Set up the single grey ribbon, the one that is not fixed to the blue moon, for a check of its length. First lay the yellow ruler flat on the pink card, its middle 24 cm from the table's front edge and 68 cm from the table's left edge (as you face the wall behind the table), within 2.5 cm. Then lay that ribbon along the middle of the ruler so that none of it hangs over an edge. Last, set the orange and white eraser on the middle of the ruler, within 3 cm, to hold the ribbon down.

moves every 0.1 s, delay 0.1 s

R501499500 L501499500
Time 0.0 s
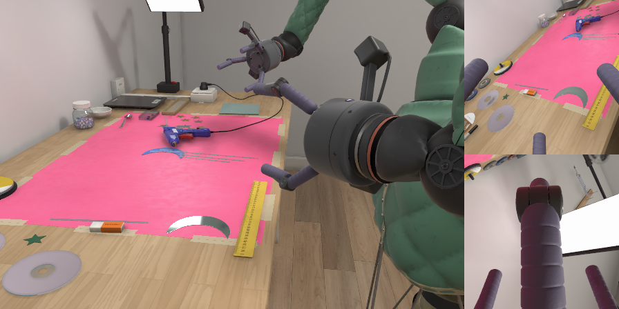C521 R501545520435517426575499434102e584460547 L517538378447511584584494554102e578450339

R501500497501499501500
R502502493503496502497
R503507486507492504500
R504511478511488506500
R505515472513485508500
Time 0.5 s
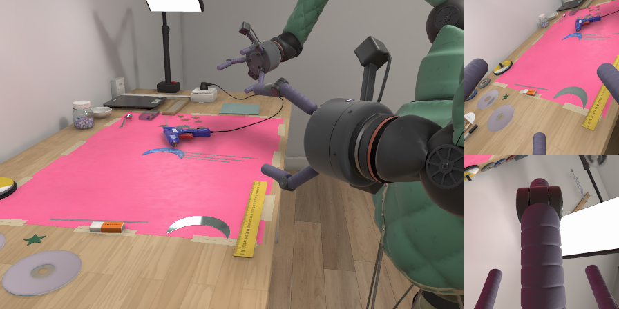C521 R502546518437518424577503437099e583460547 L517538378447511584584493554102e578450339

R505516469515484509496
R505518468515483510500
R506518468516483510500
R506518468516482510497
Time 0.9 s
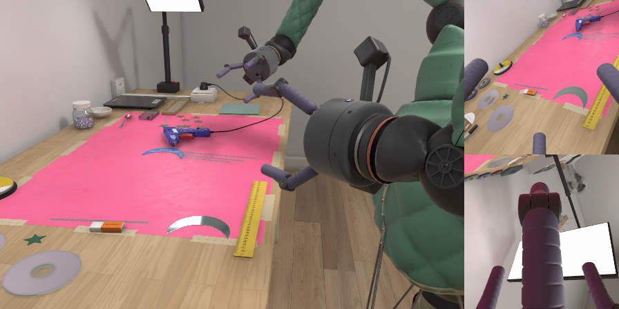C521 R503551509448525418586519452095e579462545 L517538378447511584584493554102e578450339

R506518468516482509495
R505518468516482509500
R505518468516483509500
R505518468516483510500
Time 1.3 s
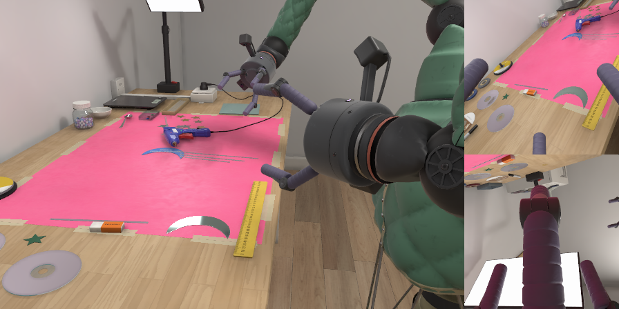C521 R504557499462535414590534474090e575463542 L517538378447511584584493554102e578450339

R505518468516483510496
R506518469516482510500
R505518469516482509500
R505518470516482509500
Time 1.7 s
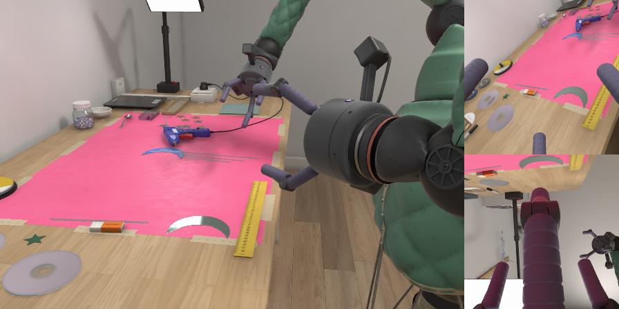C521 R506563489473546415588547498086e570462537 L517538378447511584584493554102e578450339

R505518469516483509495
R505518469516483510500
R505518469516483510500
R505518470516482510500
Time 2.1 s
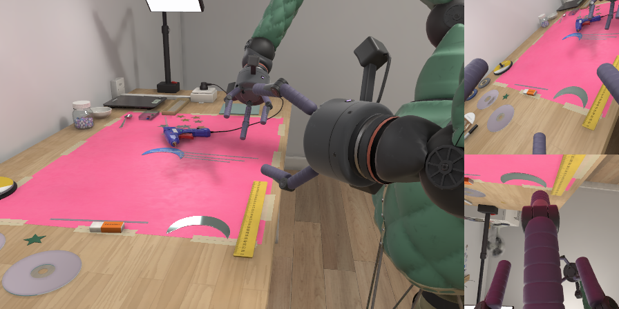C521 R507570479484558420581554523081e566462531 L517538378447511584584493554102e578450339

R505518470516482509496
R505518470516482510500
R505518470516483510500
R505518470516483510500
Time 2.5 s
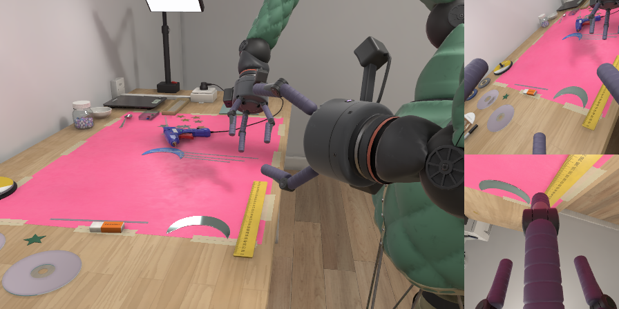C521 R509576469492570429568556547077e561461524 L517538378447511584584493554102e578450339

R505518470516483510496
R504518470516483510500
R504518471516483509500
R504518471516483509497
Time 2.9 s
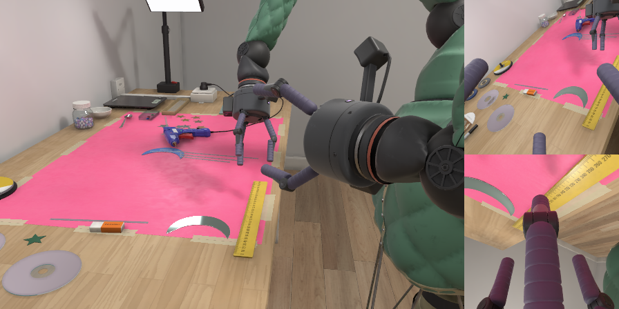C521 R510582460496581441551552568073e557460515 L517538378447511584584493554102e578450339

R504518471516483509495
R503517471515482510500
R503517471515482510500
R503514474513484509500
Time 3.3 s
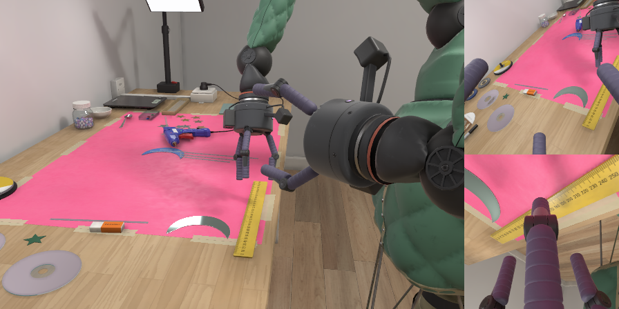C521 R511588450498589455532543584068e553460504 L517538378447511584584493554102e578450339

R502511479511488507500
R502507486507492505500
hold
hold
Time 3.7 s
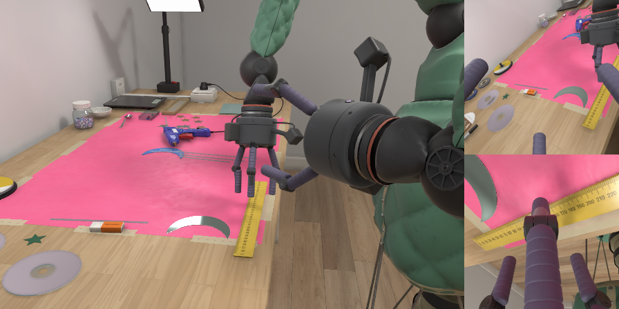C521 R512593443496594467515533593068e549461494 L517538378447511584584493554102e578450339

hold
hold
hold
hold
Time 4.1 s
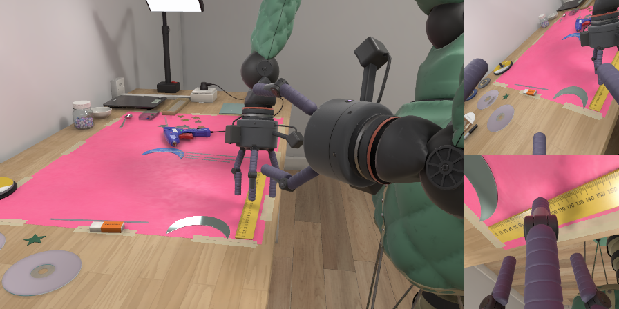C521 R512593442496595468513532594068e549461493 L517538378447511584584493554102e578450339

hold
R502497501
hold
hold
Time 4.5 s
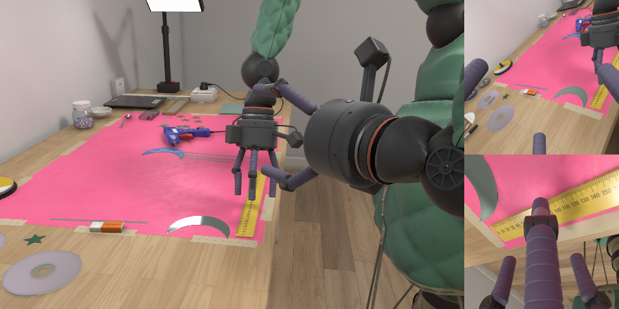C521 R512593442496595468514532594068e549461493 L517538378447511584584493554102e578450339

hold
R501498502
R501499509
R501499519
R502500533
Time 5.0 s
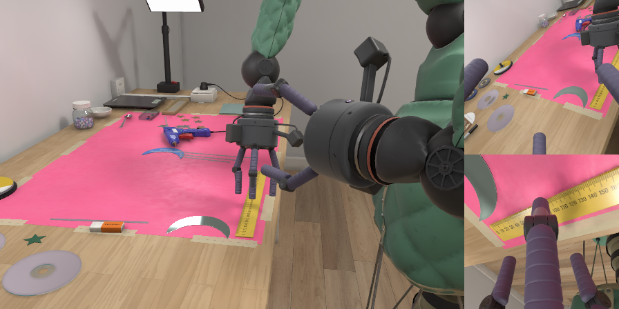C521 R512593443496595468514532594068e550461493 L517538378447511584584493554102e578450339

R502502542
R502509538
R500515526
R500519512
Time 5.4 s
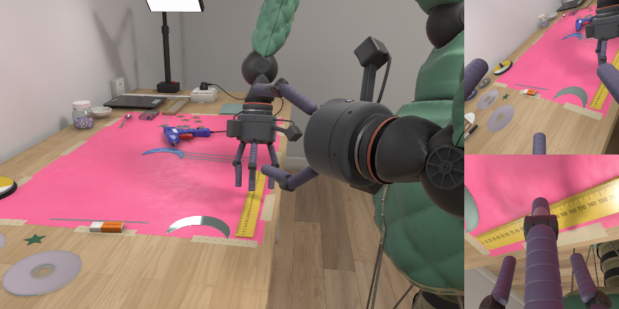C521 R512595455495594467514533593068e551461501 L517538378447511584584493554102e578450339

R500519502 L501498500
R501514499
R501510498
hold
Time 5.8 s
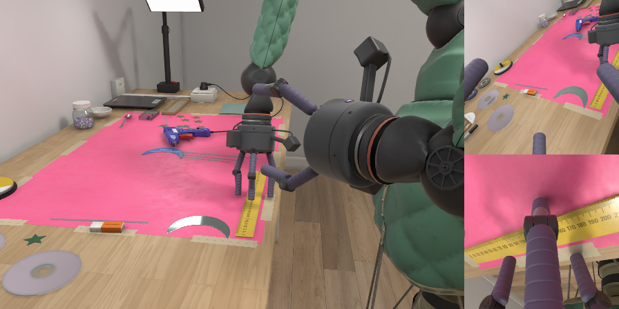C521 R512601456496595468514533594068e548466503 L517538378447511584584493554102e578450339

hold
hold
R501502500500500500463
hold
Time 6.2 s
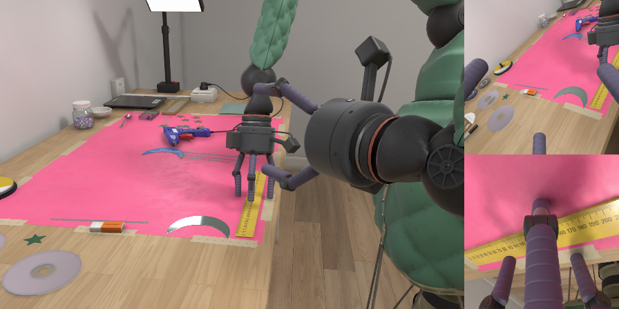C521 R512601456496595468514532594068e547467502 L517538378447511584584493554102e578450339

hold
hold
hold
hold
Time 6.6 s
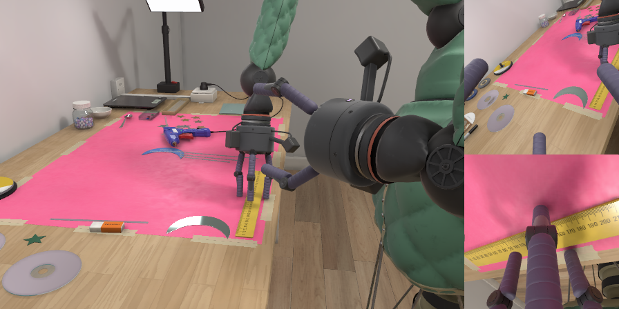C521 R511601456495595469514532594044e548467502 L517538378447511584584493554102e578450339

hold
hold
hold
hold
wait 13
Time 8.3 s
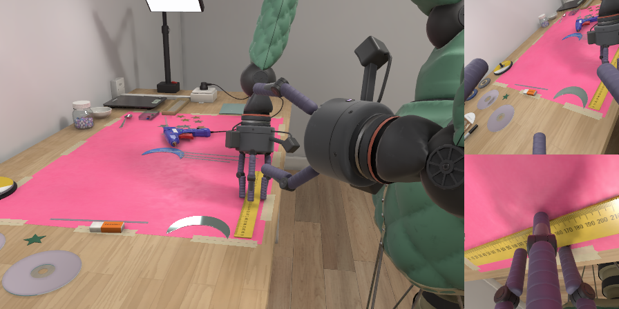C521 R511601456495595469514532594040e548467502 L517538378447511584584493554102e578450339

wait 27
R502502498
R502498498
R502493499
R502484499
R501475500
R501474501
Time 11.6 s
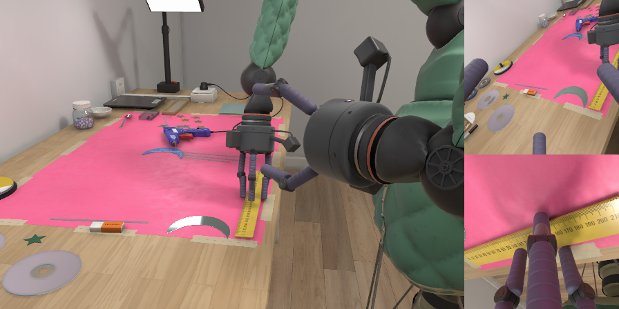C521 R512600456496595468514532594039e548466502 L517538378447511584584493554102e578450339

R502478501
R501486501
hold
hold
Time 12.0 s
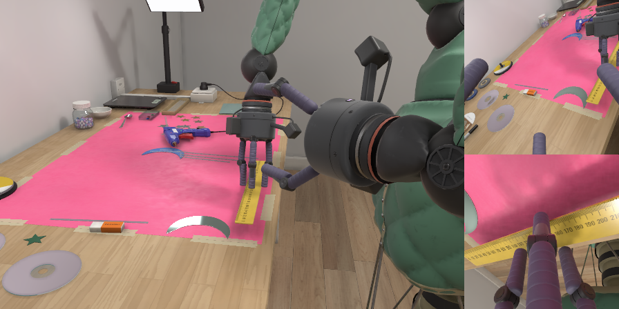C521 R512593456496595468514532594039e552461502 L517538378447511584584493554102e578450339

hold
hold
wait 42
R495499504500503501500
R488499508500507501500
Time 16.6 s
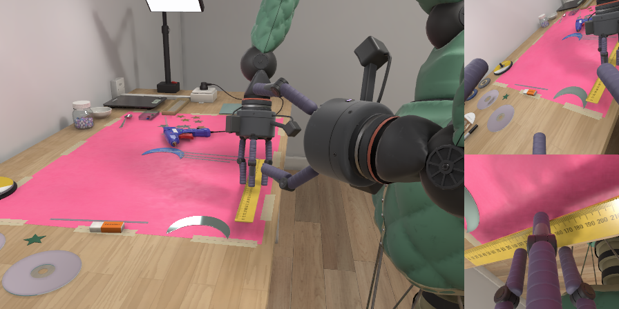C521 R511592456495595468514532594039e552460503 L517538378447511584584493554102e578450339

R475499515500513500500
R465499520500518500500
R458500525500521500500
R455500526500523500500
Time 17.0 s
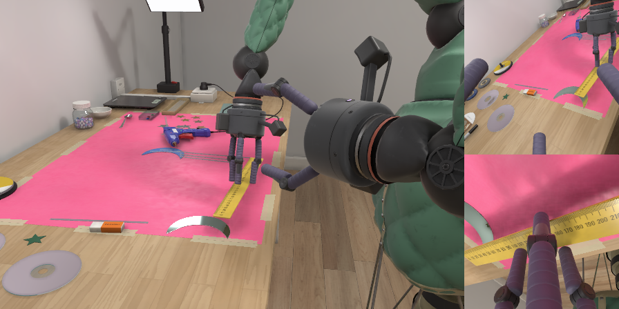C521 R504592460491595469527532591039e551462504 L517538378447511584584493554102e578450339

R454500527500524501500
R454500527500525501500
R454500527500525501500
R453499528500525501500
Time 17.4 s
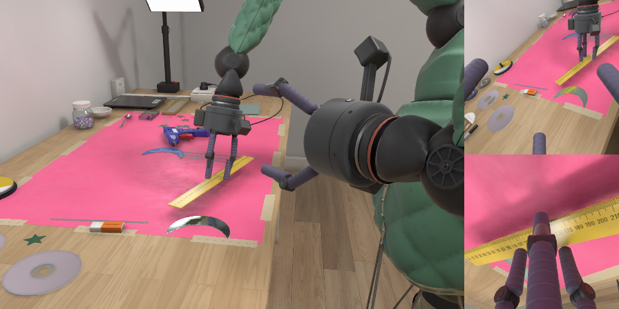C521 R489593468483595472549532581039e548465506 L517538378447511584584493554102e578450339

R454499528500524500500
R455500527500523500500
R461505524500520500500
R470512519501516501500
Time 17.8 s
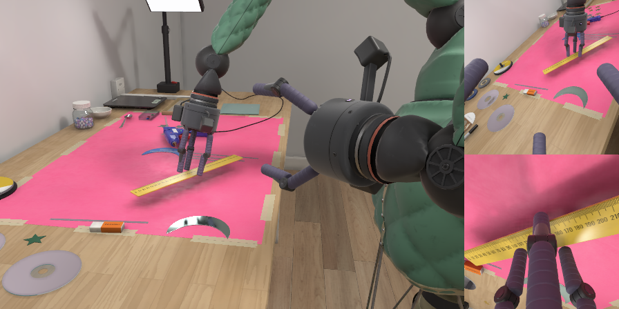C521 R474593476477595477568532566039e545470508 L517538378447511584584493554102e578450339

R481517512501511501500
R490519506
R497516503
R500511501500501501520
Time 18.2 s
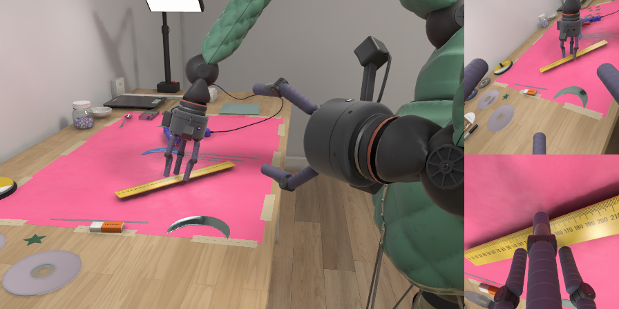C521 R467599480474595481576532557039e541477507 L517538378447511584584493554102e578450339

R501506501
hold
hold
hold
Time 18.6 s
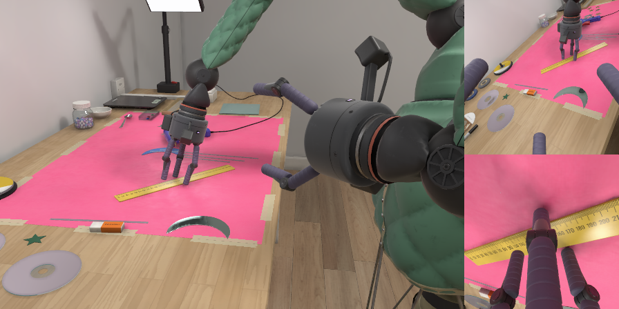C521 R467601480473594481576533556055e541479507 L517538378447511584584493554102e578450339

hold
hold
hold
R504494501
R505486501500499499500
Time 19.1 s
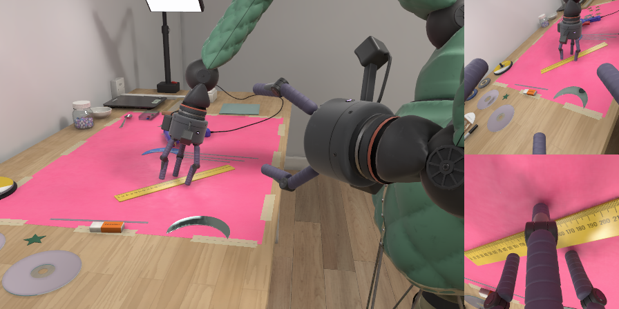C521 R467601480473594481576533557059e541479507 L517538378447511584584493554102e578450339

R505477500501496500500
R502471497502492501496
R501476491504486502500
R497484487505481502494
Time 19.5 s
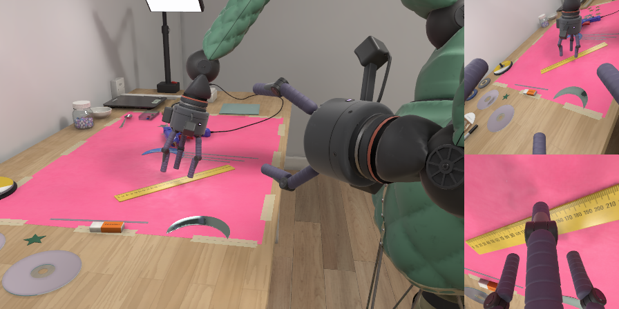C521 R468595480474595481573532561060e542475508 L517538378447511584584493554102e578450339

R496491483507478502500
R494494482507477503500
R495495481507476503500
R495495482507476503496
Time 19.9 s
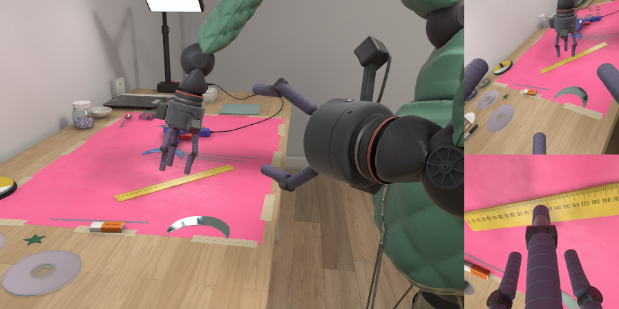C521 R466592474476595482556529578054e542473504 L517538378447511584584493554102e578450339

R495495482507475503500
R494496482507475503500
R494495482507476503500
R494496481507476503495
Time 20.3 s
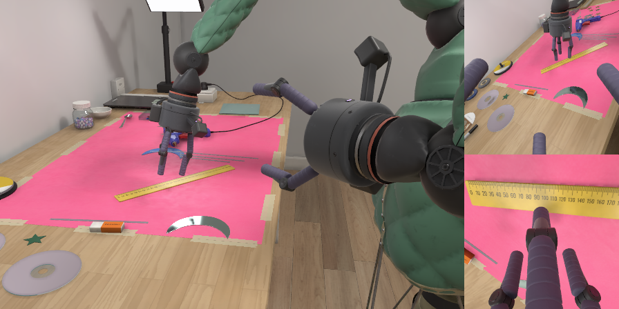C521 R464591468478596483532523592050e540473500 L517538378447511584584493554102e578450339

R495496481507476503500
R494495482507476504500
R494495482508476504500
R495495482508476503496
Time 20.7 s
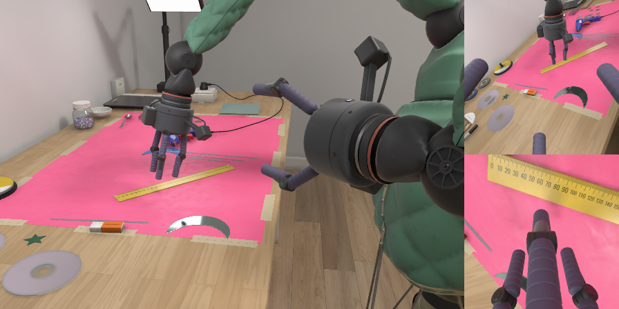C521 R462590462479597485506517598045e539474495 L517538378447511584584493554102e578450339

R495495481507476503500
R495496482507476503500
R494496482507476503500
R494495482507476503496
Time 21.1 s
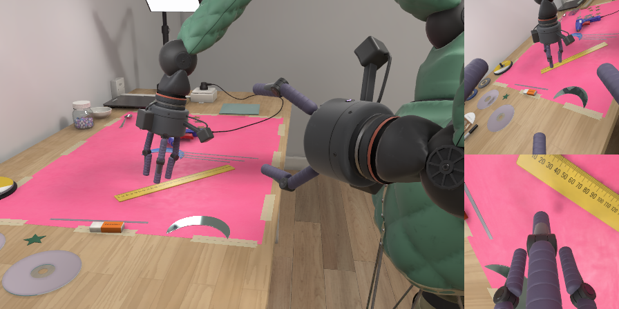C521 R460589456479597487479508598041e537475490 L517538378447511584584493554102e578450339

R495496482507476503500
R494495481507476503500
R494495482507475503497
R494495481508475503495
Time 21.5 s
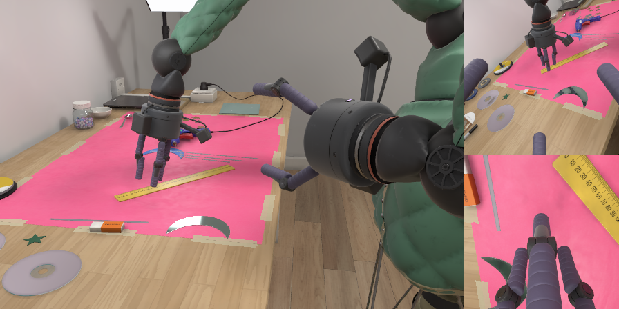C521 R458588450479597490455500589035e536476486 L517538378447511584584493554102e578449339

R495495482508476503500
R494497481507476504500
R493502479507476504500
R492510476507477503500
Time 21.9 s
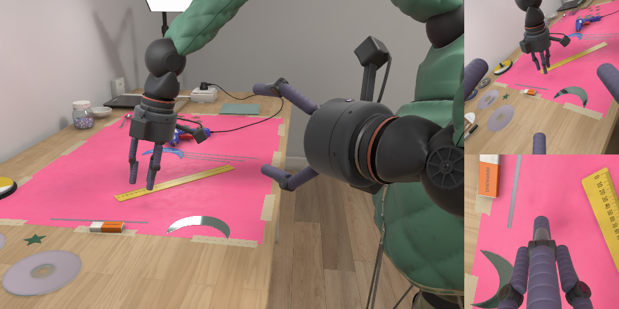C521 R456587444478597492433491573032e535477480 L517538378447511584584493554102e578449339

R493516476506481502500
R494518479504485502500
R496513486
hold
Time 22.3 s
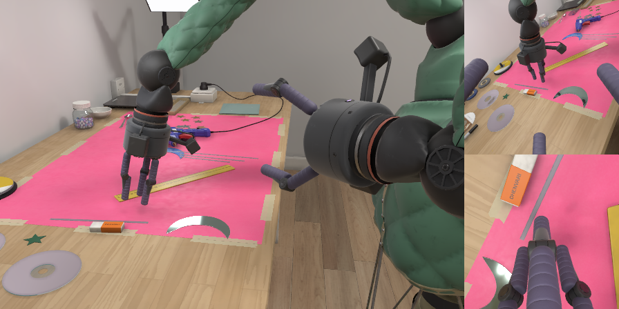C521 R454592437477597493419485557032e533483474 L517538378447511584584493554102e578449339

hold
hold
hold
R500501501501500497500
R499504501502500493500
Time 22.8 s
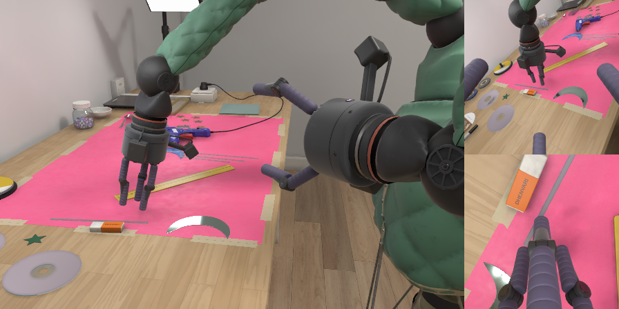C521 R453594435477597493418484555032e532485473 L517538378447511584584493554102e578449339

R498509501504500488500
R497513500505500484500
R498515500505500483500
R499515500504500486500
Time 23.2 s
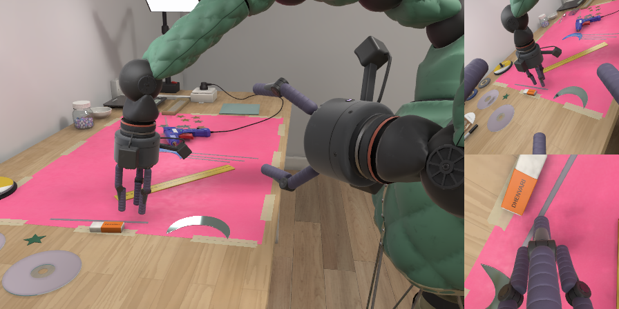C521 R452597436489599497417493555032e530492470 L517538378447511584584493554102e578449339

R501514501502500491500
R502513501
R502510501
R502507501
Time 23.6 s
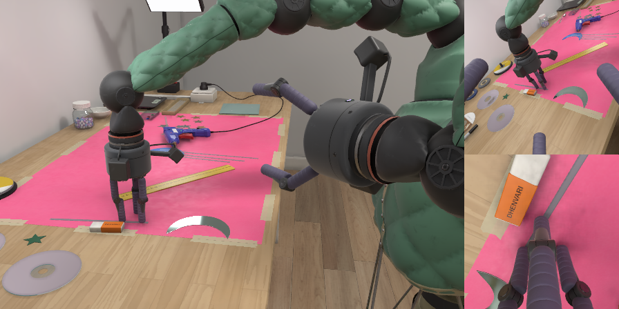C521 R452602435500600500416500555032e527505465 L517538378447511584584493554102e578449339

R502506501500500500497
R502506501500500500509
R502506501500500500490
hold
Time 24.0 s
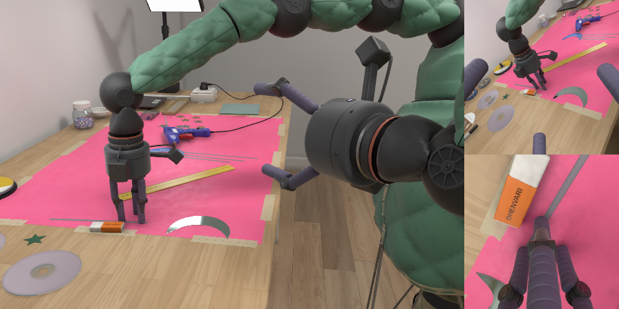C521 R452602435500600500416500555032e527507465 L517538378447511584584493554102e578449339

hold
hold
hold
R504505501501500500490
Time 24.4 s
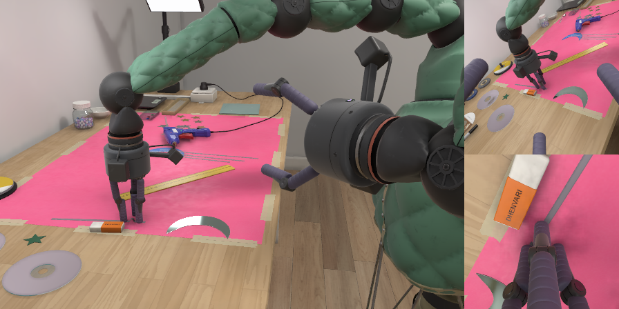C521 R451602435500600499416500555022e527507465 L517538378447511584584493554102e578450339

R504505501501500500490
R503505501501500500493
R503505501501500499494
R503504501
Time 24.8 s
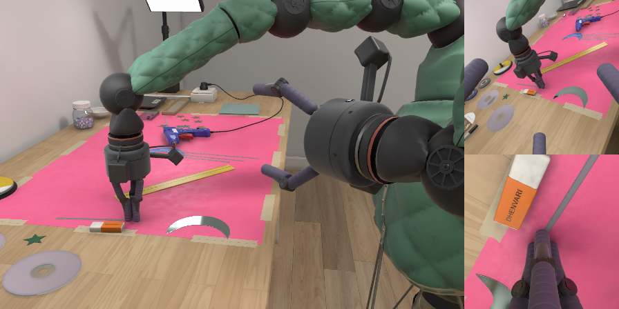C521 R452602435499600500416500555003e527507465 L517538378447511584584493554102e578450339

hold
R503504501500500500500
hold
hold
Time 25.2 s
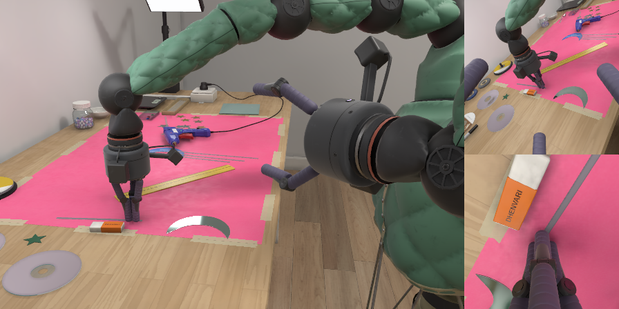C521 R451602435500600500416500555003e527508465 L517538378447511584584493554102e578449339

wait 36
R503503501
R503500501
R502495501
R501487501
R500479501
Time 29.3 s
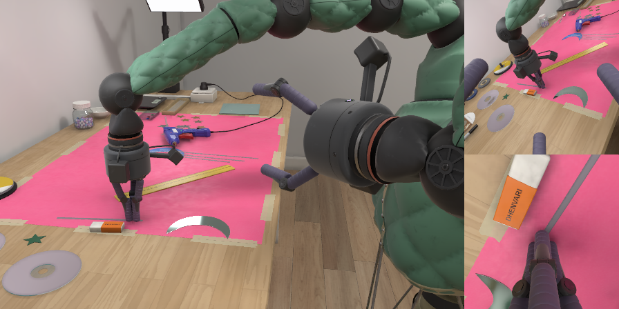C521 R452602435500600500416500555003e527507465 L517538378447511584584493554102e578449339

R498476501
R499480501
R500488501
hold
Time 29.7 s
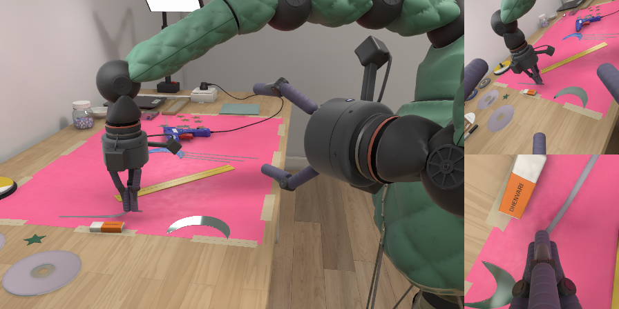C521 R451596435500600500416500555003e527504465 L517538378447511584584493554102e578449339

hold
hold
hold
R502497503500497501500
R502496506499494502500
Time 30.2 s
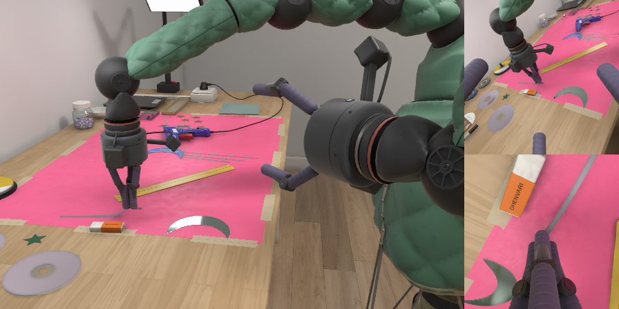C521 R451595435500600500416500555003e527503465 L517538378447511584584493554102e578449339

R502494512499488504500
R501492518499483506500
R501491522498479507500
R500490524498477508500
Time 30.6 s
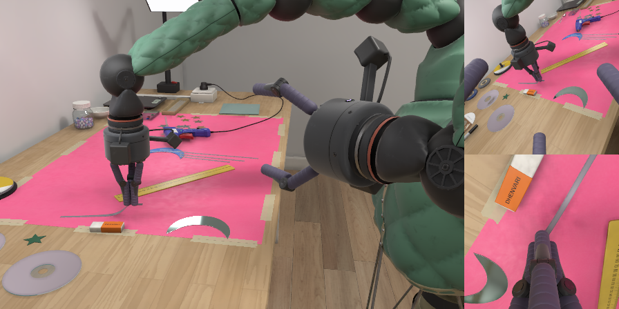C521 R451594438497600499411497546003e528498468 L517538378447511584584493554102e578449339

R500490524498476508500
R500490525498475509500
R501491526498475508500
R500492527498475508500
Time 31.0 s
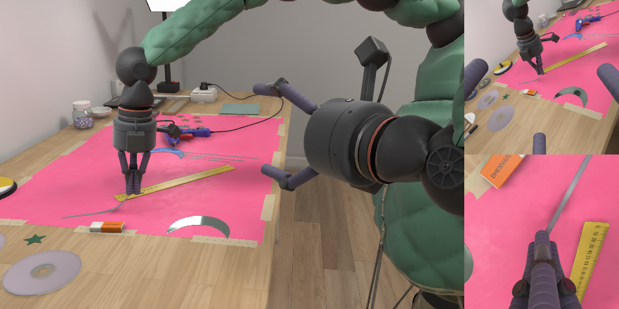C521 R450592445489599495403490522003e529489476 L517538378447511584584493554102e578449339

R501495530497475507500
R500497532496475507500
R499499535495475507500
R500500536495475506500
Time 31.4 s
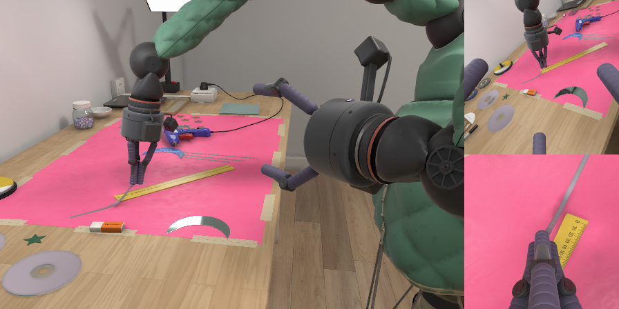C521 R450590456482598487402481492003e531484488 L517538378447511584584493554102e578449339

R504501536496478506500
R511502536497482505500
R522504536497489504500
R533505536498495502500
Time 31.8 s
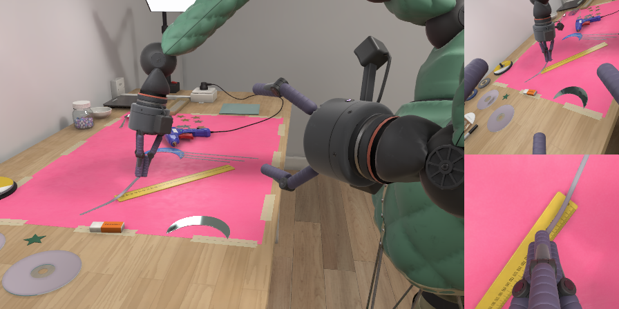C521 R450591465481596479407475473003e532483496 L517538378447511584584493554102e578450339

R541505536499500501500
R544504534500503500500
R538502528
R529501520500503500500
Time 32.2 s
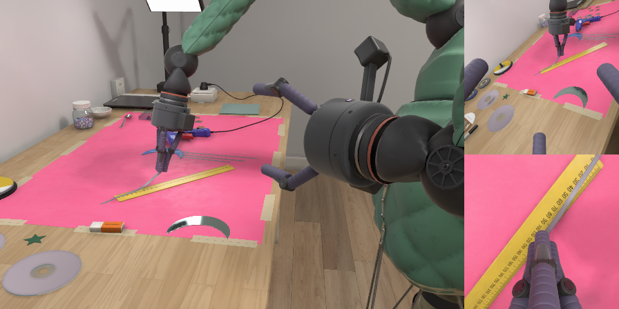C521 R463593478479595477408473471003e539475508 L517538378447511584584493554102e578450339

R517499512
hold
hold
hold
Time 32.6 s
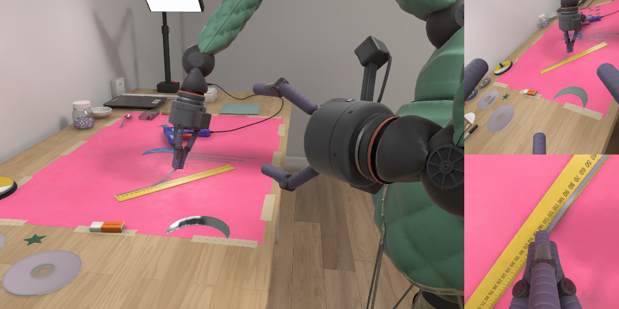C521 R468594482479595477408473473003e541473510 L517538378447511584584493554102e578450339

hold
R503498502501498499500
R504498503503495498500
R507498505505491496500
R509498507507488494500
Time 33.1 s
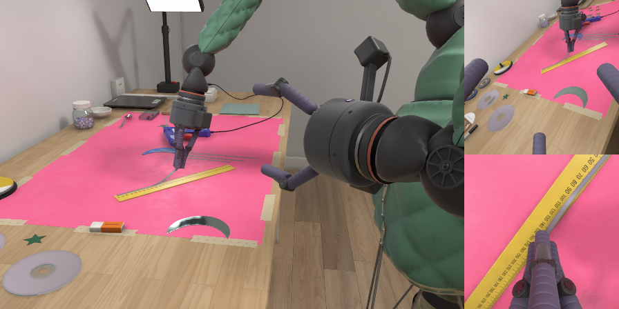C521 R469594482480595478408474471003e541473510 L517538378447511584584493554102e578450339

R513498510509488493500
R518498513511490492500
R524498516512494491500
R528497519513497490500
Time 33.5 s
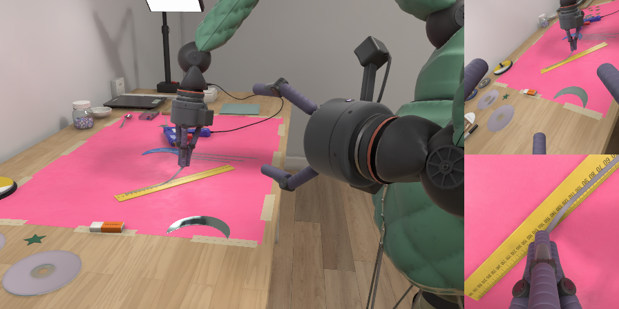C521 R472593485489598484411483458003e541473509 L517538378447511584584493554102e578450339

R526496518512499492500
R520496515510500494500
R512499509506501496500
R505503503
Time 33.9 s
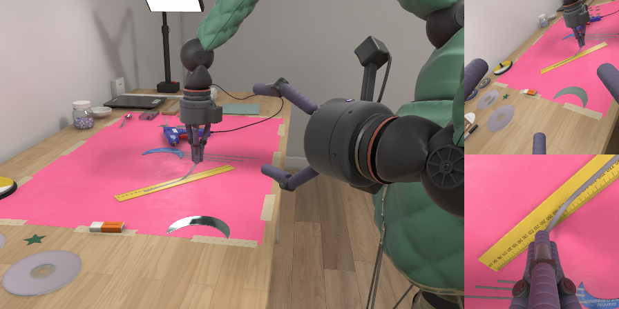C521 R479593490498600497411497454003e542471508 L517538378447511584584493554102e578450339

R498508499
R495512496501501500500
R495513496
R497512498500502500500
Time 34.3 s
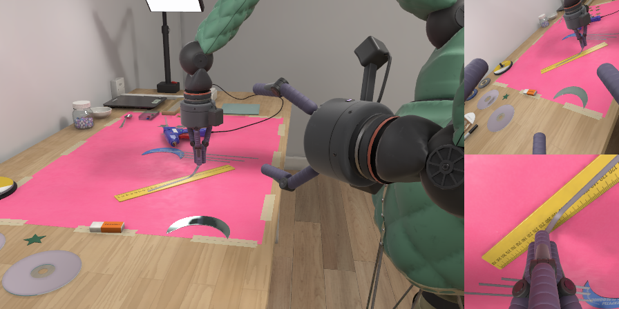C521 R480595490500600500411500455003e541473507 L517538378447511584584493554102e578450339

R503510502500502500500
R509506506
R511502508
R511500508500501500540
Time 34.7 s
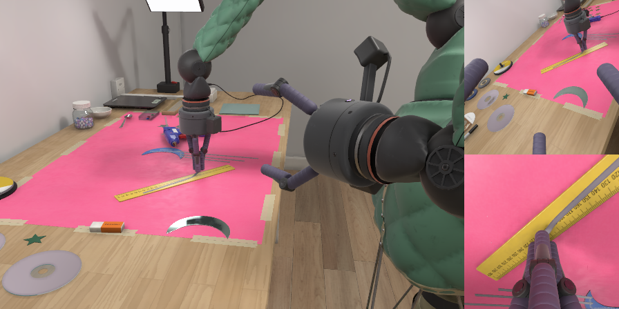C521 R480599490500600500410500457003e539476507 L517538378447511584584493554102e578450339

R508499505500501500540
R504499503500501500540e498498503
R502499502500500500540
R501499501500500500540
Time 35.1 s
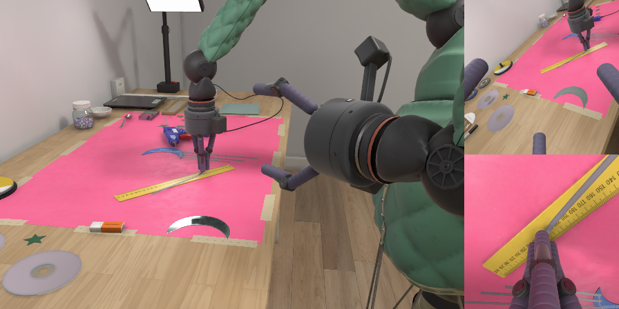C521 R482599492500600500409500458005e540475508 L517538378447511584584493554102e578450339

R502499501500500500540
R501498500500500500526
hold
hold
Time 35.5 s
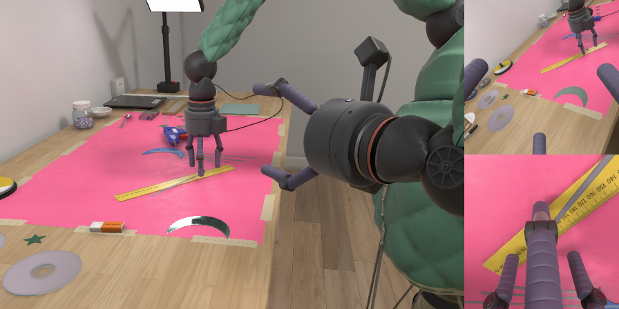C521 R482599492500600500409500458061e540474509 L517538378447511584584493554102e578450339

R499498501500503500500
R497498501500506500500
R494498502500511501500
R492497502500515501500
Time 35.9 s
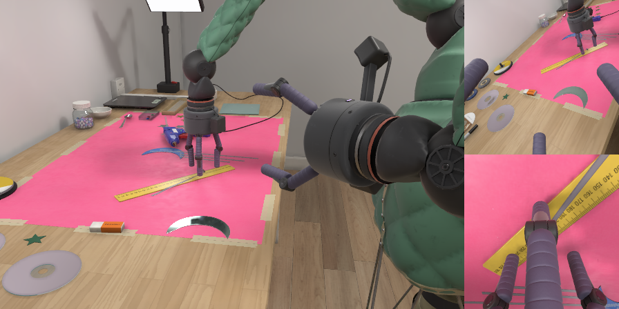C521 R482599492500600500408501461061e540474508 L517538378447511584584493554102e578450339

R490497502500518500500
R489496501500519500500
R490497501500517500500
R493497501500513500500
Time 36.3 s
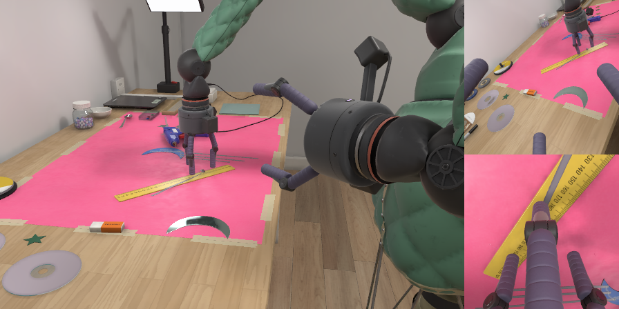C521 R478599492500600501402500479061e539476508 L517538378447511584584493554102e578450339

R496498501
hold
hold
R500498501500501501500
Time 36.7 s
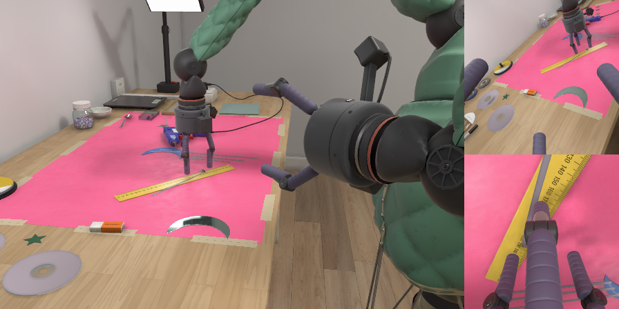C521 R477598493501600500401501488061e538477507 L517538378447511584584493554102e578450339

hold
hold
hold
R501499500499499500496
R501499498499498500487
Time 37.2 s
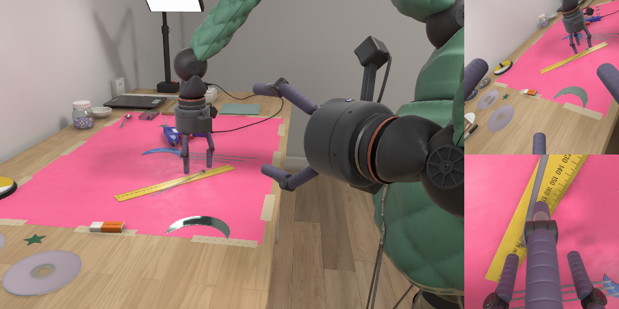C521 R476598493500600501401500488061e538476507 L517538378447511584584493554102e578450339

R500499497500496500500
R500499495500494500478
R499498494500493500500
R499498494500493500477
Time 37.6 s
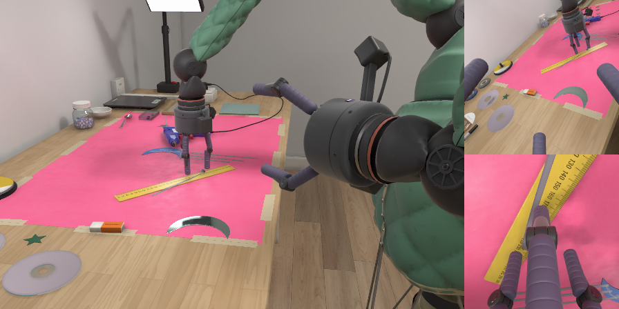C521 R476598491500600500401500484044e538477507 L517538378447511584584493554102e578450339

R499498494500493500500
R500499494500493500488
R500499494500492500500
R500499494500493500494
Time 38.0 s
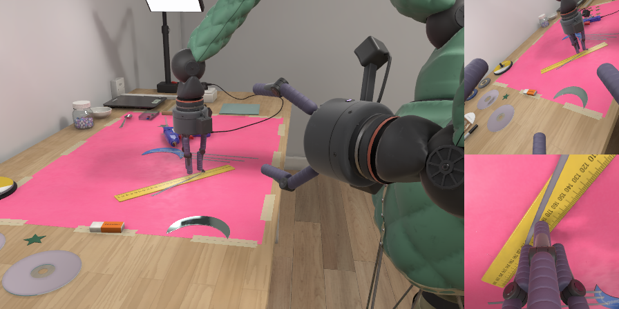C521 R476598489500600500403500476019e537477506 L517538378447511584584493554102e578450339

R499499495500494500500
R500499496500495500500
R500501498
R501502499
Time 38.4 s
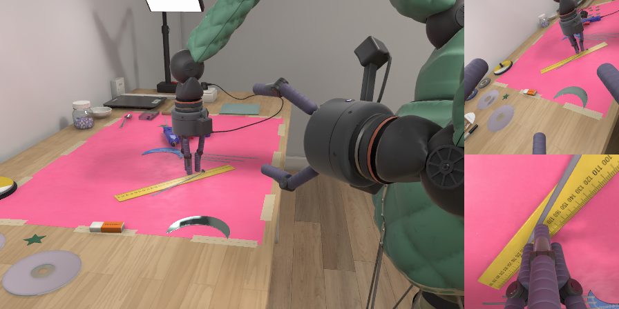C521 R475598488500600500405500470016e537477504 L517538378447511584584493554102e578450339

R501505500
R501507500
R501508501
R501506501
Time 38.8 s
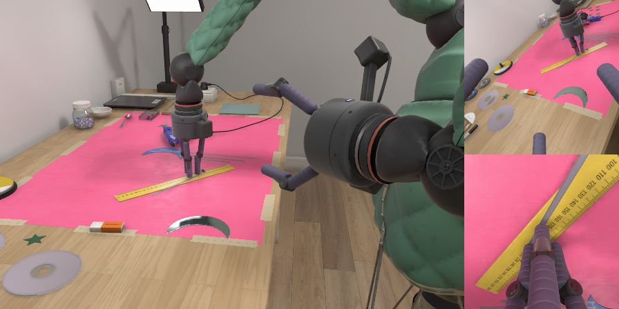C521 R475600487500600500405500469016e536478504 L517538378447511584584493554102e578450339

R501503501500502501500
R502502501500504500500
R502502501500507500500
R501502502500510500500
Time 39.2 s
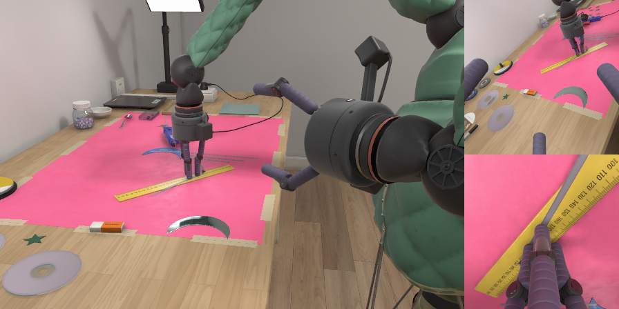C521 R475601487500600500404500471016e536479504 L517538378447511584584493554102e578450339

R501501502500511500500
R501501503500512500500
R501501503500510500500
R502501502500508500500
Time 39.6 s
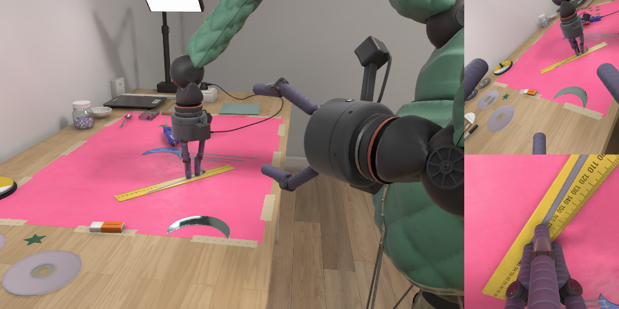C521 R475601488500600500402500482016e536479504 L517538378447511584584493554102e578450339

R502501502500505500500
R502501501500503500500
hold
hold
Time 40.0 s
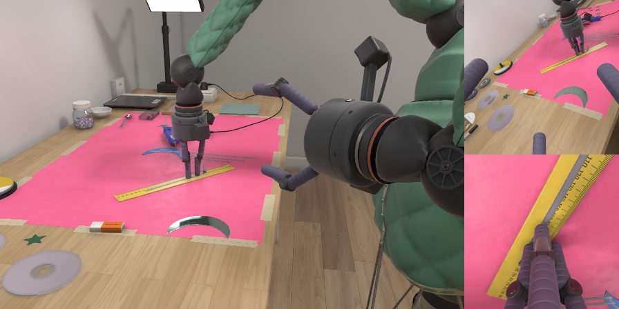C521 R475601488500600500401500488016e536479505 L517538378447511584584493554102e578450339

hold
R501501501500500500504
hold
R502502501500500500513
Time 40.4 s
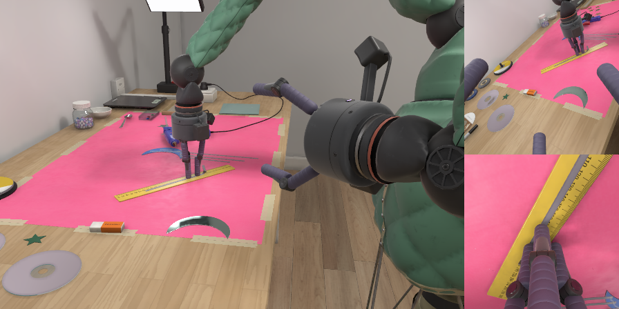C521 R475601488500600500401500488016e536479505 L517538378447511584584493554102e578450339

R502501502
R503501504500500500523
R504502505
R505502506500500500514
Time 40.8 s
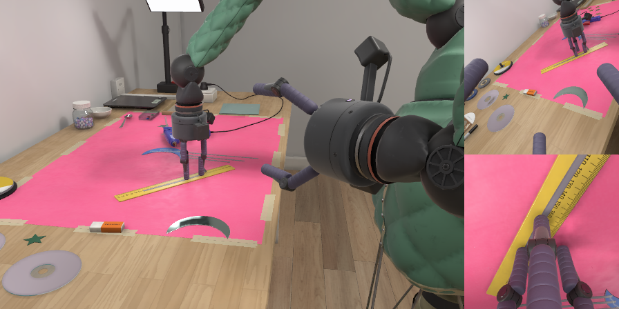C521 R475601489500600500401500488039e536479505 L517538378447511584584493554102e578450339

R505502507
R505502508500500500513
R505502508
R505502508500500500513
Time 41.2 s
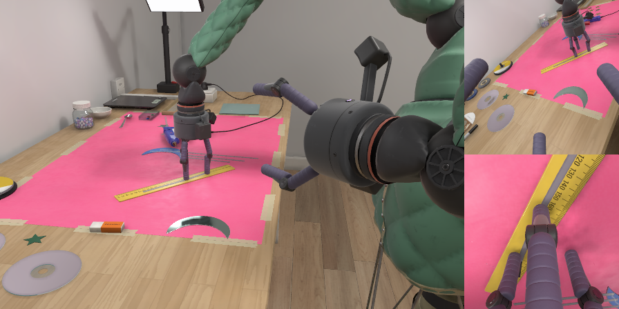C521 R476602491500600500401500488058e537479506 L517538378447511584584493554102e578450339

R505502507
R505502507500500500512
R505502508
R504501508500500500506
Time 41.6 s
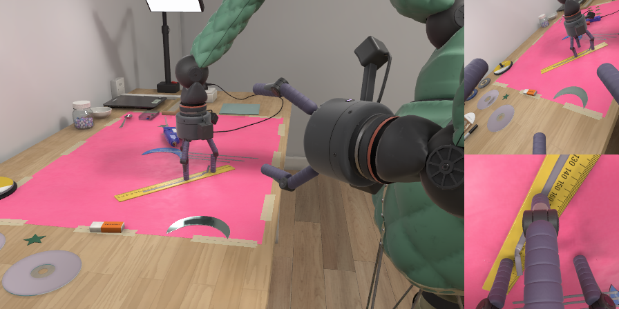C521 R477602493500600500401500488078e537479508 L517538378447511584584493554102e578450339

R504501508
R504501507
R503501506
R503499504
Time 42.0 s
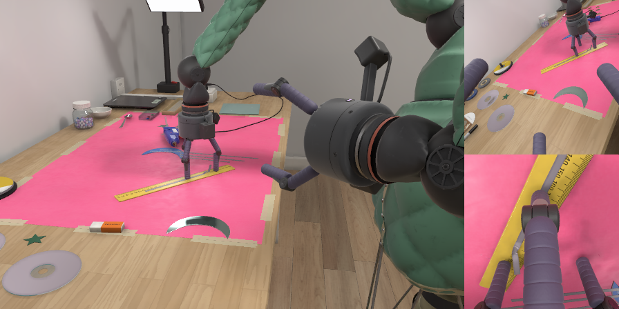C521 R478603495500600500401499488082e538479509 L517538378447511584584493554102e578450339

R502496503
R502490502
R502482501
R501478500
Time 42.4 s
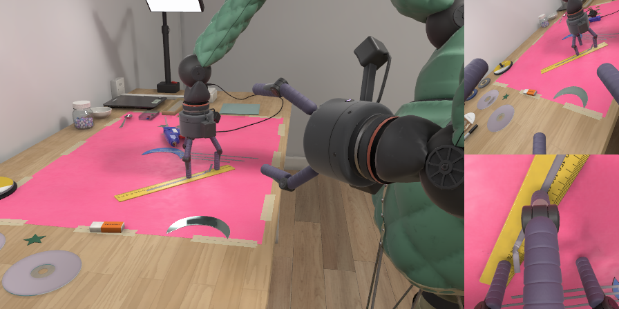C521 R478601496500600500401500488081e539477510 L517538378447511584584493554102e578450339

R501479500
R501485500
hold
hold
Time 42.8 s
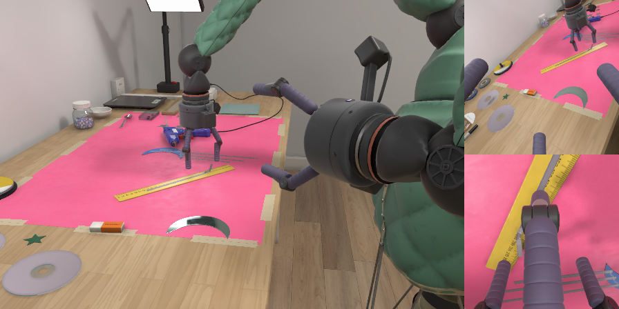C521 R478596496500600500401500488081e540474510 L517538378447511584584493554102e578450339

hold
R501498501
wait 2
R498501499
R495504497500498500500
R491509495500497500500
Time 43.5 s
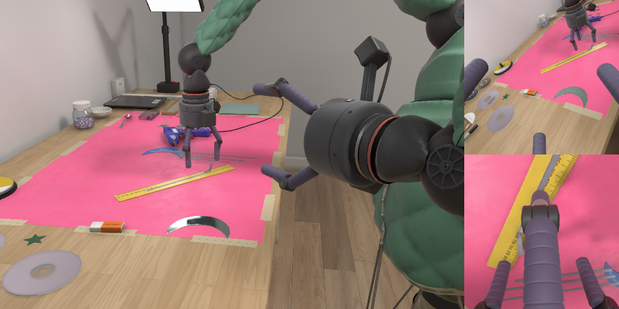C521 R478596496500600500401500488081e540474510 L517538378447511584584493554102e578450339

R489513494500496500500
R491515495500496500500
R493514497
R497511499
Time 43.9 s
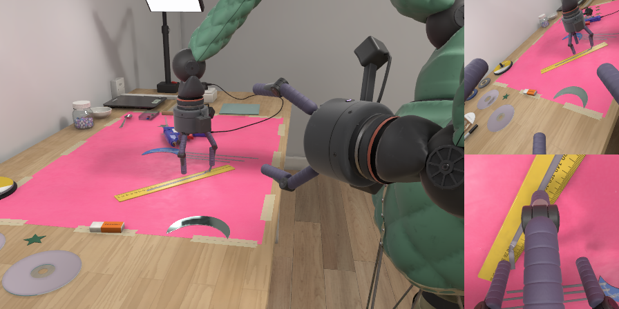C521 R475600494500600500401500484081e537478508 L517538378447511584584493554102e578450339

R500508500
R501504500500501500500
R502502500500503500500
R503501499500504500500
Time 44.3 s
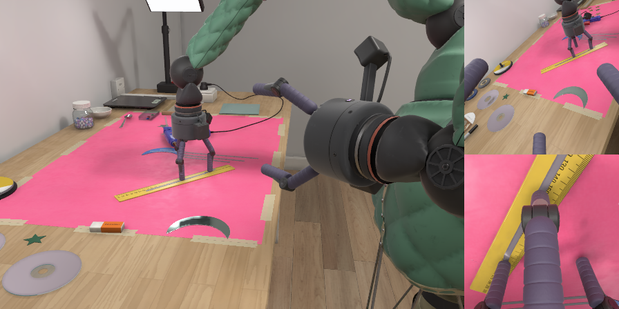C521 R474603493500600500401500483081e536481507 L517538378447511584584493554102e578450339

R503501499500504500500
R504501499500504500500
R504501499500504500500
hold
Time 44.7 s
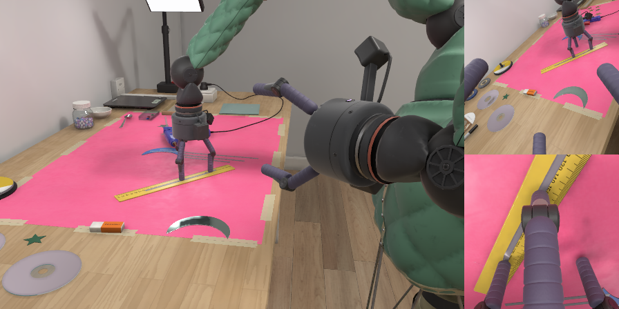C521 R474603493500600500401500487082e536481507 L517538378447511584584493554102e578450339

hold
hold
hold
R502494500
R501486499500501500497
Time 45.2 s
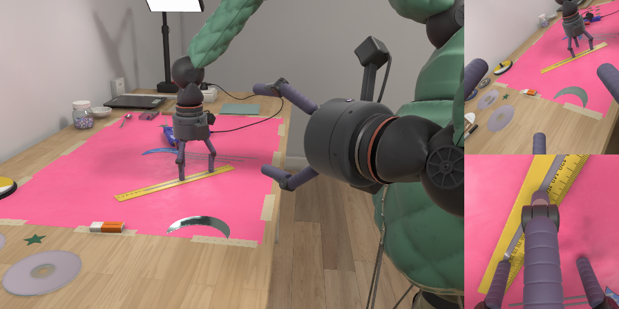C521 R475603493500600500401500490082e536481507 L517538378447511584584493554102e578450339

R498476493500503501500
R494470486499507503494
R489474473498513504500
R485481463497518506489
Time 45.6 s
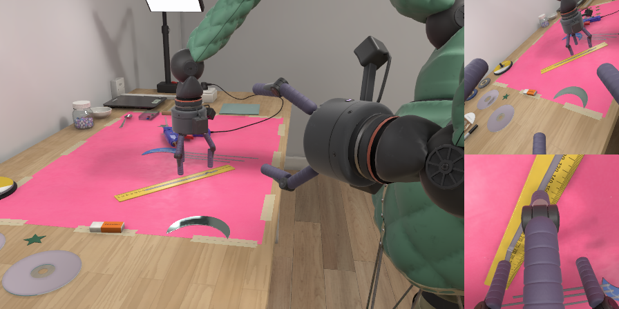C521 R474598491499600500400499492081e538477506 L517538378447511584584493554102e578450339

R482488456496521506500
R480491453495522507489
R479492452495523507500
R480492452495523507495
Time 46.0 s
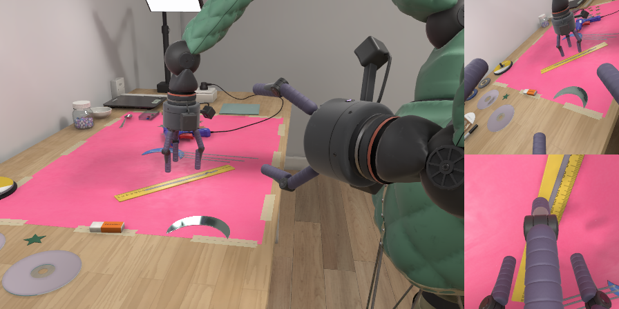C521 R469593478493600497401493513066e537475500 L517538378447511584584493554102e578450339

R479491452495523507500
R479491452495523508496
R479492452495523508500
R480493452495524508495
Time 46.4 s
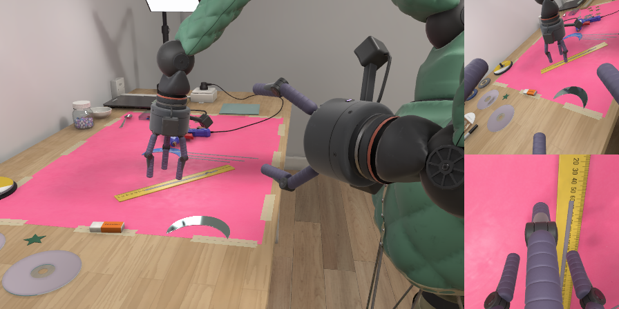C521 R462591463484599495408487538056e536476491 L517538378447511584584493554102e578450339

R480492452495524507500
R479491452495524507496
R480491452495523507500
R479493452495523508500
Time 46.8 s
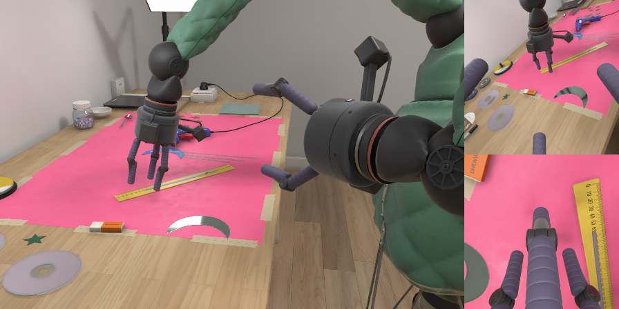C521 R456589448476597495422483561047e535478481 L517538378447511584584493554102e578449339

R481500453495523508500
R481508456496522507500
R485514464496519506500
R488516473497514505497
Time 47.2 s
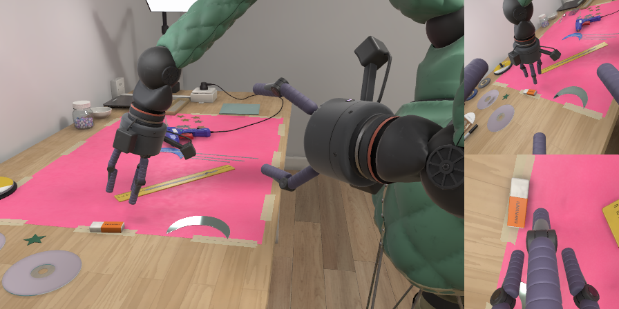C521 R449588432467595498441482579047e534484469 L517538378447511584584493554102e578449339

R494512484
R497506492499504502500
R500501498
hold
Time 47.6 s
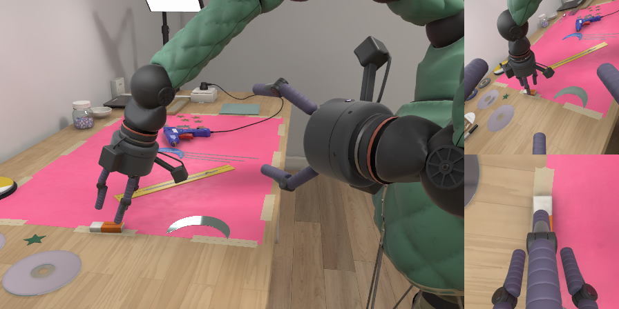C521 R446593425464593500452482586044e533490463 L517538378447511584584493554102e578449339

hold
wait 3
R496502501500501500500
R491506502
R486513503500502500500
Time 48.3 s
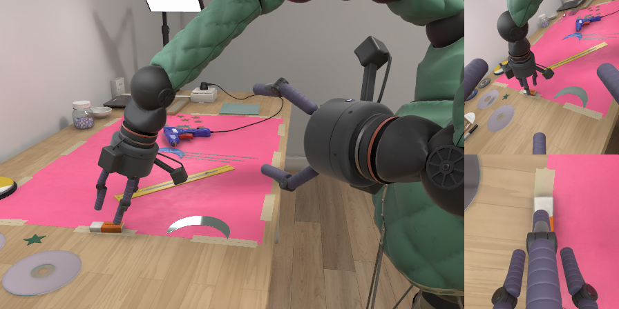C521 R446593425463593500453481586044e533491463 L517538378447511584584493554102e578449339

R484517503
R487517502500502501500
R491512501
R496506501
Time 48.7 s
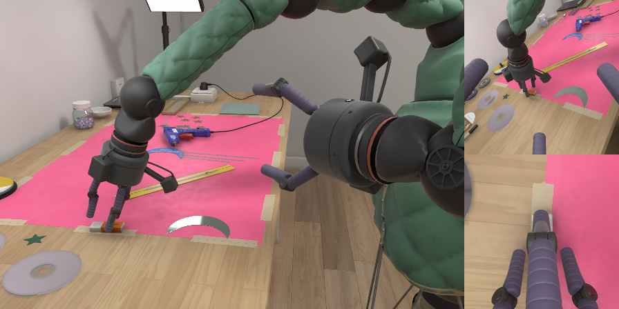C521 R441599426464593501454482587044e531499461 L517538378447511584584493554102e578449339

hold
hold
R501499501499500500473
hold
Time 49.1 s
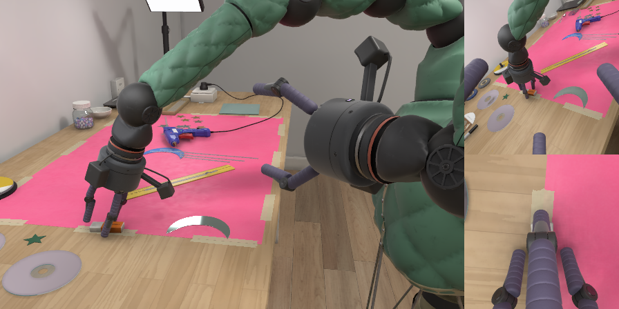C521 R440600426463593501455481587044e531501461 L517538378447511584584493554102e578449339

hold
R501499501500500500500
hold
hold
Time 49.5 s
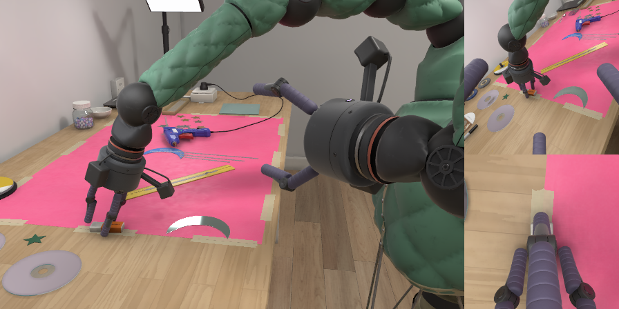C521 R440601426463593501455482588032e530502461 L517538378447511584584493554102e578449339

hold
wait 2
R502494500
R502489500
R501481500
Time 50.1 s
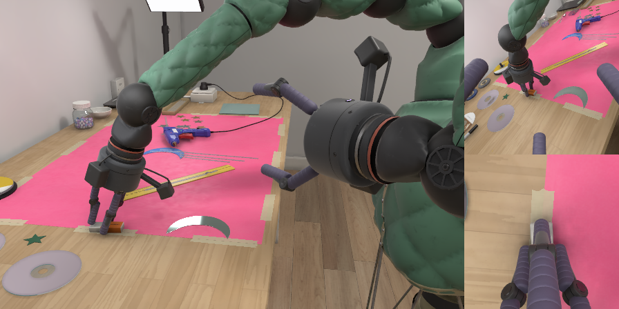C521 R440601426463593501455482587026e530502461 L517538378447511584584493554102e578449339

R501476501
R501476501
R501480501
R502487501
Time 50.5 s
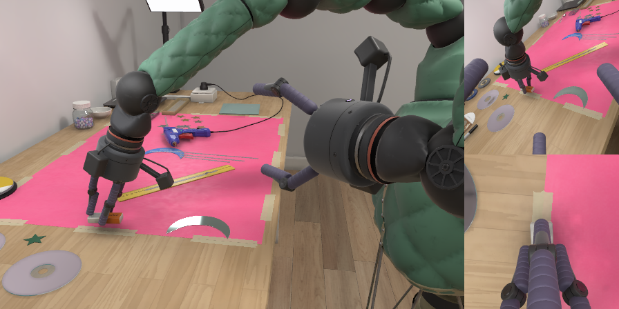C521 R439595426463593501455482587026e531497462 L517538378447511584584493554102e578449339

hold
hold
hold
hold
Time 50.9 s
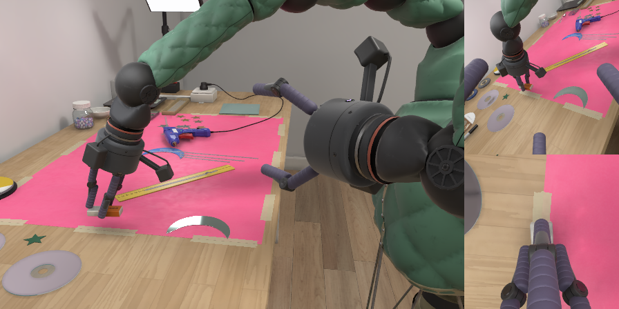C521 R440592426463593501455482587026e531495462 L517538378447511584584493554102e578449339

R505498509500497500500
R511498519500493500500
R519498536500488500500
R526497549500483500500
R532498559500480500500
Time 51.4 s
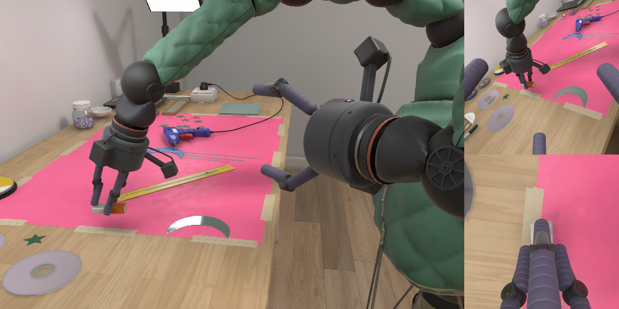C521 R442592430463593499450481585026e532491466 L517538378447511584584493554102e578449339

R535498564500478500500
R536499565500477499500
R536499565500477499500
R536499565500477499500
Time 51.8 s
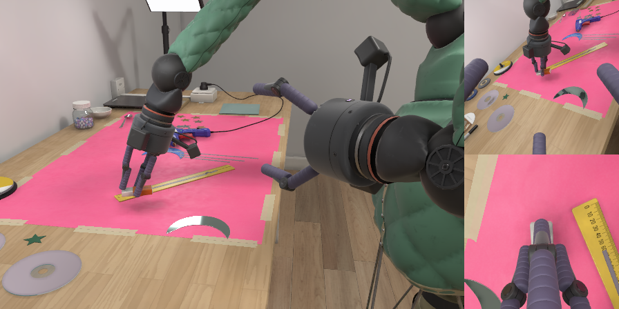C521 R451592449464593490432481571026e535480484 L517538378447511584584493554102e578449339

R535499564500477500500
R533502561500479500500
R529506554500481500500
R522514539500486500500
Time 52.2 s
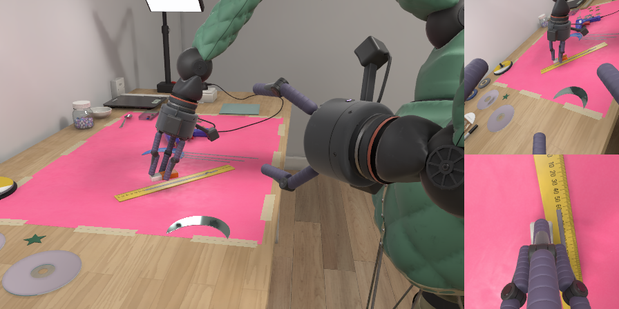C521 R462592469468593482417482553026e540473501 L517538378447511584584493554102e578450339

R513519523500491500500
R507518511
R503513504
R502507502
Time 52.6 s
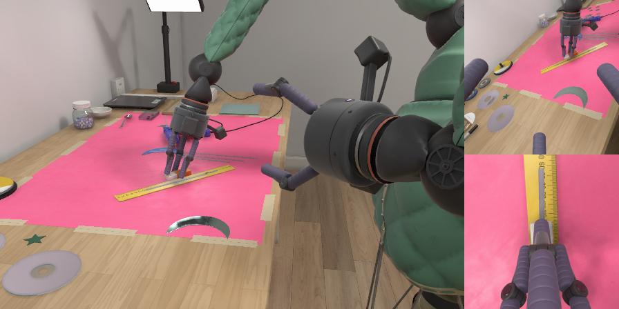C521 R467597479471593478411482542026e540475509 L517538378447511584584493554102e578450339

hold
hold
hold
hold
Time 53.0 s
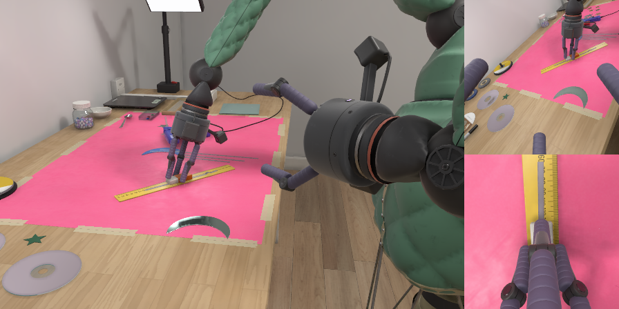C521 R467600480471593478411482542026e540476510 L517538378447511584584493554102e578450339

R501498500500500500510
R501498501500500500506
hold
hold
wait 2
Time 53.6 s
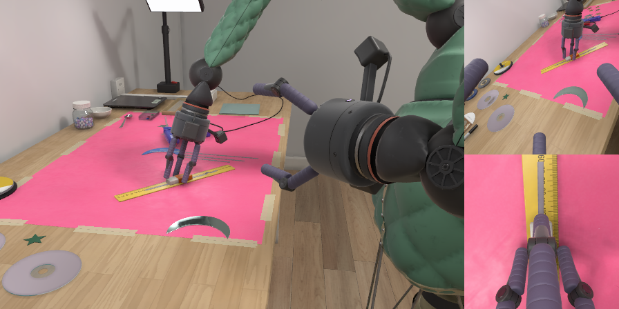C521 R467600480471593478411482542035e540476510 L517538378447511584584493554102e578450339

R501495500500500500504
R502490501
R506480502500500500510
R510469503
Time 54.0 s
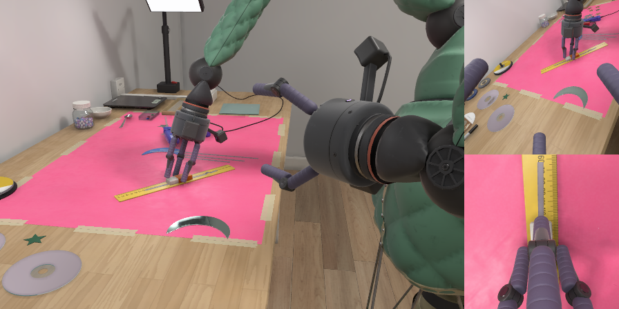C521 R467599480471593478411482542034e540476510 L517538378447511584584493554102e578450339

R519459504
R530454503
R540451503
R547451501500500500500
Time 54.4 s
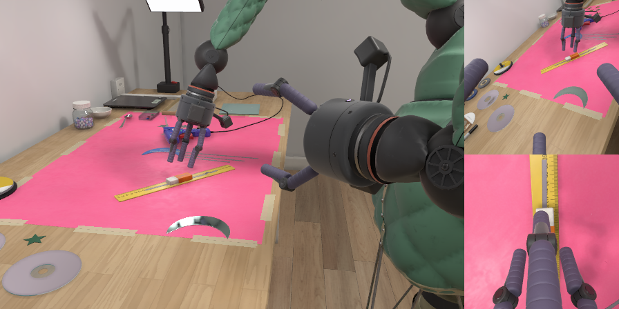C521 R472588481471593478411482542042e546466511 L517538378447511584584493554102e578450339

R546456501
R539464500
R527475501
R516486501
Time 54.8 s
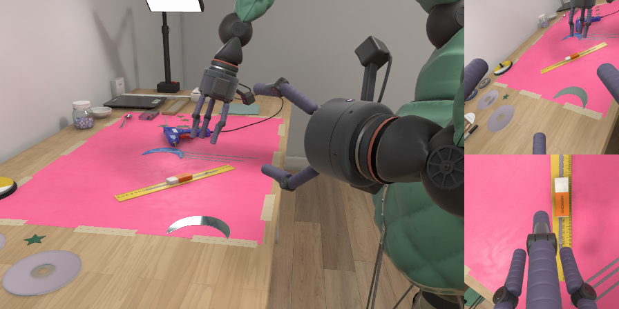C521 R485574481470593478411481542042e559452513 L517538378447511584584493554102e578450339

hold
hold
hold
hold
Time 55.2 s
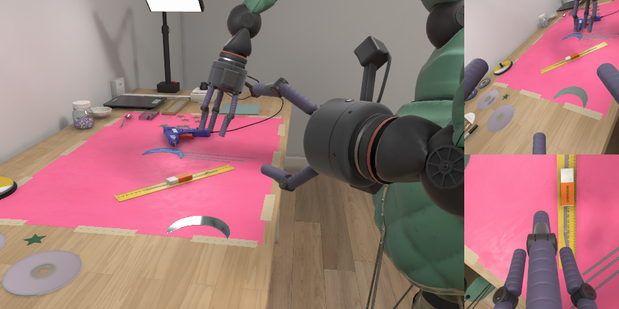C521 R489571481471593478411482542042e563449513 L517538378447511584584493554102e578450339

hold
hold
hold
hold
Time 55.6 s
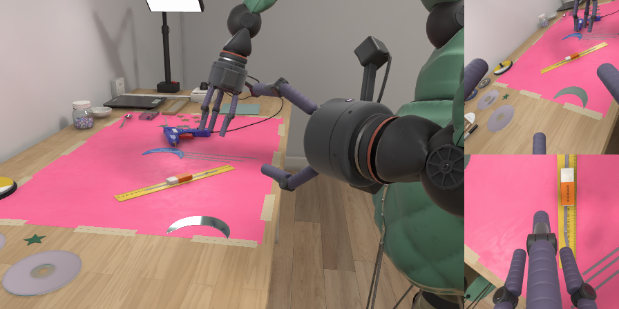C521 R489571481471593478411482542042e563449513 L517538378447511584584493554102e578450339

hold
hold
hold
hold
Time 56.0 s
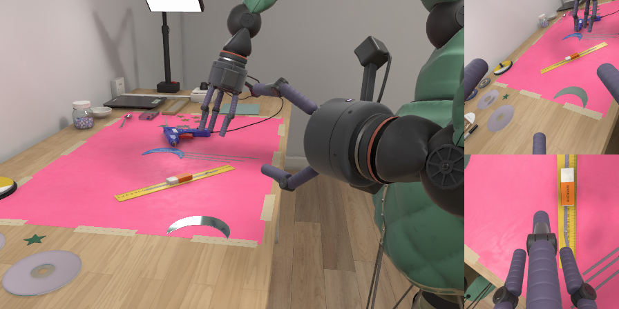C521 R489571481471593478411482542042e563449513 L517538378447511584584493554102e578450339

done
